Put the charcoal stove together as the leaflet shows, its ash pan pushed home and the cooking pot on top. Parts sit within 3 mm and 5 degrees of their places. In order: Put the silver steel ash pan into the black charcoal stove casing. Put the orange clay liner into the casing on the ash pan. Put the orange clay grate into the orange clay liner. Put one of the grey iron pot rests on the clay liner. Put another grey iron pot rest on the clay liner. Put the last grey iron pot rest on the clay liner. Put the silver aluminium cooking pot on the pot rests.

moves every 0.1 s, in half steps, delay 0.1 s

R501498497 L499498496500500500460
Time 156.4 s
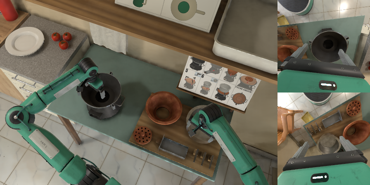C560 R574787358500600499423501564110e615746275 L443792420500600500424500565110e371751362

L509504492502504499460
L523512485505512497460
L546526475507524493470
L567538464510534489500
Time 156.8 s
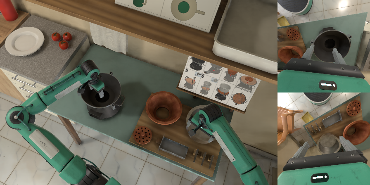C560 R574787358500600499423501564110e615746276 L447795418502600502428500570056e371752363

L583548455510540486500
L591554450511546483500
L597556447510548482500
L598556446510548482500
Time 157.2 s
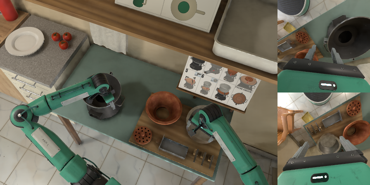C560 R574787358500600499423501564110e615746276 L465806409514599507454500589055e372758367

L598556446507548481500
L597554444503548479500
L597554444502548477500
L597554444502548477500
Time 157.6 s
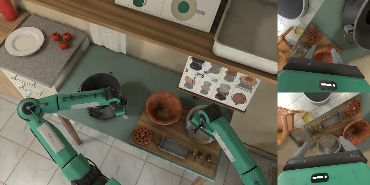C560 R574787358500600499423501564110e615746276 L487819398529596503489500599055e380754372

L596556442500548478500
L593556442499546479500
L587560446498542482500
L579564453496534486500
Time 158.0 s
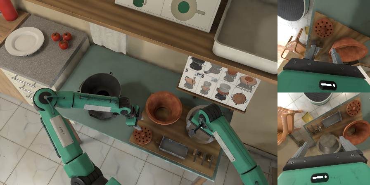C560 R574787358500600499423501564110e615746276 L507832386542590490524500597055e395748382

L569568460495524489500
L559570466497514492500
L546560475499508496500
R499498496 L530542483501504497500
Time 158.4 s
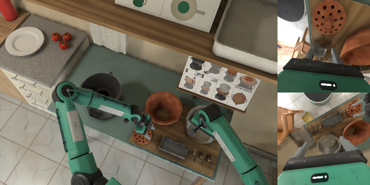C560 R574787358500600499423501564110e615746276 L520845379545587481538501592055e415750392

L515526490
hold
hold
hold
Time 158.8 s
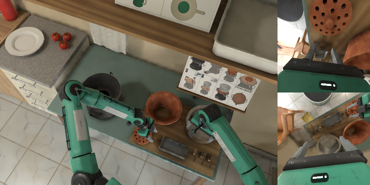C560 R574787358500600499423501564110e615746276 L524852377545587480540500592055e423751394

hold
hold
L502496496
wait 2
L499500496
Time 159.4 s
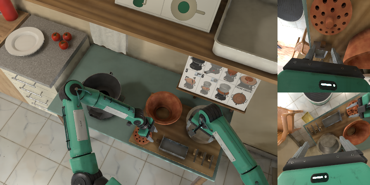C560 R574787358500600499423501564110e615746276 L525851377546587480540500592055e423751394

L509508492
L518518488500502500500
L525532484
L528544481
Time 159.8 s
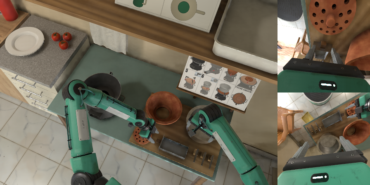C560 R574787358500600499423501564110e615746276 L527854376545587480540500591055e427751395

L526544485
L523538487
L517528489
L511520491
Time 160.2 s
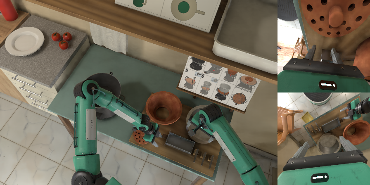C560 R574787358500600499423501564110e615746276 L533864373545587479541501591055e440753397

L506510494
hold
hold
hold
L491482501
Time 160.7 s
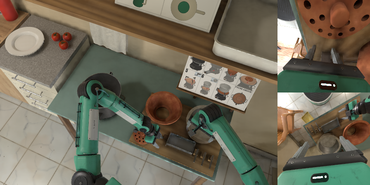C560 R574787358500600499423501564110e615746276 L534866372545587480540500591055e444753397

L482464505
L472448509
L467440512
L472448511
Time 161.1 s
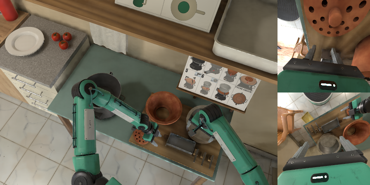C560 R574787358500600499423501564110e615746276 L530860374545587480540500591055e435752397

L481462508
L491480501
hold
L501498497
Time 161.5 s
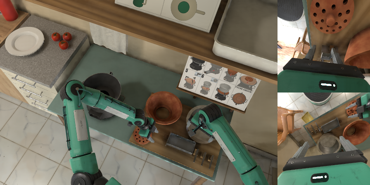C560 R574787358500600499423501564110e615746276 L526851376545587480541500591055e424751395

hold
hold
L516498506501500497500
L533498517
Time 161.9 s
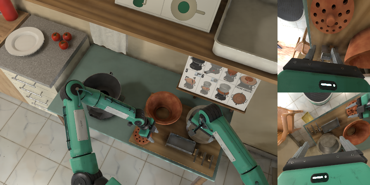C560 R574787358500600499423501564110e615746276 L526851376545587480541500591055e424751394

L548500526
L556506528
L552524514
L541542497
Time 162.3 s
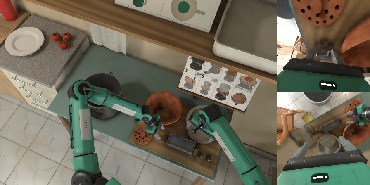C560 R574787358500600499423501564110e615746276 L537853382546586479541500591054e432754397

L535552491e571512506
L529554490e577500500
L523542492e567498497
L517546489e547518503
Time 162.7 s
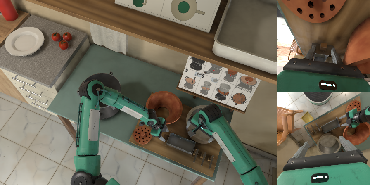C560 R573786358500600499423501564110e615746276 L543860381547587483539497592054e447752397

L516544487e522542512
L512544485
hold
R501500502 L506504494498504501500
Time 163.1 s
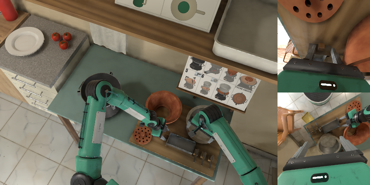C560 R574787357500600499423500564110e615746276 L544861383548587489535493593054e456744393

Le504508502
R493496500 Le512524511
Le510520508
Le507514507
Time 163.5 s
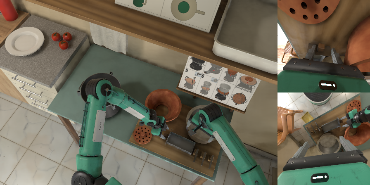C560 R574787359500600499423501564110e615746276 L544861384547587489535492593055e456743393

Le505510504
Le504506502
L497496499500500500500
L488486500496500501500
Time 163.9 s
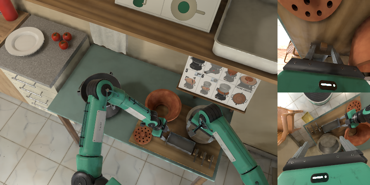C560 R574787358500600499423501564110e615746276 L544861382546588488537493592055e456744393

L482474502492502498500
L471462502492504498500
L468458502491504501500
R499498496 L477466501491502501500
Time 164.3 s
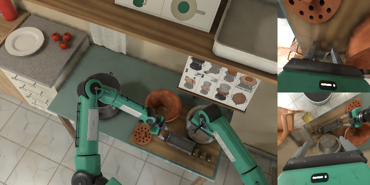C560 R574787358500600499423501564110e615746275 L540855382546587482540497592055e444748396

L484478498494502499500
hold
L499496498
hold
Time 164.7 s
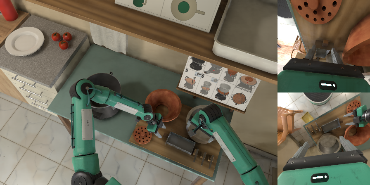C560 R574787358500600499423501564110e615746275 L537851383546586479541500591055e435751396

hold
L504510499501504502500
L511522502501506502500
L516536499500506500500e535526510
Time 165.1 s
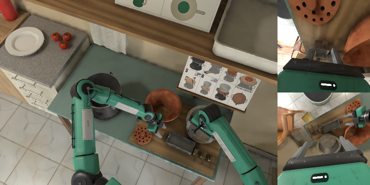C560 R574787358500600499423501564110e615746275 L538853383545586478543500590055e436752396

L520542494500504500500
L522540490e547516505
L518534488e557504499
L515536486498502501500e552506499
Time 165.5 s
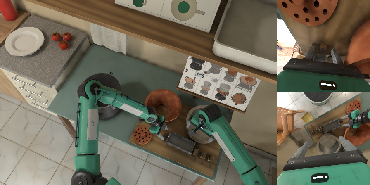C560 R573787358500600499423501564110e615746276 L542860383545587479544499590055e444754398

L515542486e543520503
L511540488
hold
L507536488
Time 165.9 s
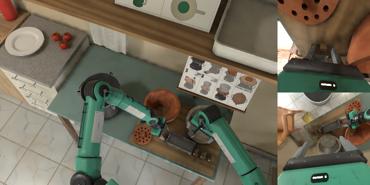C560 R574787357500600499423501564110e615746276 L543861383545588484542494591055e455746394

hold
hold
hold
L500524486
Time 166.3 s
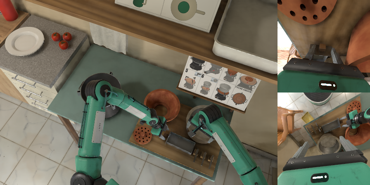C560 R574787357500600499423501564110e615746276 L543861383545588486542493591055e456745394

L492510488480508499500
L481488493480508499500
L471468502482506498500
L472460504486504497500
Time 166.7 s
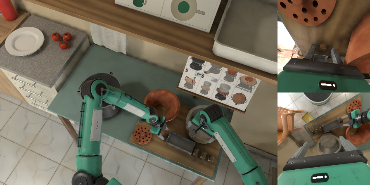C560 R575787358500600499423500564110e615746275 L542860383543588481544498590055e450748395

L479464504492502498500
L491478501
hold
hold
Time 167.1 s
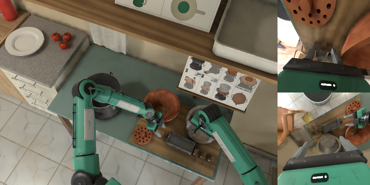C560 R574787358500600499423501564110e615746275 L537854385544586475546503589055e438751396

L499500498
hold
hold
L509514492502498499500
L520530487503496501500
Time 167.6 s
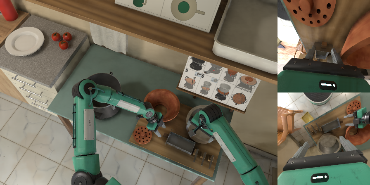C560 R574787358500600499423501564110e615746275 L538854385545586475546503589054e438751397

L527544483
L528548481e557522506
L522542483e550520503
L520550482496502501500e542528506
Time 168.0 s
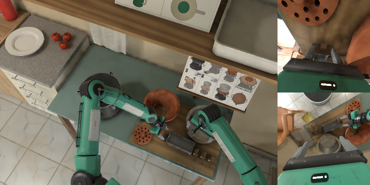C560 R573786357500600499423501564110e615745276 L542860383546587480543499590055e448751397

L515548486e522544512
hold
hold
hold
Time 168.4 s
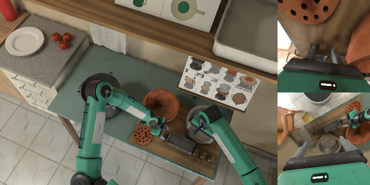C560 R574787357500600499423500564110e615746276 L543861384546588486540494592055e456744393

hold
L506532472
L498518475477512501500
L487496480475512498500
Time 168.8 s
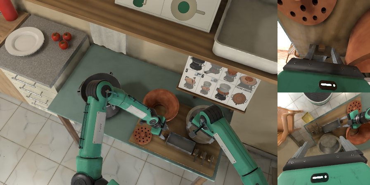C560 R574787357500600499423500564110e615746276 L543861384544589486541495591055e456744393

L475476495
L473466499483504497500
R496494493 L481466500
L490480499493502497500
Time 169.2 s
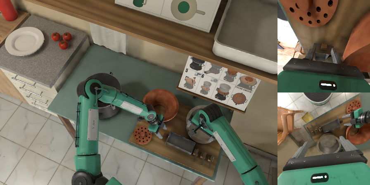C560 R574787358500600499423501564110e615746276 L538856384544587475545503589055e444749396

L498492497
hold
hold
hold
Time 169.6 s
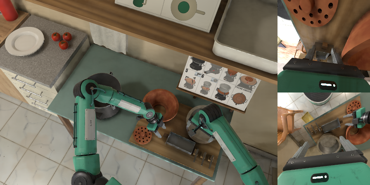C560 R574787358500600499423501564110e615746276 L538855384544586473546505589055e440751396

L498496489502494499500
L495494484503488501500
L491494479503486501500
L492492477504484499500e519462485
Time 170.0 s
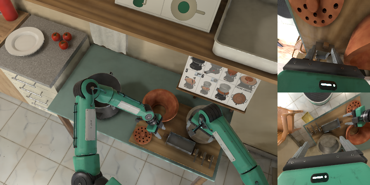C560 R574787358500600499423501564110e615746276 L537854382546586477540503591055e440747395

L492492477504482499500e526458481
L490492478504482499500e531456478
L490494480504484502500e527466483
L494494483503488501500e518478488
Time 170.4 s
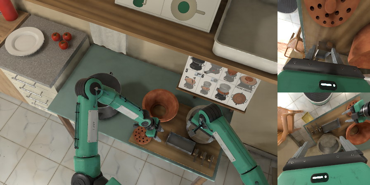C560 R574787358500600499423501564110e615746276 L535853377548586485528501596055e445737391

L497496488e508494497
L498498494500498500500e501504502
Le498508504
L499500498
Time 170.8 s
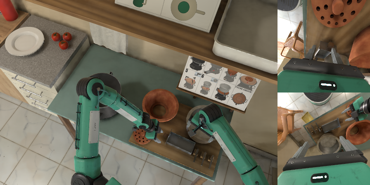C560 R574787358500600499423501564110e615746276 L534852376549586488524500597055e448733388

hold
hold
L501498497500500500540
L501498497500500500540
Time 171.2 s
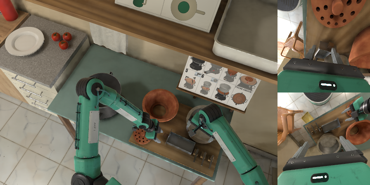C560 R574787358500600499423501564110e615746276 L534853376549587488524500597055e448734389

L499498496500500500540
L499498496500500500526
hold
hold
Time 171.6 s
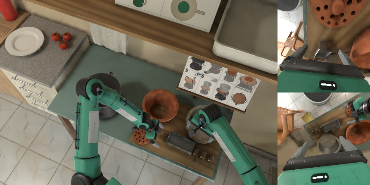C560 R574787358500600499423501564110e615746276 L534852376549587488524500597110e447734389

L501502497
L505512497e511516510
L511524495e515530516
L516532495e514542522
L520536494e515548523
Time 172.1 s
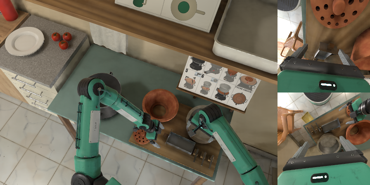C560 R574787358500600499423501564110e615746276 L535855376549587488524500597110e449736390

L519536492e519548521
L517532494e516546518
L514526493e514540515
L510518493502500499500e511530510
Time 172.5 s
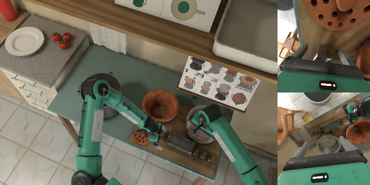C560 R574787358500600499423501564110e615746276 L540863375548587488524500597110e453746394

L504510495e506514506
L501502494e508510502
Le506502501
hold
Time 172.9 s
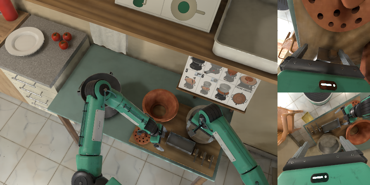C560 R574787358500600499423501564110e615746276 L541866375549586488524500597110e453750396

L498500497500500500460
L498500497500500500460
L501498497500500500460
L499498496500500500460
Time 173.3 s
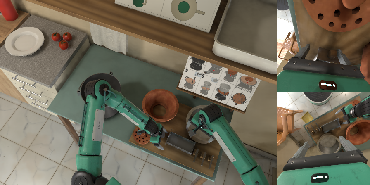C560 R574787358500600499423501564110e615746276 L541866375549586488524500597095e453750396

L499498496501500502460
L499500496501500502460
L499500496500500500473
hold
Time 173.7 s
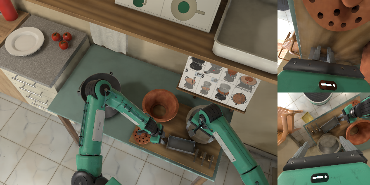C560 R574787358500600499423501564110e615745276 L541866375548587488524500597022e454749395

hold
hold
L496484498e481506503
L491466497502504499500e456504505
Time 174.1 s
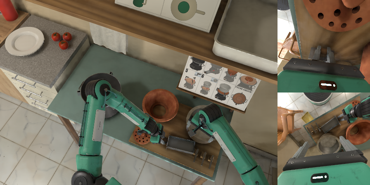C560 R574787358500600499423501564110e615746276 L541866375548587488524501597022e454749395

L482448495502510499500e442498502
L473440489500516500500e432500502
L461446485499520498500e423504500
L446456487499518498500
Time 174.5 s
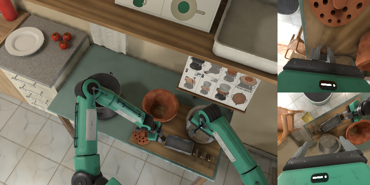C560 R574787358500600499423501564110e615746276 L536855373547587484533500594022e442748396

L422474491500510500500
L402492497
L392502499500498500500
L389504498500496500500
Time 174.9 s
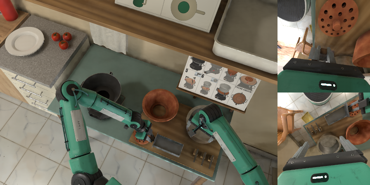C560 R574787358500600499423501564110e615746276 L521851372546587481539500592022e420750393

L389504498500494500500e350572452
L392506499500494500500e347596437
L411506499498494501500e371600434
L434504498498494501500e400614434
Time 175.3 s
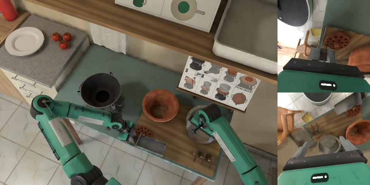C560 R574787358500600499423501564110e615746276 L495852372547586482536500593022e387765382

L444504498
L441504501500494500500e427652409
L425504506500488500500e435650385
L408504510501484502500e444630370
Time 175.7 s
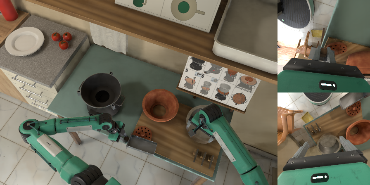C560 R574787358500600499423501564110e615746275 L482853373548586484532500595022e367796364

L402504511500482500500e456598366
L397508514498478501500
L394508521499474503500e482568373
L397506522501472502500e497568382
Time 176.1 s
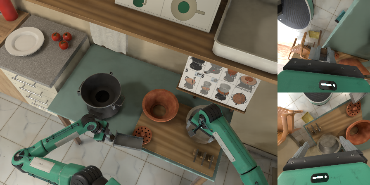C560 R574787358500600499423501564110e615746275 L460854376550586490519500598022e356819334

L403506523501472502500e502548401
L410506523499472503500e508540421
L431504519498478501500e516544444
L455502512500484500500e514532467
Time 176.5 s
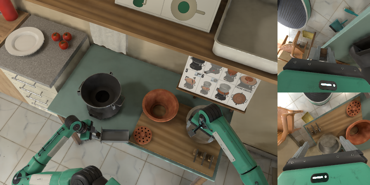C560 R574787358500600499423501564110e615746276 L440855381550587501499500600022e357831311

L476500506
L491498501500496500500
hold
L499498498
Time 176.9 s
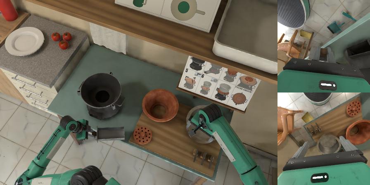C560 R574787358500600499423501564110e615746276 L436856382550587503494500600022e359835306

hold
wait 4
L486498490502492499500
L470500479502482499500
L450502468499472498500e517524417
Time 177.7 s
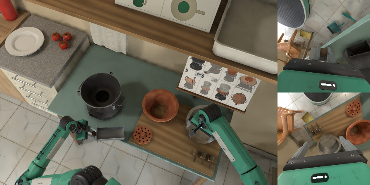C560 R574787358500600499423501564110e615746276 L435856382550587505491500600022e359836304

L436504461499464498500e540546400
L429508458501462497500e546542391
L428508459501460497500e541520394
L436508468500462500500e534506413
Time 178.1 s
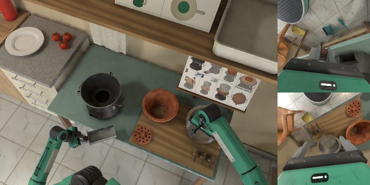C560 R574787358500600499423501564110e615746276 L422858374548586517466500594022e366843282

L447508477500464500500
L461508492500466500500
L472508504500468500500
L480506513502472499500
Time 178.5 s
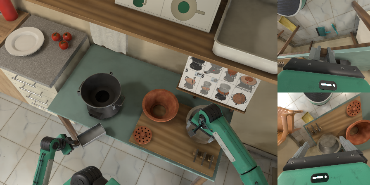C560 R574787358500600499423501564110e615746276 L410860370542586530441501581022e373845267

L487506516502474499500
L489506517500474500500
L492504517500478500500
L498500523502484499500
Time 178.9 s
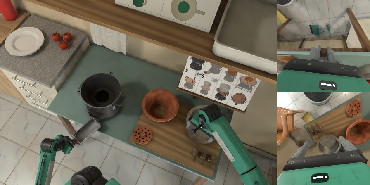C560 R574787358500600499423501564110e615746276 L406862373535586538425501567022e376848266

L504498524502490499500
L508498519502492499500
L512498514502492499500
L517496511503490501500
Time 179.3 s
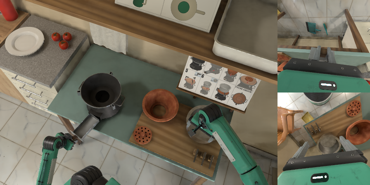C560 R574787358500600499423501564110e615746276 L407862378531586541419501559022e376850270

L524496508501490502500
L530498509500486500500
L535500513501484497500
L539498515502484499500
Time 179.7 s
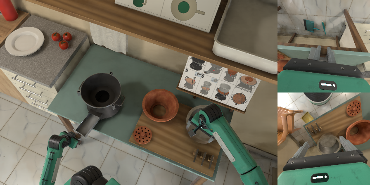C560 R574787358500600499423501564110e615746276 L412863381527586544415500552022e377853274

L540498521502484499500
L540498536502490499500e494512561
L539498553502496499500e488508580
L537500564502498499500e496508589
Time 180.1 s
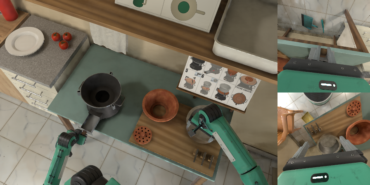C560 R574787358500600499423501564110e615746276 L420863387522586546409501542022e378857283

L535500568e504508590
L533498565
L529496560
L521496543
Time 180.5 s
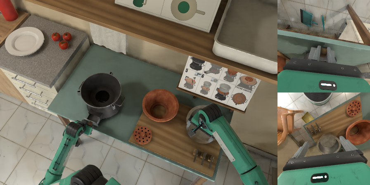C560 R574787358500600499423501564110e615746276 L428864402522586547409501541022e378859302

L515498526
L511498517
L510498515
hold
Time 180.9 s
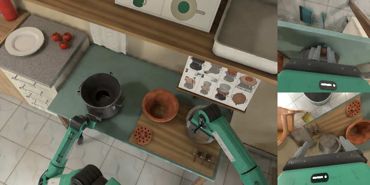C560 R574787358500600499423501564110e615746276 L431864410521586547409501541022e379859312

L503498505
hold
hold
R501498497500500500460 L503498501500500500523
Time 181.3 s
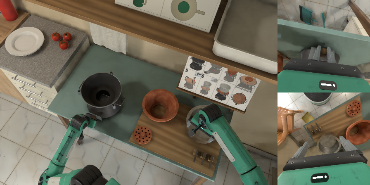C560 R574787358500600499423501564110e615746276 L432864411521586547409501541022e379859313

R501498497500500500460
R501498497500500500460
R501498497500500500465
R499498496
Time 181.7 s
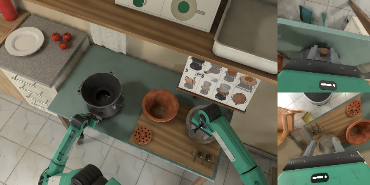C560 R574787358500600499423501564051e615746276 L432864412521586546409501541045e379859314

hold
L498496497
L493488486
L491478472
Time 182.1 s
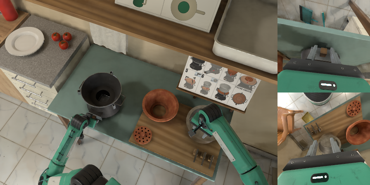C560 R574787358500600499423501564045e615746276 L432863411521586546409501541045e379859314

L495466460498500501500
L508454454497500502500
L538448459489500505500
R500500500 L571444466484500508500e470450603
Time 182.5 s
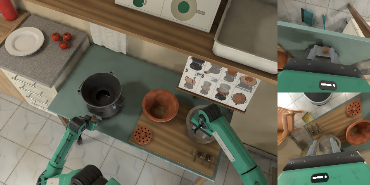C560 R574787358500600499423501564045e615746276 L433856402520587544409501541045e377857311

R494510513 L589440468481500508500e474428639
R488522529 L594440465479502509500e503430655
R482534545 L592440469479502509500
R479542556 L587444472481502508500e522402648
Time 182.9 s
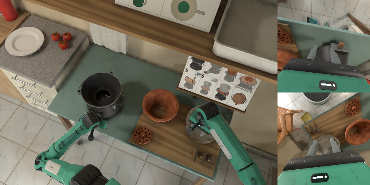C560 R572790363500600499423501564045e613747279 L451844395515594531409500541045e374845338

R481538551 L570454479486502507500e504378619
R484526534 L548468490489502505500e498384585
R489518524 L537476495492502503500e496402560
R491516523 L535480499494502502500e501406549
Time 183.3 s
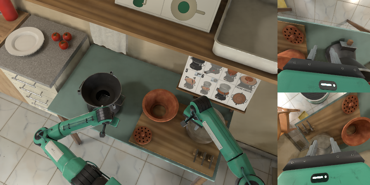C560 R568798373500600498423501564045e607751288 L465836392509597522409499542045e376822364

R489518524 L534482501493502500500e508418542
R490520525 L533482503493500500500e530468538
R487524532 L540482507492502503500
R483532544 L556480521491504504500
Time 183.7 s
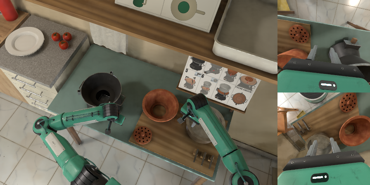C560 R566803380500600499423501564045e602754293 L472832393508598517410500543045e379807374

R480538554 L566480531491506504500
R477546563502500499500 L570484545492510503500e600528547
R472552571 L571490561493512504500e587500546
R470560575 L568496575493512504500e575478542
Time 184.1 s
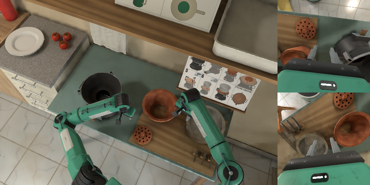C560 R561812393500600499423501564045e592760303 L486829402505599509413500548045e400818385

R473564575 L566500583495512503500e566464538
R477570560 L566500586497512502500e559454536
R483576540 L566500586497512502500e562450533
R493568522 L565500584497512502500e566442531
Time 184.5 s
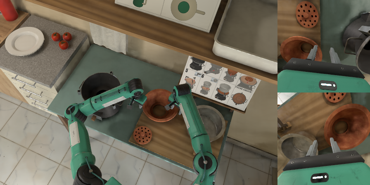C560 R555828408500600498423501564045e572771315 L501829421502600504417500556045e416811394

R497552507 L565500584497512502500e570442526
R499530498 L554508575498510501500e567460518
L541522559501508502500e559488509
L525532539501506502500e540506503
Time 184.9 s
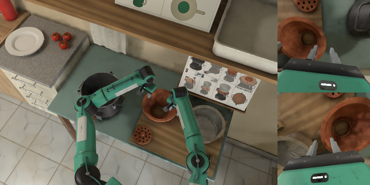C560 R554838411500600499423501564045e566779318 L514830438500600500422500563045e431799400

L512536518
L503526505
hold
hold
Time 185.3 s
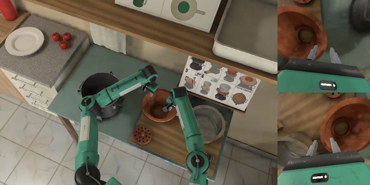C560 R554838411500600499423501564045e566779318 L517837443499600500424500565045e436801400

hold
hold
hold
R499496491
R501496490
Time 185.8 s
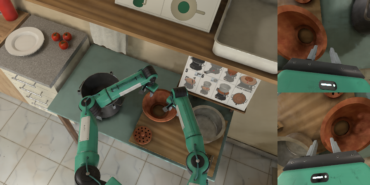C560 R554838411500600499423501564045e566779318 L517837443500600500424500565045e436801400

hold
hold
hold
R499510496503502501500 L502510499
R499522496 L504522499
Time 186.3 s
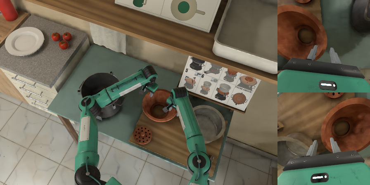C560 R554837410500600499423501564045e567778317 L517837443500600500424500565045e436801400

R501532497 L506528498
R501534497 L503528498
R499528496 L501526497
R499520496 L501520497
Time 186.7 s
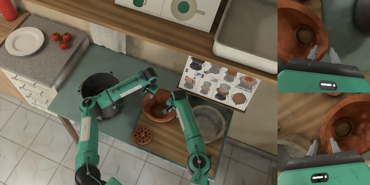C560 R554843410500600500424500565045e568782317 L518842443500600500424500565045e436803400

R499508496 L501508497
hold
hold
R501498494
hold
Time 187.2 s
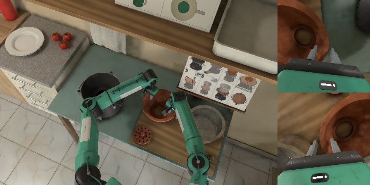C560 R554847410500600500424500565045e568784317 L518846443500600500424500565045e436805400

hold
L498496497
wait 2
L501498497
R499498496500500500460 L501498497500502500460
R499498496500500500460 L501498497500502500460
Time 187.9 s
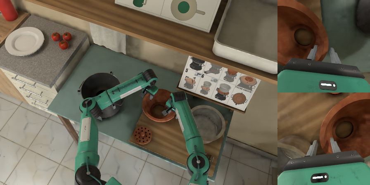C560 R554847410500600500424500565045e568784317 L517846443500600500424500564045e436805400

R498498494500500500460 L501498497500500500460
L504496495499500498477
hold
hold
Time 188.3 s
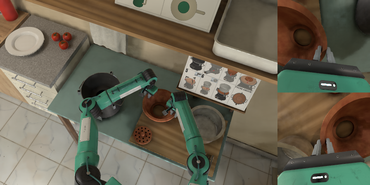C560 R555847410500600500425500566019e568784317 L517846444500600500424500565019e436805400

hold
hold
R495482496 L506482494
R495466496 L506466494
R492436495 L506436494
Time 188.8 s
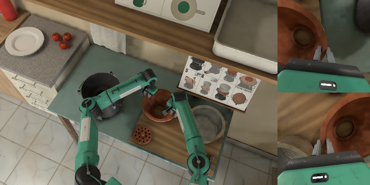C560 R555847410500600500425500567019e568784317 L517846443500600500424500565019e436805400

R490412492 L506410491
R492398491 L506396491e520454509
R493392493 L507390493e517442508
R491390494 L507388496e512424507
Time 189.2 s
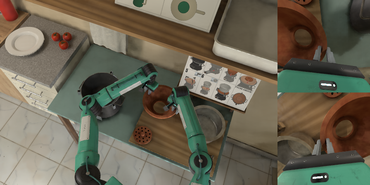C560 R555832410500600500425500566019e568775317 L517831443500600499425500566019e437798401

R491392489e469466504 L507388493e510412505
R495394474e499468496 L511390476e508410505
R500402457 L517396456e505412497
R508422432 L523416433503496498500e502432496
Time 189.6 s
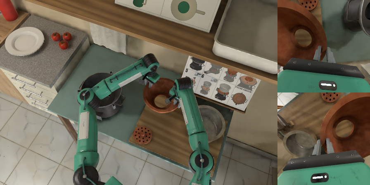C560 R555813410500600500426500567019e568766316 L517813443500600499425500566019e437781402

R511442411 L527438413e501444494
R514464400 L531460401e504462495
R515478395 L532474395e511480498
R516484392 L532482391e514492500
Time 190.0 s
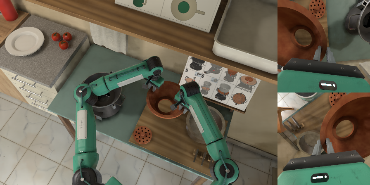C560 R559800395501600501426500567019e590760304 L521799428500600500425500566019e435769401

R516484392 L533482390e522490500
R515484395 L533482393e524470496
R512484401 L530482399e527464494
R506486422 L524484420e527480497
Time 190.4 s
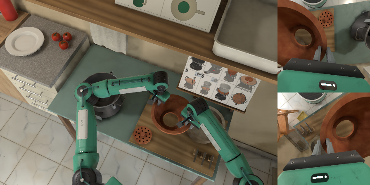C560 R565799373501600501426500567019e610759288 L526798406499600500425500566019e437766400

R501488447 L519486445e523490499
R495488474 L513488472
hold
R488490496 L506488494
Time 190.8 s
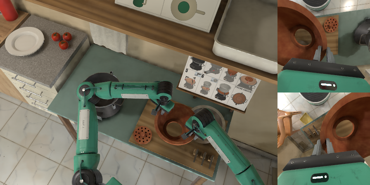C560 R569798358500600500426500567019e617759280 L530797391499600500425499566019e440763400

hold
hold
B502505506
B507516516
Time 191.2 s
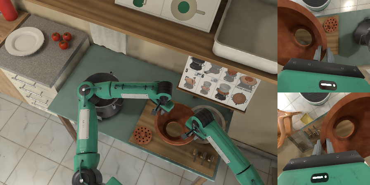C560 R569798358501600500426500567019e617759280 L530797391499600500425499566019e440763400

B511527528
B515538539
B518547549
B520553556
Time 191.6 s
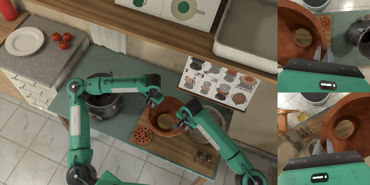C560 R555798375500600500421500561019e608759301 L513797405499600500420499560019e422763406

B520556559
B521559561
B521558561
B520554557
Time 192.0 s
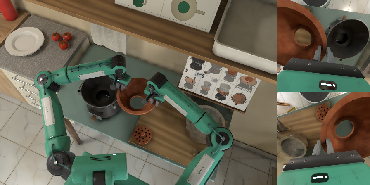C560 R517798408500600500411500546019e584759345 L471797430499600499411499545019e381763416

B518548551
B515540542
B512529531
B507518519
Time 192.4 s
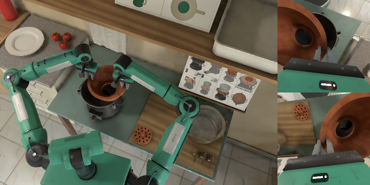C560 R479798432501600500405501532019e556759379 L430797447500600499405500530019e345763418

hold
hold
hold
hold
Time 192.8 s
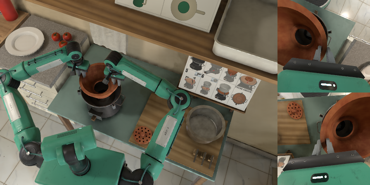C560 R471798435501600500404500528019e549759386 L422797448499600499404499527019e337763418

hold
hold
hold
hold
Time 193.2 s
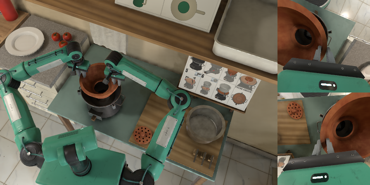C560 R471798436501600500404501528019e549759386 L421797449499600499404500527019e337763417

R491502494 L509500499
R488518496 L506516501
R484538498 L502536503
R484550498 L502550503
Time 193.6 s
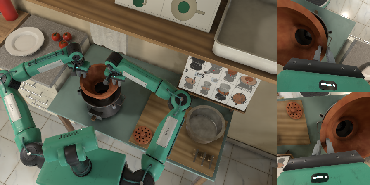C560 R471801436501600500404500528019e549760386 L421800449499600500404499527019e336764417

R485554495 L504552502
R487548494 L507548500
R490536492 L508534497
R490522492 L509520496
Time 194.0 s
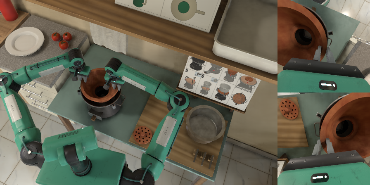C560 R470814437501600500404501529019e549767388 L420813450499600499404500527019e334771418

R490506492 L511504498
L509494499
hold
hold
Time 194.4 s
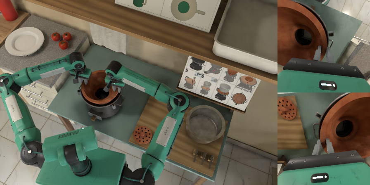C560 R470819437501600500404501529019e549770388 L420817450499600499404500527019e334773418

hold
R493502493 L511500498e510496505
R493514493 L512512497e508500505
R493516493 L512514497
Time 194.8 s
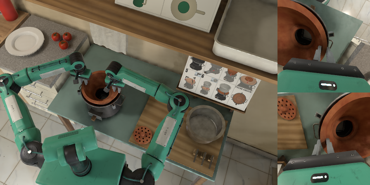C560 R470820437501600500404501528019e549770388 L420819450499600499404500527019e334773417

R493512493 L511510498
R491510494 L511508498
R491506494 L509504499
R496500491 L506498498
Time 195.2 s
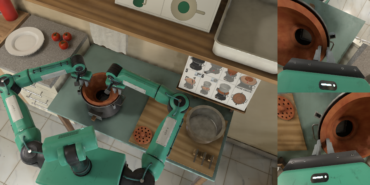C560 R470824437501600500404501528019e550773388 L420824450499600500404500527019e334774418

R498502489 L503498501
R501502490
hold
hold
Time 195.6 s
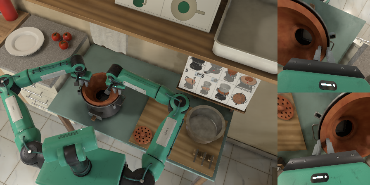C560 R470824437500600502404499528018e550773388 L420824450500600499404500527019e333775417

R501502490497494499517 L503498501503496501526
hold
R501498494
hold
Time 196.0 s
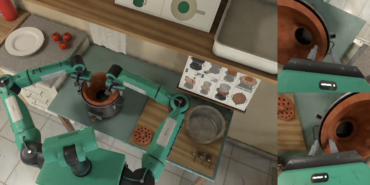C560 R470825436500600501404500526035e550773388 L421824450500600500403500526045e333775417

R501486497
R501470497
R503452493500504500500
R510440486500512500500
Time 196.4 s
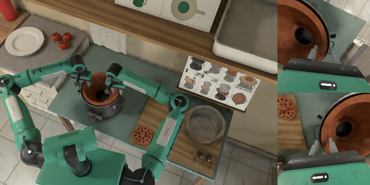C560 R470821435500600500403500526035e550772388 L421824450500600500403500525045e334775418

R526444466498530501500 L501488497
R544460440499554503500 L501472497
R562474416498574501500e573478447 L506454494
R571478404498588501500e579472434 L512442490
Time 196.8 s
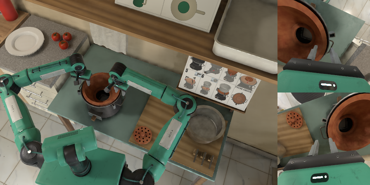C560 R477811426499600500416499554035e557766383 L420820450500600500403500525045e334774417

R578484399498594501500 L527448480
R584490405498590501500 L548468464
R591496412498588501500 L571484451e553480523
R598504419497584502500 L586494442
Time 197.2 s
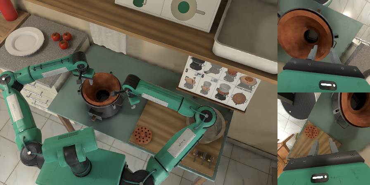C560 R494808406499600501469499595035e575762367 L428811445500600501403500525045e338770419

R604510425498578504500 L591496438
R608516432499574503500e572522376 L593498437
R607520437498572501500e563524373 L592498435
R607520440498570501500e552530371 L590496437
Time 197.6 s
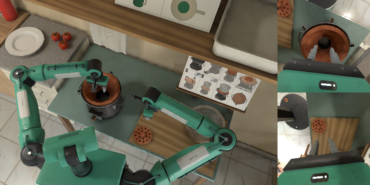C560 R514810393497600501521499598035e593765341 L446811433500600501403499525045e354766425

R608520442498568501500e541536368 L590498437501500497500
R609520441498568501500e530538363 L590498437
R607520440500570500500 L588504438
R605518441500568500500 L586512437e592496502
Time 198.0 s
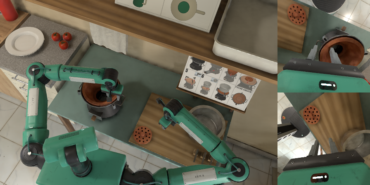C560 R539815380496600502568501573035e603772311 L466811420500600501403500525045e374763429

R608518442500568500500 L581524438e590502499
R606520443502568499500 L574534442e588510495
R606520443502568499500 L569546445
R604522444502568499500 L563554447
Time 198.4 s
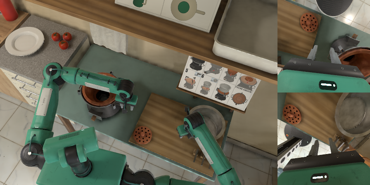C560 R563820368497600505596501529035e603781282 L485816407500600501403500525045e395763429

R595534448502566499500 L562560448
R579554456499558498500 L557564448
R554572469499546498500e482512457 L554566451
R530582483501532497500e488508474 L553566453
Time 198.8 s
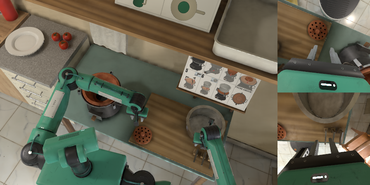C560 R586831356500600506597501476035e597787262 L501831394500600501403500525045e412770426

R510572493501520497500e495504489 L546568461
R501554497500512500500 L531572470
R497530499500506500500 L517564482e527534490
R496510501 L506548491e516524495
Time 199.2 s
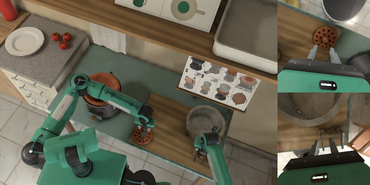C560 R588845354501600506592501462035e595788258 L510847387500600501403500525045e424779422

Re501500502 L501528497e508514495
L497510499
R499498498
L497496499
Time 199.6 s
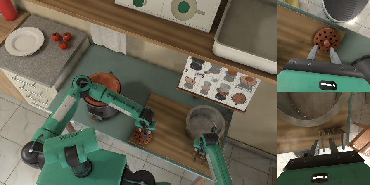C560 R588846355501600506592501462035e595788259 L511853386500600501403500525045e426782422

hold
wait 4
R494496502
R492496503 L496500501
hold
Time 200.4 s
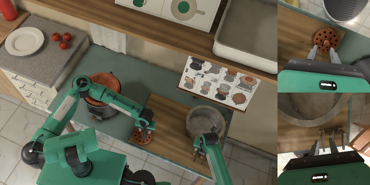C560 R588846355501600506592501462035e596788259 L511853386500600501403500525045e426782422

hold
hold
R490510495 L489510498
R483524492 L482524498
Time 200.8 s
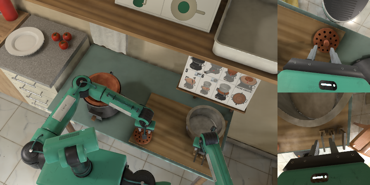C560 R587846355501600506592501462035e596788259 L510853386500600501403500525045e426782422

R486536493 L483538497
R492542498 L491544497
R496536501 L496538498
R497526499 L497526499
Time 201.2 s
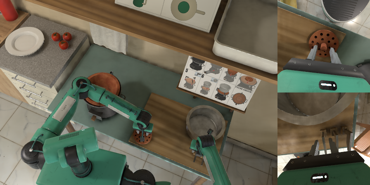C560 R585855354501600505592501462035e596787259 L508862386500600501403500525045e424787422

R498512497 L497512499
hold
hold
hold
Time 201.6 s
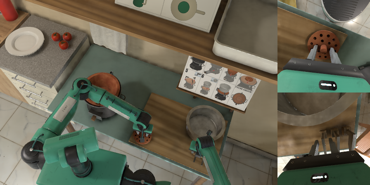C560 R585857354501600506592501462035e596787260 L508864386500600501403500525045e424789422

R498498501499502498464 L499500498500502500460
L499500498500502500460
R497498499500500500500 L497498499500500500460
L497498499500500500479
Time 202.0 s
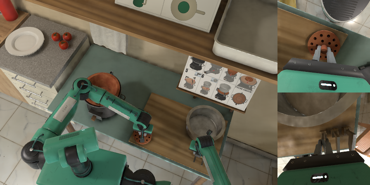C560 R585857354502600505592500461008e596787260 L508865386500600501403500526021e425789422

hold
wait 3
R496484498 L496484498
R498470497 L497468499
R497456495 L493458504
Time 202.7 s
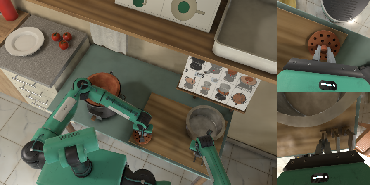C560 R585857354502600505592500461007e596787260 L508864386500600500403500526021e424789422

R495446496 L487450509e487466509
R497434495 L479430519
R497422495498500501500e500508500 L474410526
R496410498494500502500e508506512 L470396531
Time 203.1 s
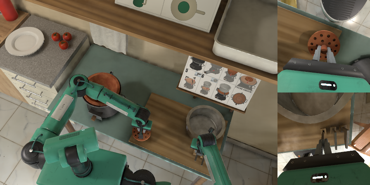C560 R585845354502600505592500461007e595787258 L505852389500600501403500526021e421782424

R491404501492500503500e514500525 L469390532500498500500
R479414509494500502500 L467390534
R463428517496500501500 L464392536
R442446528 L455400544
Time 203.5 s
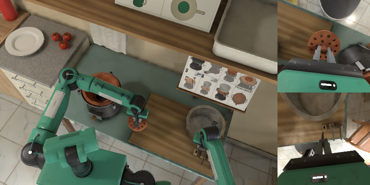C560 R583826354500600502592500461007e597788263 L499829396500600501403500525021e411769426

R427460538498500501500 L444412553
R419468541 L432432561e426472508
R417470542 L422452567e416482507
R417470542 L416472569e413496506
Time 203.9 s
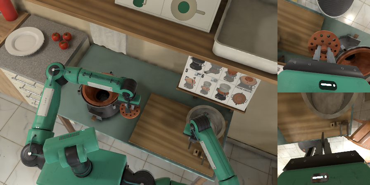C560 R571818361500600500592500461007e602783277 L489812405500600501403500525021e396761428

R419470541 L414488570e412508505
R419470541 L414498570e417512501
R419472541 L414500570e420512498
R419472541 L414502570
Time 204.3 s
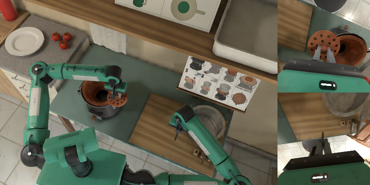C560 R551811371500600500592500461007e604776297 L469807423501600501403500525021e376762429

R419472541e487458597 L416506569
R420470542e480454597 L423522562
R421470540500502500500 L436540551
R428474535 L455560534
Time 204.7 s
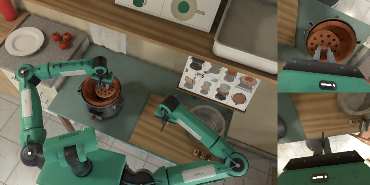C560 R534805380500600500592500461007e601767319 L451810438501600500403500525021e359766427

R440480529 L476572518
R457484521 L492560505
R473488513 L499538498
R488492503 L499516496e503502501
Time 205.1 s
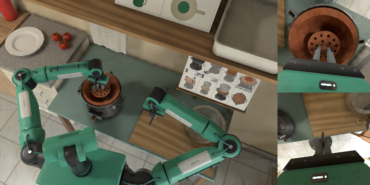C560 R521801387501600500592499460007e595761334 L445823443501600500403500525021e353774426

R496496498501500502500
hold
L499496498
hold
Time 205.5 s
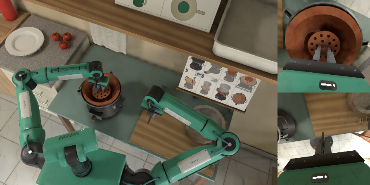C560 R519800388500600500592500460007e595760336 L445827443501600501403500525021e353774426

hold
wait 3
L501496497
hold
R499498496
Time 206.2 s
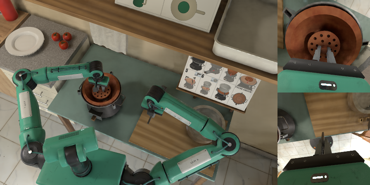C560 R519800388500600500592500460007e595760336 L445827443501600501403500525021e353774426

hold
L498498497
L499504498
L500516500
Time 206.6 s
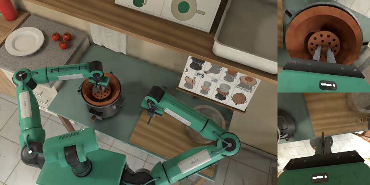C560 R519800388500600500592500460007e595760336 L445827443501600501403500525021e353774426

L500528500
L500536500
L499536498
L499528498
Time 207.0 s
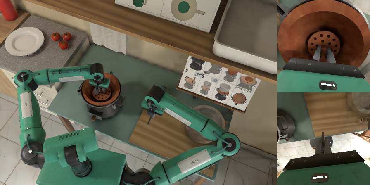C560 R519800388500600500592500460007e595760336 L445834444500600500403500525021e354777427

L499522498
L499516498
L499510498
hold
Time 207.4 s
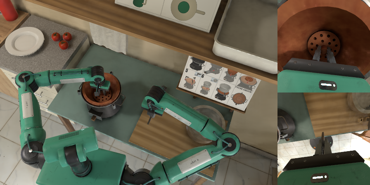C560 R519800388500600500592500460007e595760336 L446839444501600501403500525021e354780427

hold
hold
L499502498500500500524
hold
hold
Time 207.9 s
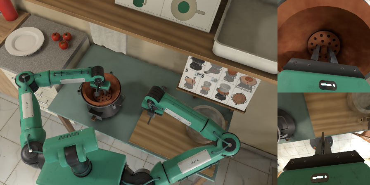C560 R519801388500600500592500460007e595760336 L446839444501600501403500525040e354781427

hold
L498488497
L498472497
L499450498
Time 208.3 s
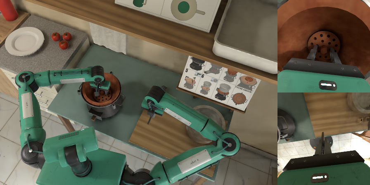C560 R519800388500600500592500460007e595760336 L445838443501600501403500525045e354780427

L499426498e504464499
R491496504 L497408499e505450497
R477496515 L496400498500502500500
R455496534e469484556 L484402494504506499500
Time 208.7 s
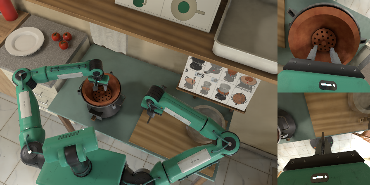C560 R518800389500600500592500460007e594760336 L445821443500600501403500525045e354773426

R434492553e455472577 L463408491509512496500
R416492562 L437426484516520495500
R408492567500502500500 L416448478519528492500
R407492570 L404464474522532490500
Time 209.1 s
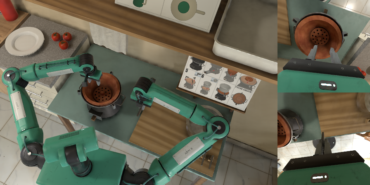C560 R503799401500600500592500460007e585755352 L436804441504599510407500537045e345764422

R408492572 L402472473525532486500
R413492576 L402476471523534485500
R418494582e413488571 L404478470522534486500
R424496585 L405478469521534484500
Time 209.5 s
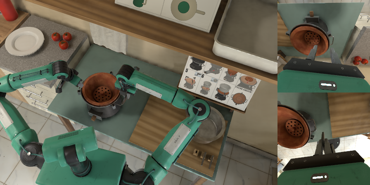C560 R483798417500600499591500460007e567752371 L414798435519595525420500559045e319768407

R432496590 L405476469520534482500
R437498594 L405474469518534481500
R441500596 L407476467517532479500
R445500598 L408476465516534477500
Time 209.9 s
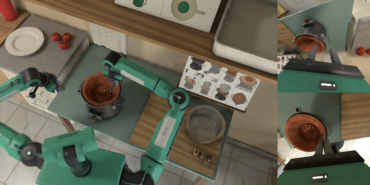C560 R469798435500600499591499460007e547751384 L396794429537588531435500576045e295777379

R446500597 L408474465515534479500
R453506586 L410474465513532480500
R465516568 L419478467510530479500
R479524545 L435482473507526481500e494530428
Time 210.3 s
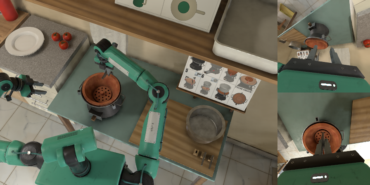C560 R455800457500600499591500460007e525754393 L373788421560575528459500591045e284784345

R493532519 L455486479506518487500
R503526505 L477490486503510493500
R504510499 L493496493
hold
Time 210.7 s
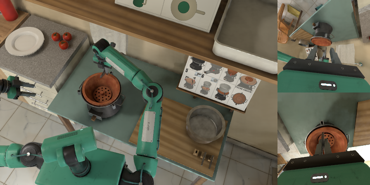C560 R453806462500600500591500460007e519758395 L364786417570568523469500595045e283789333

hold
hold
hold
hold
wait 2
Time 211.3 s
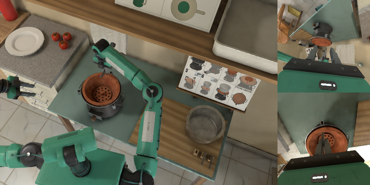C560 R453806462500600500591500460007e519758395 L364786417570568522469500595045e283789333

R505496497 L505498497
hold
hold
hold
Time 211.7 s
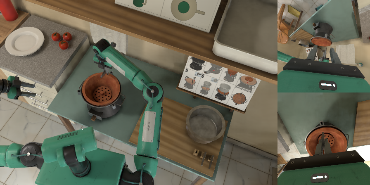C560 R453806462500600500591500460007e519758395 L365786417570568522469500595045e283789333

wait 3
R508502509
R514508522
R518512531500498500500
R517514534
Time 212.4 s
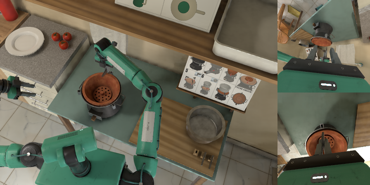C560 R455807466500600500592500460007e518759396 L365786417570568522469500595045e283789333

R513518523
R507520510
R503520501 L502496496
R502516496
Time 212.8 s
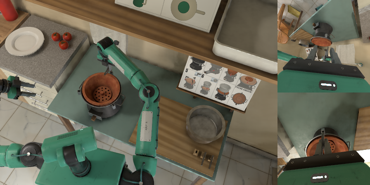C560 R457811470500600500592500460007e515763397 L365786417570568522469500595045e283789333

R502514496
R501512497
R501508497
hold
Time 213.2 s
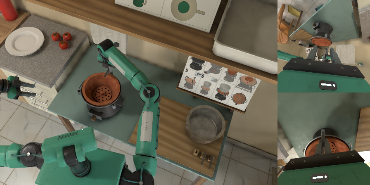C560 R457815470500600500592500460007e516764397 L365786417570568522469500595045e283789333

hold
hold
R502506496
R502516496
R502520496
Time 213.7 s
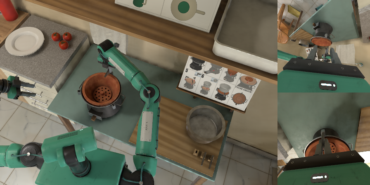C560 R457817470500600500592500460007e516765397 L365786417570568522469500595045e283789333

R501518497
R499514496
R499510496
R502504496
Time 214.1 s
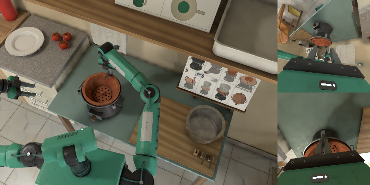C560 R457821471500600500592500460007e516767398 L365786417570568522469500595045e283789333

R502500496
hold
hold
R502500496500500500529
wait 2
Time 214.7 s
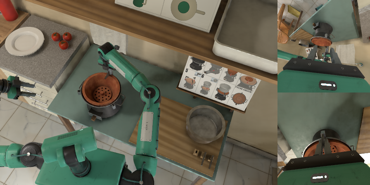C560 R457822471500600500592500460008e516768398 L365786417570568522469500595045e283789333

hold
R501488497
R501470497
R503450491
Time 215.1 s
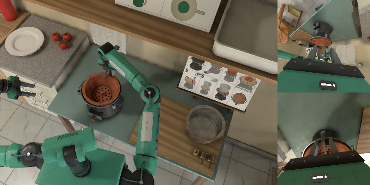C560 R457822470500600500592500460036e516767398 L365786417570568522469500595045e283789333

R510438482
R521446460
R535466432
R550482408
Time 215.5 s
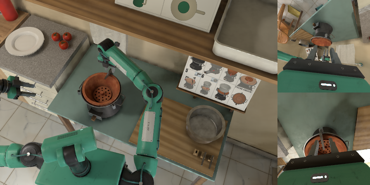C560 R459810466500600500592500460036e521761396 L364786417570568522469500595045e283789333

R557486394
R560488387
R559488385
R561490384e593486444
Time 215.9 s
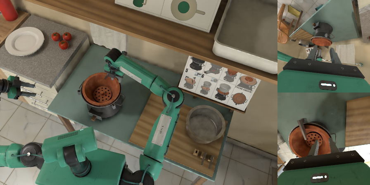C560 R471807445500600501592501460036e545757387 L365786417570568522469500595045e283789333

R564492386e589490439
R569492390e586496434
R575496391e585498425
R581500397e583506419
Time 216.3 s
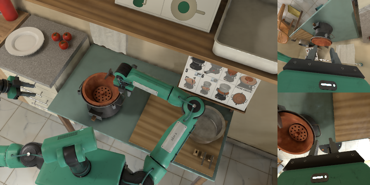C560 R485805421500600501592501460036e566754373 L365786417570568522469500595045e283789333

R587504403
R593508408499500498500
R599512414
R602514422
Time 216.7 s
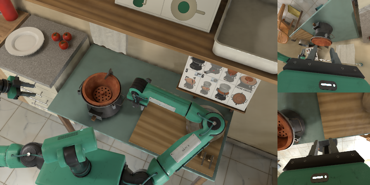C560 R501806403500600501592500460036e584757354 L365786417570568522469500595045e283789333

R606518428500500500500e565538376
R609520433e555538369
R610520435
R610522435501500497500
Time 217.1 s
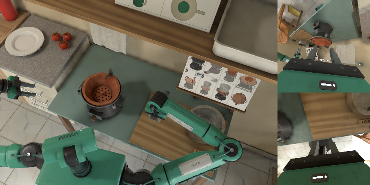C560 R527810385500600502592501460036e599765326 L365786417570568522469500595045e283789333

R612522437
R612522437501500497500
R612522437
R612522437502500499500
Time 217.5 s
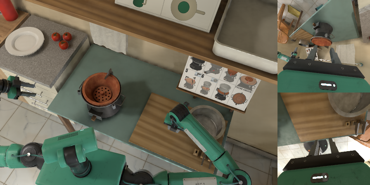C560 R548814374501600503592500460036e604777296 L365786417570568522469500595045e283789333

R612522437
R610522438501502497500
R610524438501502497500e467536405
R602536443e468536421
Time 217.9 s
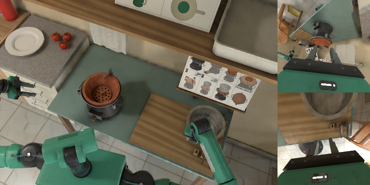C560 R572819360501600504592501460036e600785269 L365786417570568522469500595045e283789333

R584554453502500499500
R559572466
R533584481501500497500
R513576491
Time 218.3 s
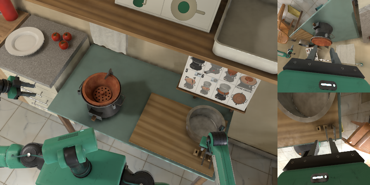C560 R593831349501600505592501460036e593791254 L365786417570568522469500595045e283789334

R502556496e496504493
R499534498
hold
hold
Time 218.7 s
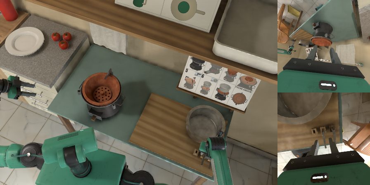C560 R595844348502600505592500460036e592791252 L365786417570568522469500595045e283788334

hold
hold
hold
R498500501
hold
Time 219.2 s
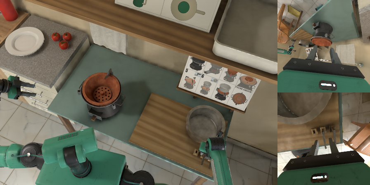C560 R595845348502600505592500460036e592791252 L365786417570568522469500595045e283788333

hold
hold
R499514498
R499530498
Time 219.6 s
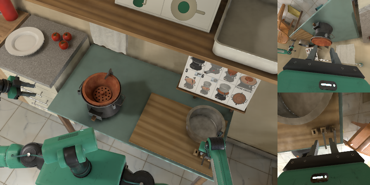C560 R595845348502600505592500460036e592791252 L365786417570568522469500595045e283788333

R502542499
R502546499
R500538500
R500526500
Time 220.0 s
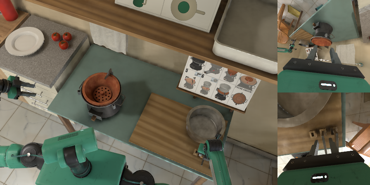C560 R595855349502600505592500460036e593789253 L365786417570568522469500595045e283788333

R500512500
hold
hold
R499498498500500500464
hold
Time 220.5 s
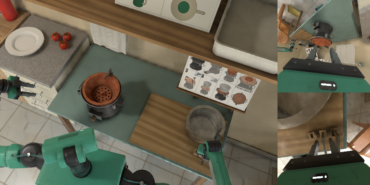C560 R595857349502600505592500460036e593789254 L365786417570568522469500595045e283788333

hold
hold
hold
hold
R498482497
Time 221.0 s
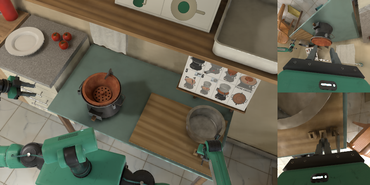C560 R595857349502600505591500460007e593789254 L365786417570568522469500595045e283788333

R498462497e496510493
R497442495
R497426495
R497406495498494501500
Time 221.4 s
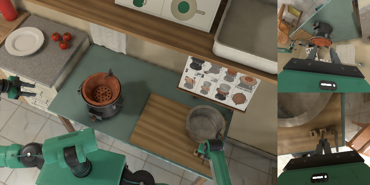C560 R595850348502600505592500460007e592790253 L365786417570568522469500595045e283789333

R496392498494486502500e509504518
R483396506492478503500
R466410517494474502500
R436434534496470501500
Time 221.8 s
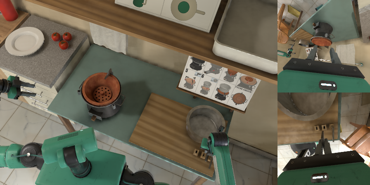C560 R593829349501600502595500469007e594790256 L365786417570568522469500595045e283788333

R412456548497468499500
R398468557498466501500
R395470559499464503500
R392470558501464502500
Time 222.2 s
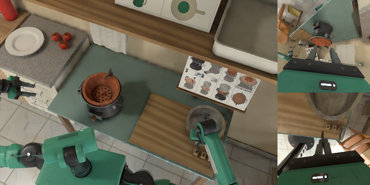C560 R579819356501600500599499489007e600784271 L365786417570568522469500595045e283788333

R392472558501464502500
R392472558500464500500
R392472561500466500500e501452630
R393472560501466502500e487446630
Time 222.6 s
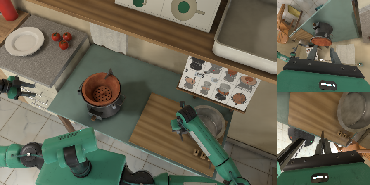C560 R555813369500600500599500517007e604776297 L365786417570568522469500595045e283788333

R393470560501464502500e479448628
R392472558501464502500e466452632
R392472558501464502500e457456628
R393474560501466502500e446462626
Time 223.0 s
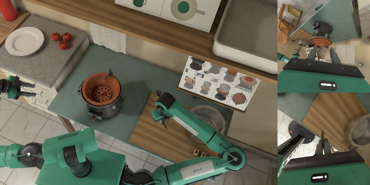C560 R529806384501600499589500545007e599765326 L365786417570568522469500595045e283789333

R395478559501466502500e439468619
R395480559501464502500e430470612
R397482558503464501500e425474604
R397486558503466501500e420484600
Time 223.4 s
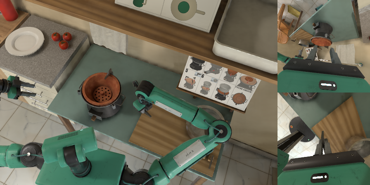C560 R508802395501600499576500565007e586757352 L365786417570568522469500595045e283789333

R397490558501466502500e415490593
R397494558501464502500e410490585
R399496554501466502500
R401498553503466501500
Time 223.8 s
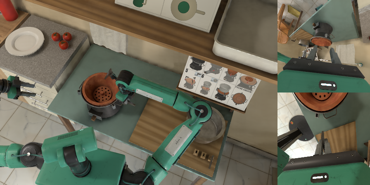C560 R482799410501600499553500585007e567754372 L365786417570568522469500595045e283789333

R402498554503466501500
R400500556501466502500
R400500556501466502500
R400500556503466501500
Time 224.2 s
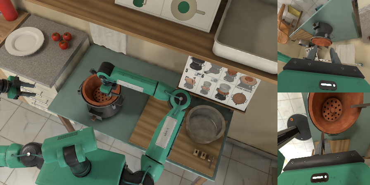C560 R460799421500600499530501596007e545754386 L365786417570568522469500595045e283789333

R402500554503466501500
R402500554503466501500
R406500554503468501500
R426510544503474501500
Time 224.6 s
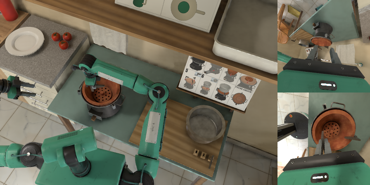C560 R440800432501600499507501600007e521756394 L365786417570568522469500595045e283789333

R446520531503480501500
R473528517
R493530507501496502500
R503520501
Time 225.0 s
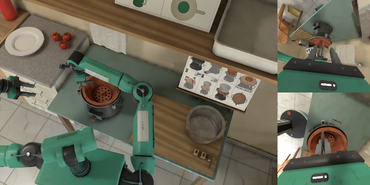C560 R424804440501600500489500599007e506759397 L364786417570568522469500595045e283789334

hold
hold
hold
hold
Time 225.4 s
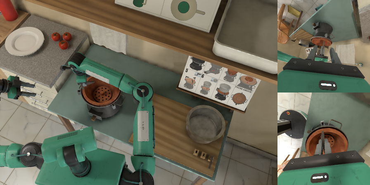C560 R424807441500600500488500599007e506761397 L365786417570568522469500595045e283789333

hold
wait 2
R504496495
hold
hold
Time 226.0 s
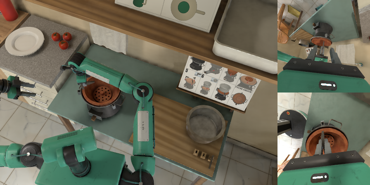C560 R424807440500600500488500599007e507761397 L365786417570568522469500595045e283789333

hold
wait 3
R489502498
R475506498
R466508499502502499500
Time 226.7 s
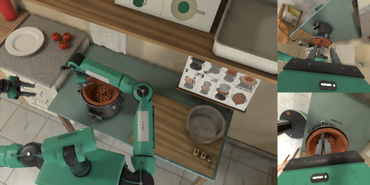C560 R423807440500600500488500599007e506761397 L365786417570568522469500595045e283789333

R466512499
R479516497
R493520497
R501518497
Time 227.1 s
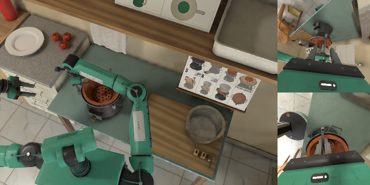C560 R416811441501600500489500599007e499762397 L364786417570568522469500595045e283789333

R502516496
R502512496
R501512497
hold
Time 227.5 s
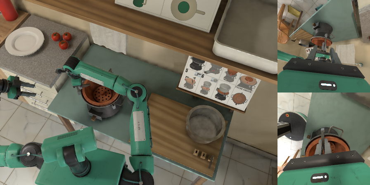C560 R416815440500600500489500599007e500765398 L365786417570568522469500595045e283789333

hold
hold
R502508496
R502518496
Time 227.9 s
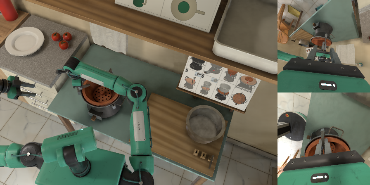C560 R416816441500600500489500599007e500765398 L365786417570568522469500595045e283789333

R502520499
R502516499
R502514496
R502510496
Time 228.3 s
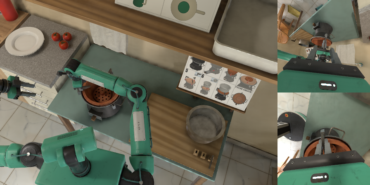C560 R416820441500600500489500599007e500768398 L365786417570568522469500595045e283789333

R502504499
R502502499
hold
hold
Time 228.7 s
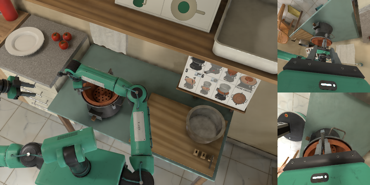C560 R416822440500600500489500599007e500768399 L365786417570568522469500595045e283789333

R501504497500500500529
hold
hold
hold
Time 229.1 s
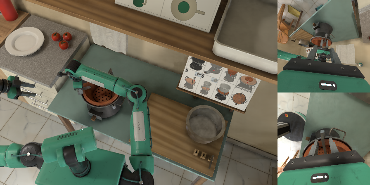C560 R416822441500600500489500599036e500769399 L365786417570568522469500595045e283789333

R502488496
R502470496
R507452496500502500500
R513442491500504500500
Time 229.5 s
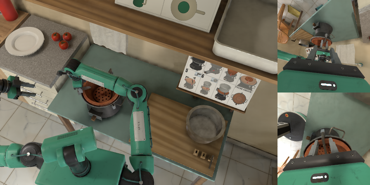C560 R416818440500600500489500599036e500767398 L365786417570568522469500595045e283789333

R535446480500508500500
R565466467500516500500e571474492
R590480455500522500500
R604486447500526500500
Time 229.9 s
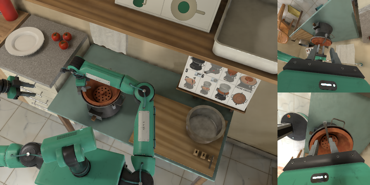C560 R426809436500600500498500600036e509761397 L364786417570568522469500595045e283789333

R610488442500530500500
R612490441498530501500
R612490441498528501500
R613490443497528499500
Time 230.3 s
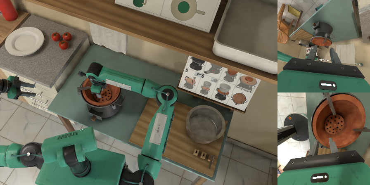C560 R450807424500600501520499598036e535758392 L365786417570568522469500595045e283789333

R613490443497530499500
R612492441500530500500e603492435
R612496441500530500500
R613498438497532499500
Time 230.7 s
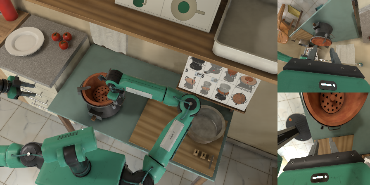C560 R475805412500600501541499591036e559757379 L365786417570568522469500595045e283789333

R613500438497534499500
R612504441500534500500
R612506441500534500500e584516398
R611508440500534500500e578520389
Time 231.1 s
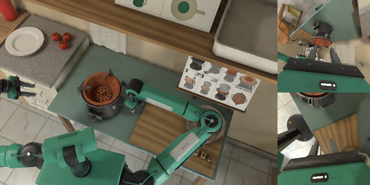C560 R496806401500600501560499580036e580759360 L365786417570568522469500595045e283789333

R610512438500536500500e571526382
R610516438500536500500e564530375
R611518440500536500500e555534369
R611518440500536500500
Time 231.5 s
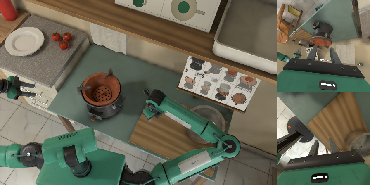C560 R523809387499600502581499559036e596764334 L365786417570568522469500595045e283789333

R610520438500538500500
R608520439500536500500
R608520439500536500500
R608518439500536500500
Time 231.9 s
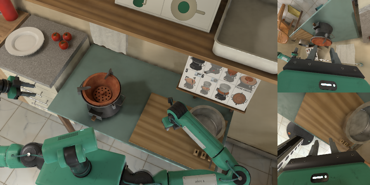C560 R547813374499600503594500534036e604774304 L365786417570568522469500595045e283789333

R608518439502538499500
R608520439502538499500
R608520439502536499500
R608518439502536499500e468534406
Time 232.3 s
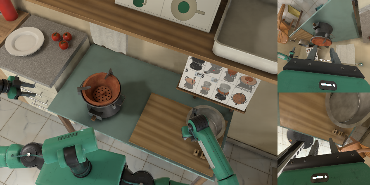C560 R571818361499600504600500506036e602783276 L365786417570568522469500595045e283789333

R608520439502536499500e467534416
R607522440502536499500e467528428
R597534447501536497500e471518445
R580554455501532497500
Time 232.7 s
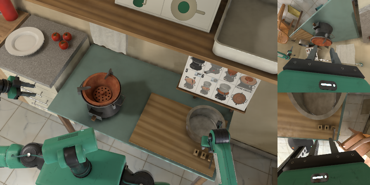C560 R594823349500600506598501479036e595790257 L365786417570568522469500595045e283789334

R557572470501526497500
R531582482499520498500
R512574492500512500500e493502490
R503554498502506499500
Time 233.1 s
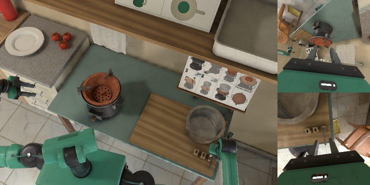C560 R605839343502600505592500462036e590791249 L365786417570568522469500595045e283789334

R500532500502504499500
hold
hold
hold
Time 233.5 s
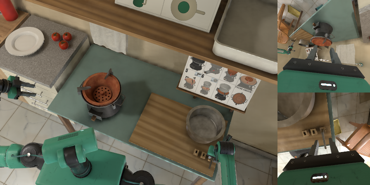C560 R605845343502600505591500459036e590791248 L365786417570568522469500595045e283788334

hold
hold
R497500499
R496500501
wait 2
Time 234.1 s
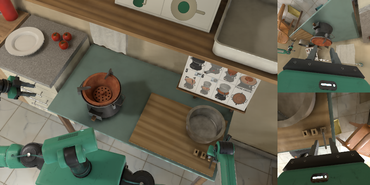C560 R605845344502600505591500459036e590791248 L365786417570568522469500595045e283788334

hold
R499512498
R500528500
R500540500
R500544500
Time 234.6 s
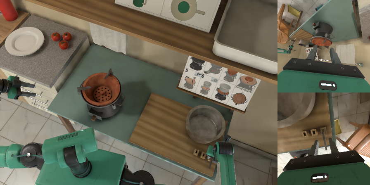C560 R605849344502600505591500459036e590791249 L365786417570568522469500595045e283789334

R500538500e502502503
R500526500e501506502
R502512499
hold
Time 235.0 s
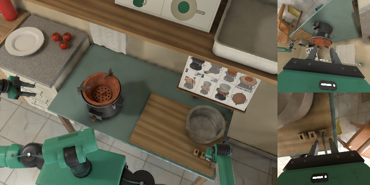C560 R605856344502600505591500459036e591791250 L365786417570568522469500595045e283789334

R498500497
hold
R499498498
hold
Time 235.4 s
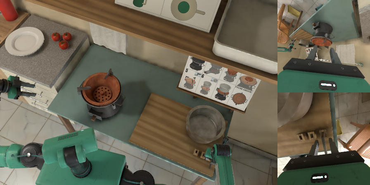C560 R605858344502600506591500459036e591791250 L365786417570568522469500595045e283789334

R499498498500500500464
hold
hold
hold
hold
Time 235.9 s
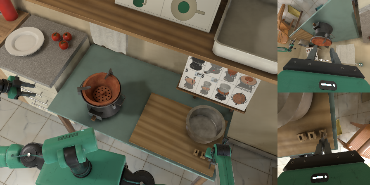C560 R605857344502600505591500459007e591791250 L365786417570568522469500595045e283789334

hold
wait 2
R499482498
R498462497
R497442495
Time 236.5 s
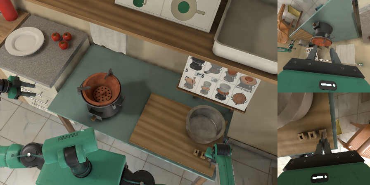C560 R605855344502600505591500459007e591791250 L365786417570568522469500595045e283789334

R497428495500498500500
R498410497497488502500e503504505
R496396498494474502500e510504520
R486398504494462502500e516498528
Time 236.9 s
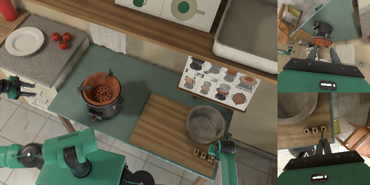C560 R604838343501600504594500465007e590791249 L365786417570568522469500595045e283789334

R468408514494454502500e522492541
R441432531494446502500e527488549
R418454546497442499500e528484558
R403468553499438498500e530480564
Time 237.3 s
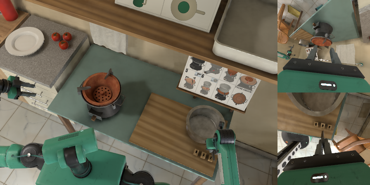C560 R595821348500600500600500502007e594790256 L365786417570568522469500595045e283789334

R396472556500436500500
R394476557499438503500
R395476559501438502500
R392476558500436500500
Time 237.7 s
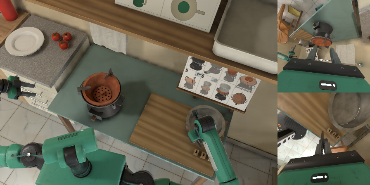C560 R573815361500600500588500547007e601784273 L365786417570568522469500595045e283789334

R392474558500436500500
R395474559501438502500e508458619
R395474559501438502500e499452623
R394474557501436502500e488450627
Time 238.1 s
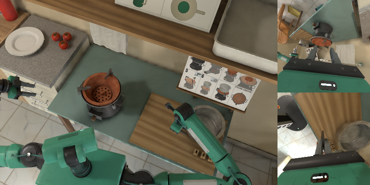C560 R550810373501600500556500583007e604776297 L365786417570568522469500595045e283789333

R392476558501436502500
R393474560500436500500
R393474560500436500500
R397478558501434502500
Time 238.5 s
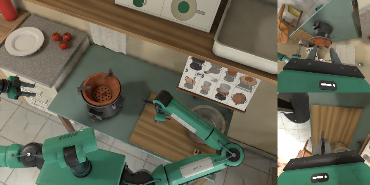C560 R529805385501600500516500599007e599766326 L365786417570568522469500595045e283789333

R397480558501428502500e441472618
R398482557501422502500e431478614
R400484558501418502500e428488606
R401488560501412502500e422494601
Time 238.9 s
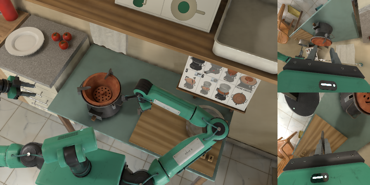C560 R503801399501600500455501589007e586760352 L365786417570568522469500595045e283789333

R404490558500408500500e420500593
R409494555503406501500e419508584
R415498553503406501500e421512573
R420500550501404502500e423514565
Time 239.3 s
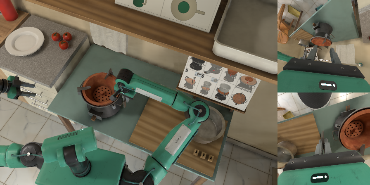C560 R482799412500600500408500539007e568760373 L364786418570568522469500595045e283789333

R424500547500406500500e421514559
R426500548502408499500e421510551
R431502545503414501500
R445510536503432501500
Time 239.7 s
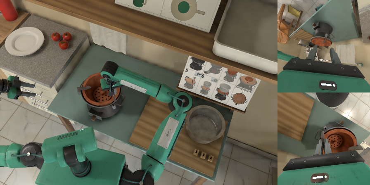C560 R467800421501600499403501477007e551762386 L365786417570568522469500595045e283789333

R463522524501450502500
R482530512501472502500
R495530503502490499500
R502518499
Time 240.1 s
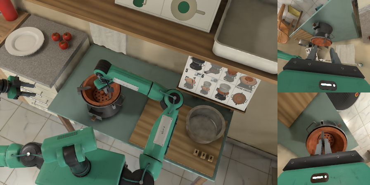C560 R457805427500600500419500442007e542767391 L364786417570568522469500595045e283789333

hold
hold
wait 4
R502498496
R504498495
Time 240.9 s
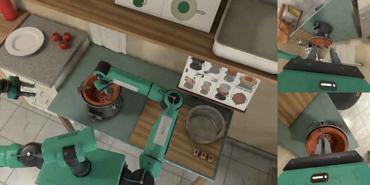C560 R457807427501600500419501441007e542768391 L365786417570568522469500595045e283789333

hold
hold
hold
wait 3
R507500486
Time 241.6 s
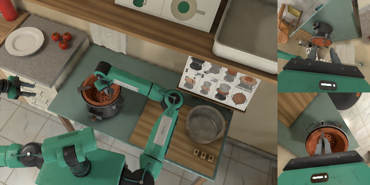C560 R458807427501600500419501441007e542768391 L365786417570568522469500595045e283789333

R514504474
R518508469499500503500
R518512469
R513516480
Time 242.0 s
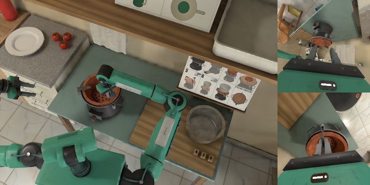C560 R460809422500600500419500441007e546769390 L365786417570568522469500595045e283789333

R506520491
R502518496
R501516497
R501512497
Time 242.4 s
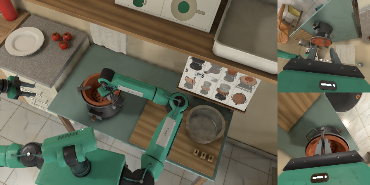C560 R461813421500600500419500441007e548772389 L365786417570568522469500595045e283789333

R501512497
hold
hold
hold
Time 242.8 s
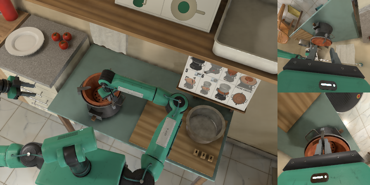C560 R461816421500600500419500441007e548773389 L365786417570568522469500595045e283789333

hold
R501508497
R501518497
R501520497
R501518497
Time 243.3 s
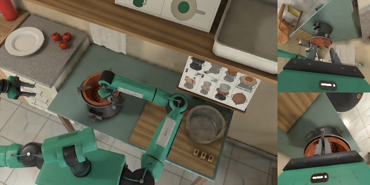C560 R461818421500600500419500441007e548774389 L365786417570568522469500595045e283789333

R501514497
R501510497
R501506497
hold
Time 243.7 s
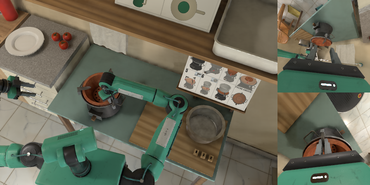C560 R461822421500600500419500441007e549776389 L365786417570568522469500595045e283789333

hold
R501502497500500500540
R501502497500500500540
R501502497501500502537
hold
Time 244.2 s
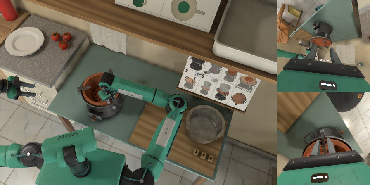C560 R461822421501600500419500441024e548776389 L365786417570568522469500595045e283789333

hold
hold
R502488499
R502470499
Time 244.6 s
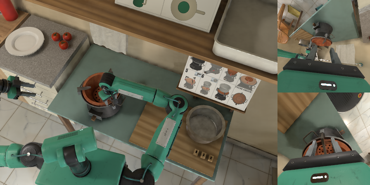C560 R461822420500600500419500441050e549777389 L365786417570568522469500595045e283789333

R507452496500502500500
R514440493500504500500
R537444488498512501500
R567460482498526504500
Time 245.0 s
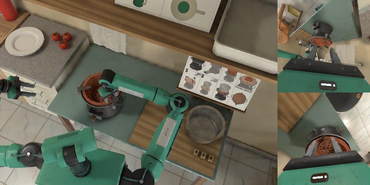C560 R463813420500600500419500442050e549772388 L365786417570568522469500595045e283789333

R593474475498536504500e579490449
R607478471499540506500e589494435
R611480468497540507500e591502427
R612484467497540507500e586506420
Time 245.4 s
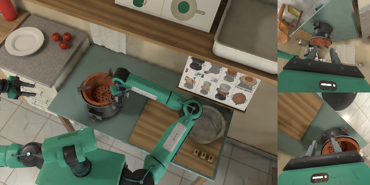C560 R481806416496600499407496464050e566770377 L365786417570568522469500595045e283789333

R612488467498540504500
R611492466499540506500
R613496465499538506500
R614502462499534506500
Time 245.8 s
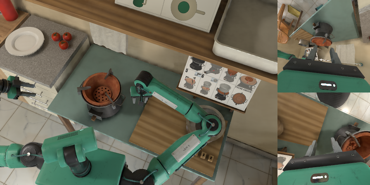C560 R505804409491600500401491494050e585772358 L365786417570568522469500595045e283789333

R610508460499532506500e558514391
R609512458501532504500
R608514456502530506500
R609518455502528506500
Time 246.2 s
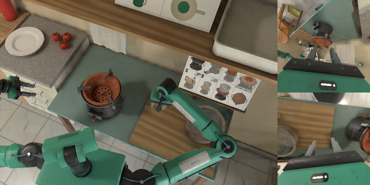C560 R530805401487599503403487519050e598775334 L365786417570568522469500595045e283789333

R609520455501528504500
R608522456501528504500
R606520457503528505500
R608518456503528505500
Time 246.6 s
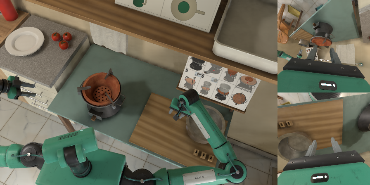C560 R554810392483598507410482540050e604781309 L365786417570568522469500595045e283789333

R608518456502528503500
R608520456502528503500
R608520456505528504500
R608520456505528504500
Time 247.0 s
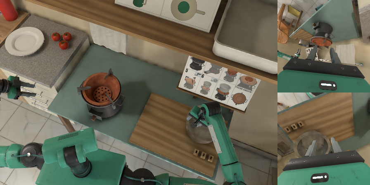C560 R578814383482597513421478557050e604783287 L365786417570568522469500595045e283789333

R606520457504528502500
R607520459504528502500
R602522459504526502500
R591526464504524502500e490506466 Le503500501
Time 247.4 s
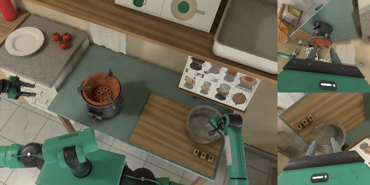C560 R602819374482596520436473572050e601782272 L365786417570568522469500595045e283789333

R568540477504520502500
R539558494503514501500
R513562506
R499548510
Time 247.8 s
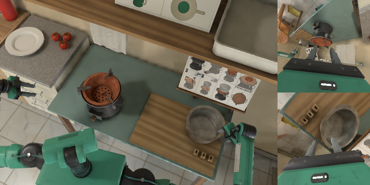C560 R617829370483595525448470580050e599783267 L365786417570568522469500595045e283789333

R494528506
R496510501
hold
hold
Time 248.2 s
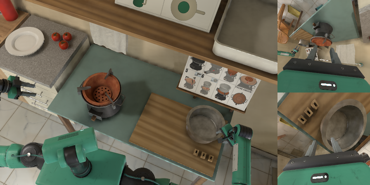C560 R617836372483595525448470580050e599783268 L365786417570568522469500595045e283789333

hold
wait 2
R497498499
hold
R497498499
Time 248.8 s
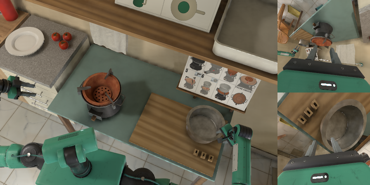C560 R617836372484595525448470580050e599783268 L365786417570568522469500595045e283789333

hold
hold
hold
R495514503
R492532510
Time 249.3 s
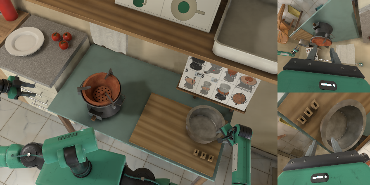C560 R616836372484595525448470580050e599783268 L365786417570568522469500595045e283789333

R490548514
R490556514
R490556514
R490550514
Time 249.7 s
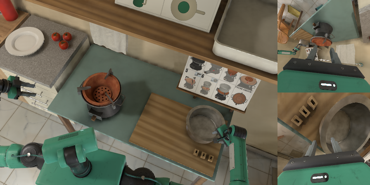C560 R614848375484595525448470580050e600783271 L365786417570568522469500595045e283789333

R491540508
R494526506
R497514502
hold
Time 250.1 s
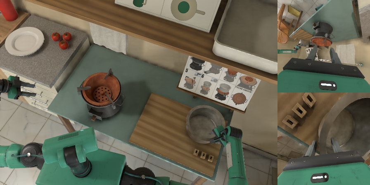C560 R613856377483595525448470580050e601784275 L365786417570568522469500595045e283789333

hold
hold
R499496498500500500460
R499498498500500500460
R499498498502500499462
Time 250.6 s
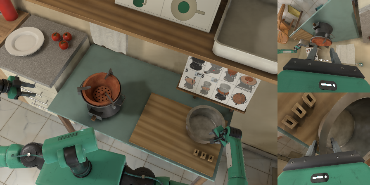C560 R613856377484595525448470580038e601784275 L365786417570568522469500595045e283789333

hold
R501500497500500500500
hold
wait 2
R497480499
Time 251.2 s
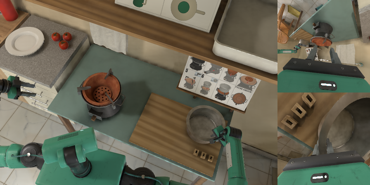C560 R613856377484595525448470580018e601784275 L365786417570568522469500595045e283789333

R493458500
R474432508
R454414513
R443406518
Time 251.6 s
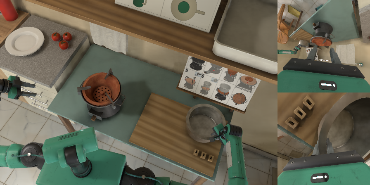C560 R612851377484596524448471581018e601783274 L365786417570568522469500595045e283789333

R439406520
R438408519
R438410519
R437410520
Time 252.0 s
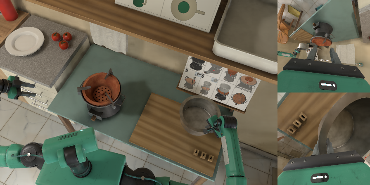C560 R598829382485596524448472581018e602783276 L365786417570568522469500595045e283789333

R434410519
R432414520
R426422522504500502500
R418430525e506484553 Le499500503
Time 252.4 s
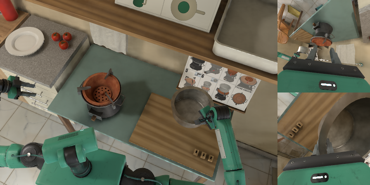C560 R586812385485596524448472581018e603782284 L365786417570568522469500595045e283789333

R410440527e504478562
R404450529
R402462528
R400472530
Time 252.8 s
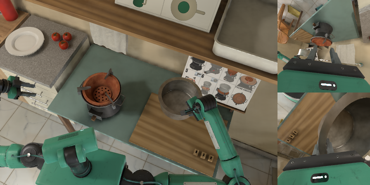C560 R565797392485596525449471581018e604779298 L365786417570568522469500595045e283789334

R398482531
R397490532
R397494532e485480584
R395496530e481478584
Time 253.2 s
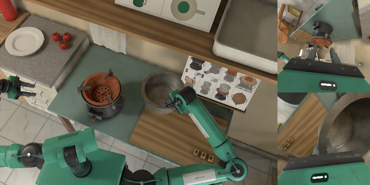C560 R542794399485596525449471581018e603775316 L365786417570568522469500595045e283789334

R395496530e474478588
R395496530e467482593
R397496532e462480592
R398496531e455480592
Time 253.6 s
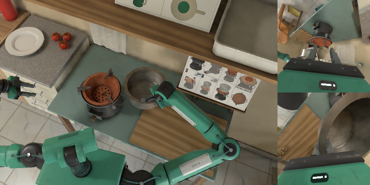C560 R519794406485596525449471581018e596770337 L365786417570568522469500595045e283789334

R398496531e448478589
R397496529502500503500e441480586
R397496529e436480582
R398496531
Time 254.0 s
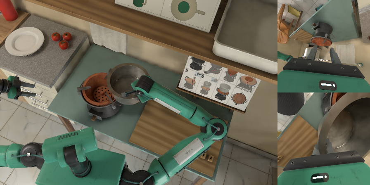C560 R496794413485596524449471581018e584764357 L365786417570568522469500595045e283789334

R400496530
R398494531
R403496530
R412502526
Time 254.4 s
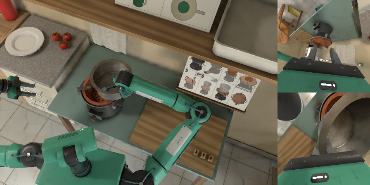C560 R473794420485596524449471581018e567760374 L365786417570568522469500595045e283789334

R429508520
R457518511
R483526504
R500516500
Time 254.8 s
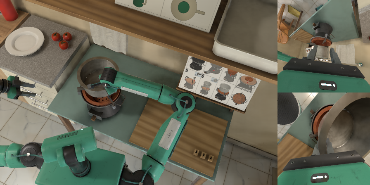C560 R457797425485596525449471581018e553760384 L364786418570568522469500595045e283789334

R503502498
hold
hold
hold
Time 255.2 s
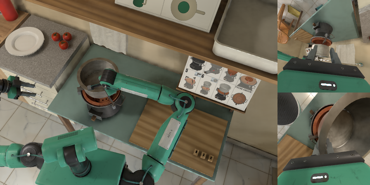C560 R457799425485596525449471581018e553761384 L365786417570568522469500595045e283789334

hold
R502496496504500502500
hold
hold
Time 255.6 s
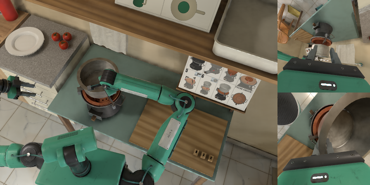C560 R457799425484595525449470581018e553761384 L365786417570568522469500595045e283789334

hold
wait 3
R502506499e500500500
R500514500e498502501
R500514500
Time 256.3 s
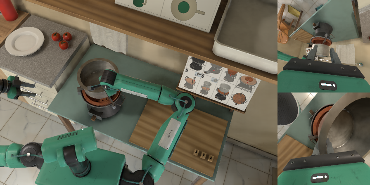C560 R457801425484595525449470581018e554761384 L365786417570568522469500595045e283789334

R501510497
R502504496
hold
R502498499
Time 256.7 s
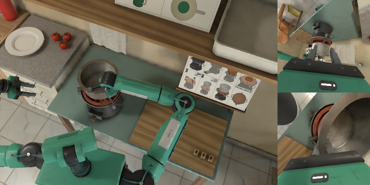C560 R457803425484595526449470580018e554762384 L365786417570568522469500595045e283789334

hold
hold
hold
R501498497498500501537
hold
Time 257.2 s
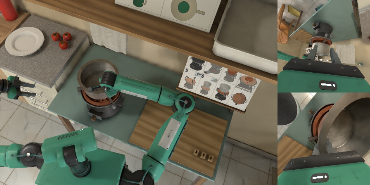C560 R457803425484595526449470580018e554762384 L365786417570568522469500595045e283789334

hold
hold
hold
hold
R504490495
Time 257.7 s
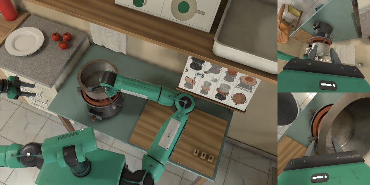C560 R457803425484595525449470581055e554763384 L365786417570568522469500595045e283789334

R506474491
R509454485
R511438481
R516432473
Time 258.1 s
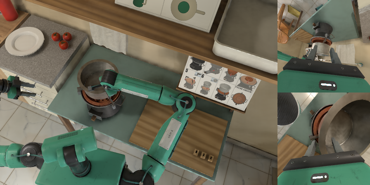C560 R458798424484595525449470581055e555760383 L365786417570568522469500595045e283789334

R522432464
R532444450
R541462435
R546472424
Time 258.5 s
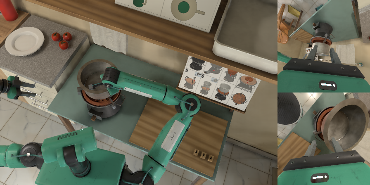C560 R462784417484595525449470581055e559753378 L364786417570568522469500595045e283789334

R549478421
R547480422
R546482424e545490452
R539486436
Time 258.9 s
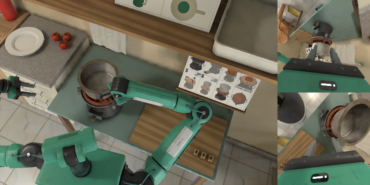C560 R473779400484595526449469580055e569752369 L365786417570568522469500595045e283789334

R529488453
R517494472
R508498487
hold
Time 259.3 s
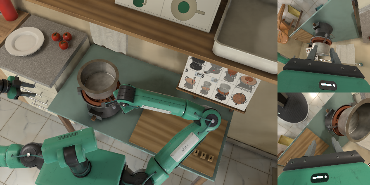C560 R479777390484595526449470580055e576750361 L365786417570568522469500595045e283789333

R501498497
hold
hold
R502500496
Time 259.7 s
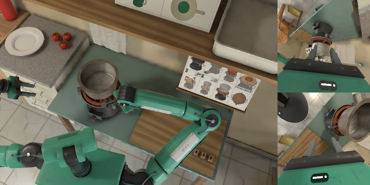C560 R479777390484595525449470581055e576750361 L365786417570568522469500595045e283789334

R504500495
hold
hold
hold
hold
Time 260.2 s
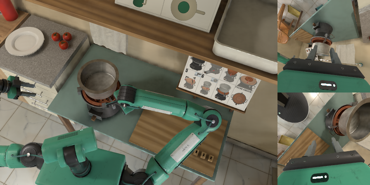C560 R480777390484595525449470581055e576750361 L365786417570568522469500595045e283789334

hold
hold
hold
hold
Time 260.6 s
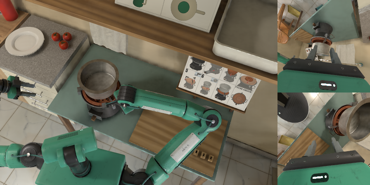C560 R479777390484595525449470581055e576750361 L365786417570568522469500595045e283789334

hold
hold
hold
hold
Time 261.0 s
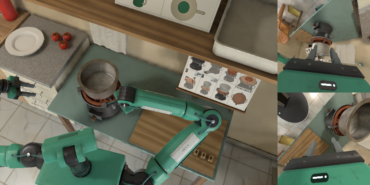C560 R479777390484595525449470581055e576750361 L365786417570568522469500595045e283789334

done
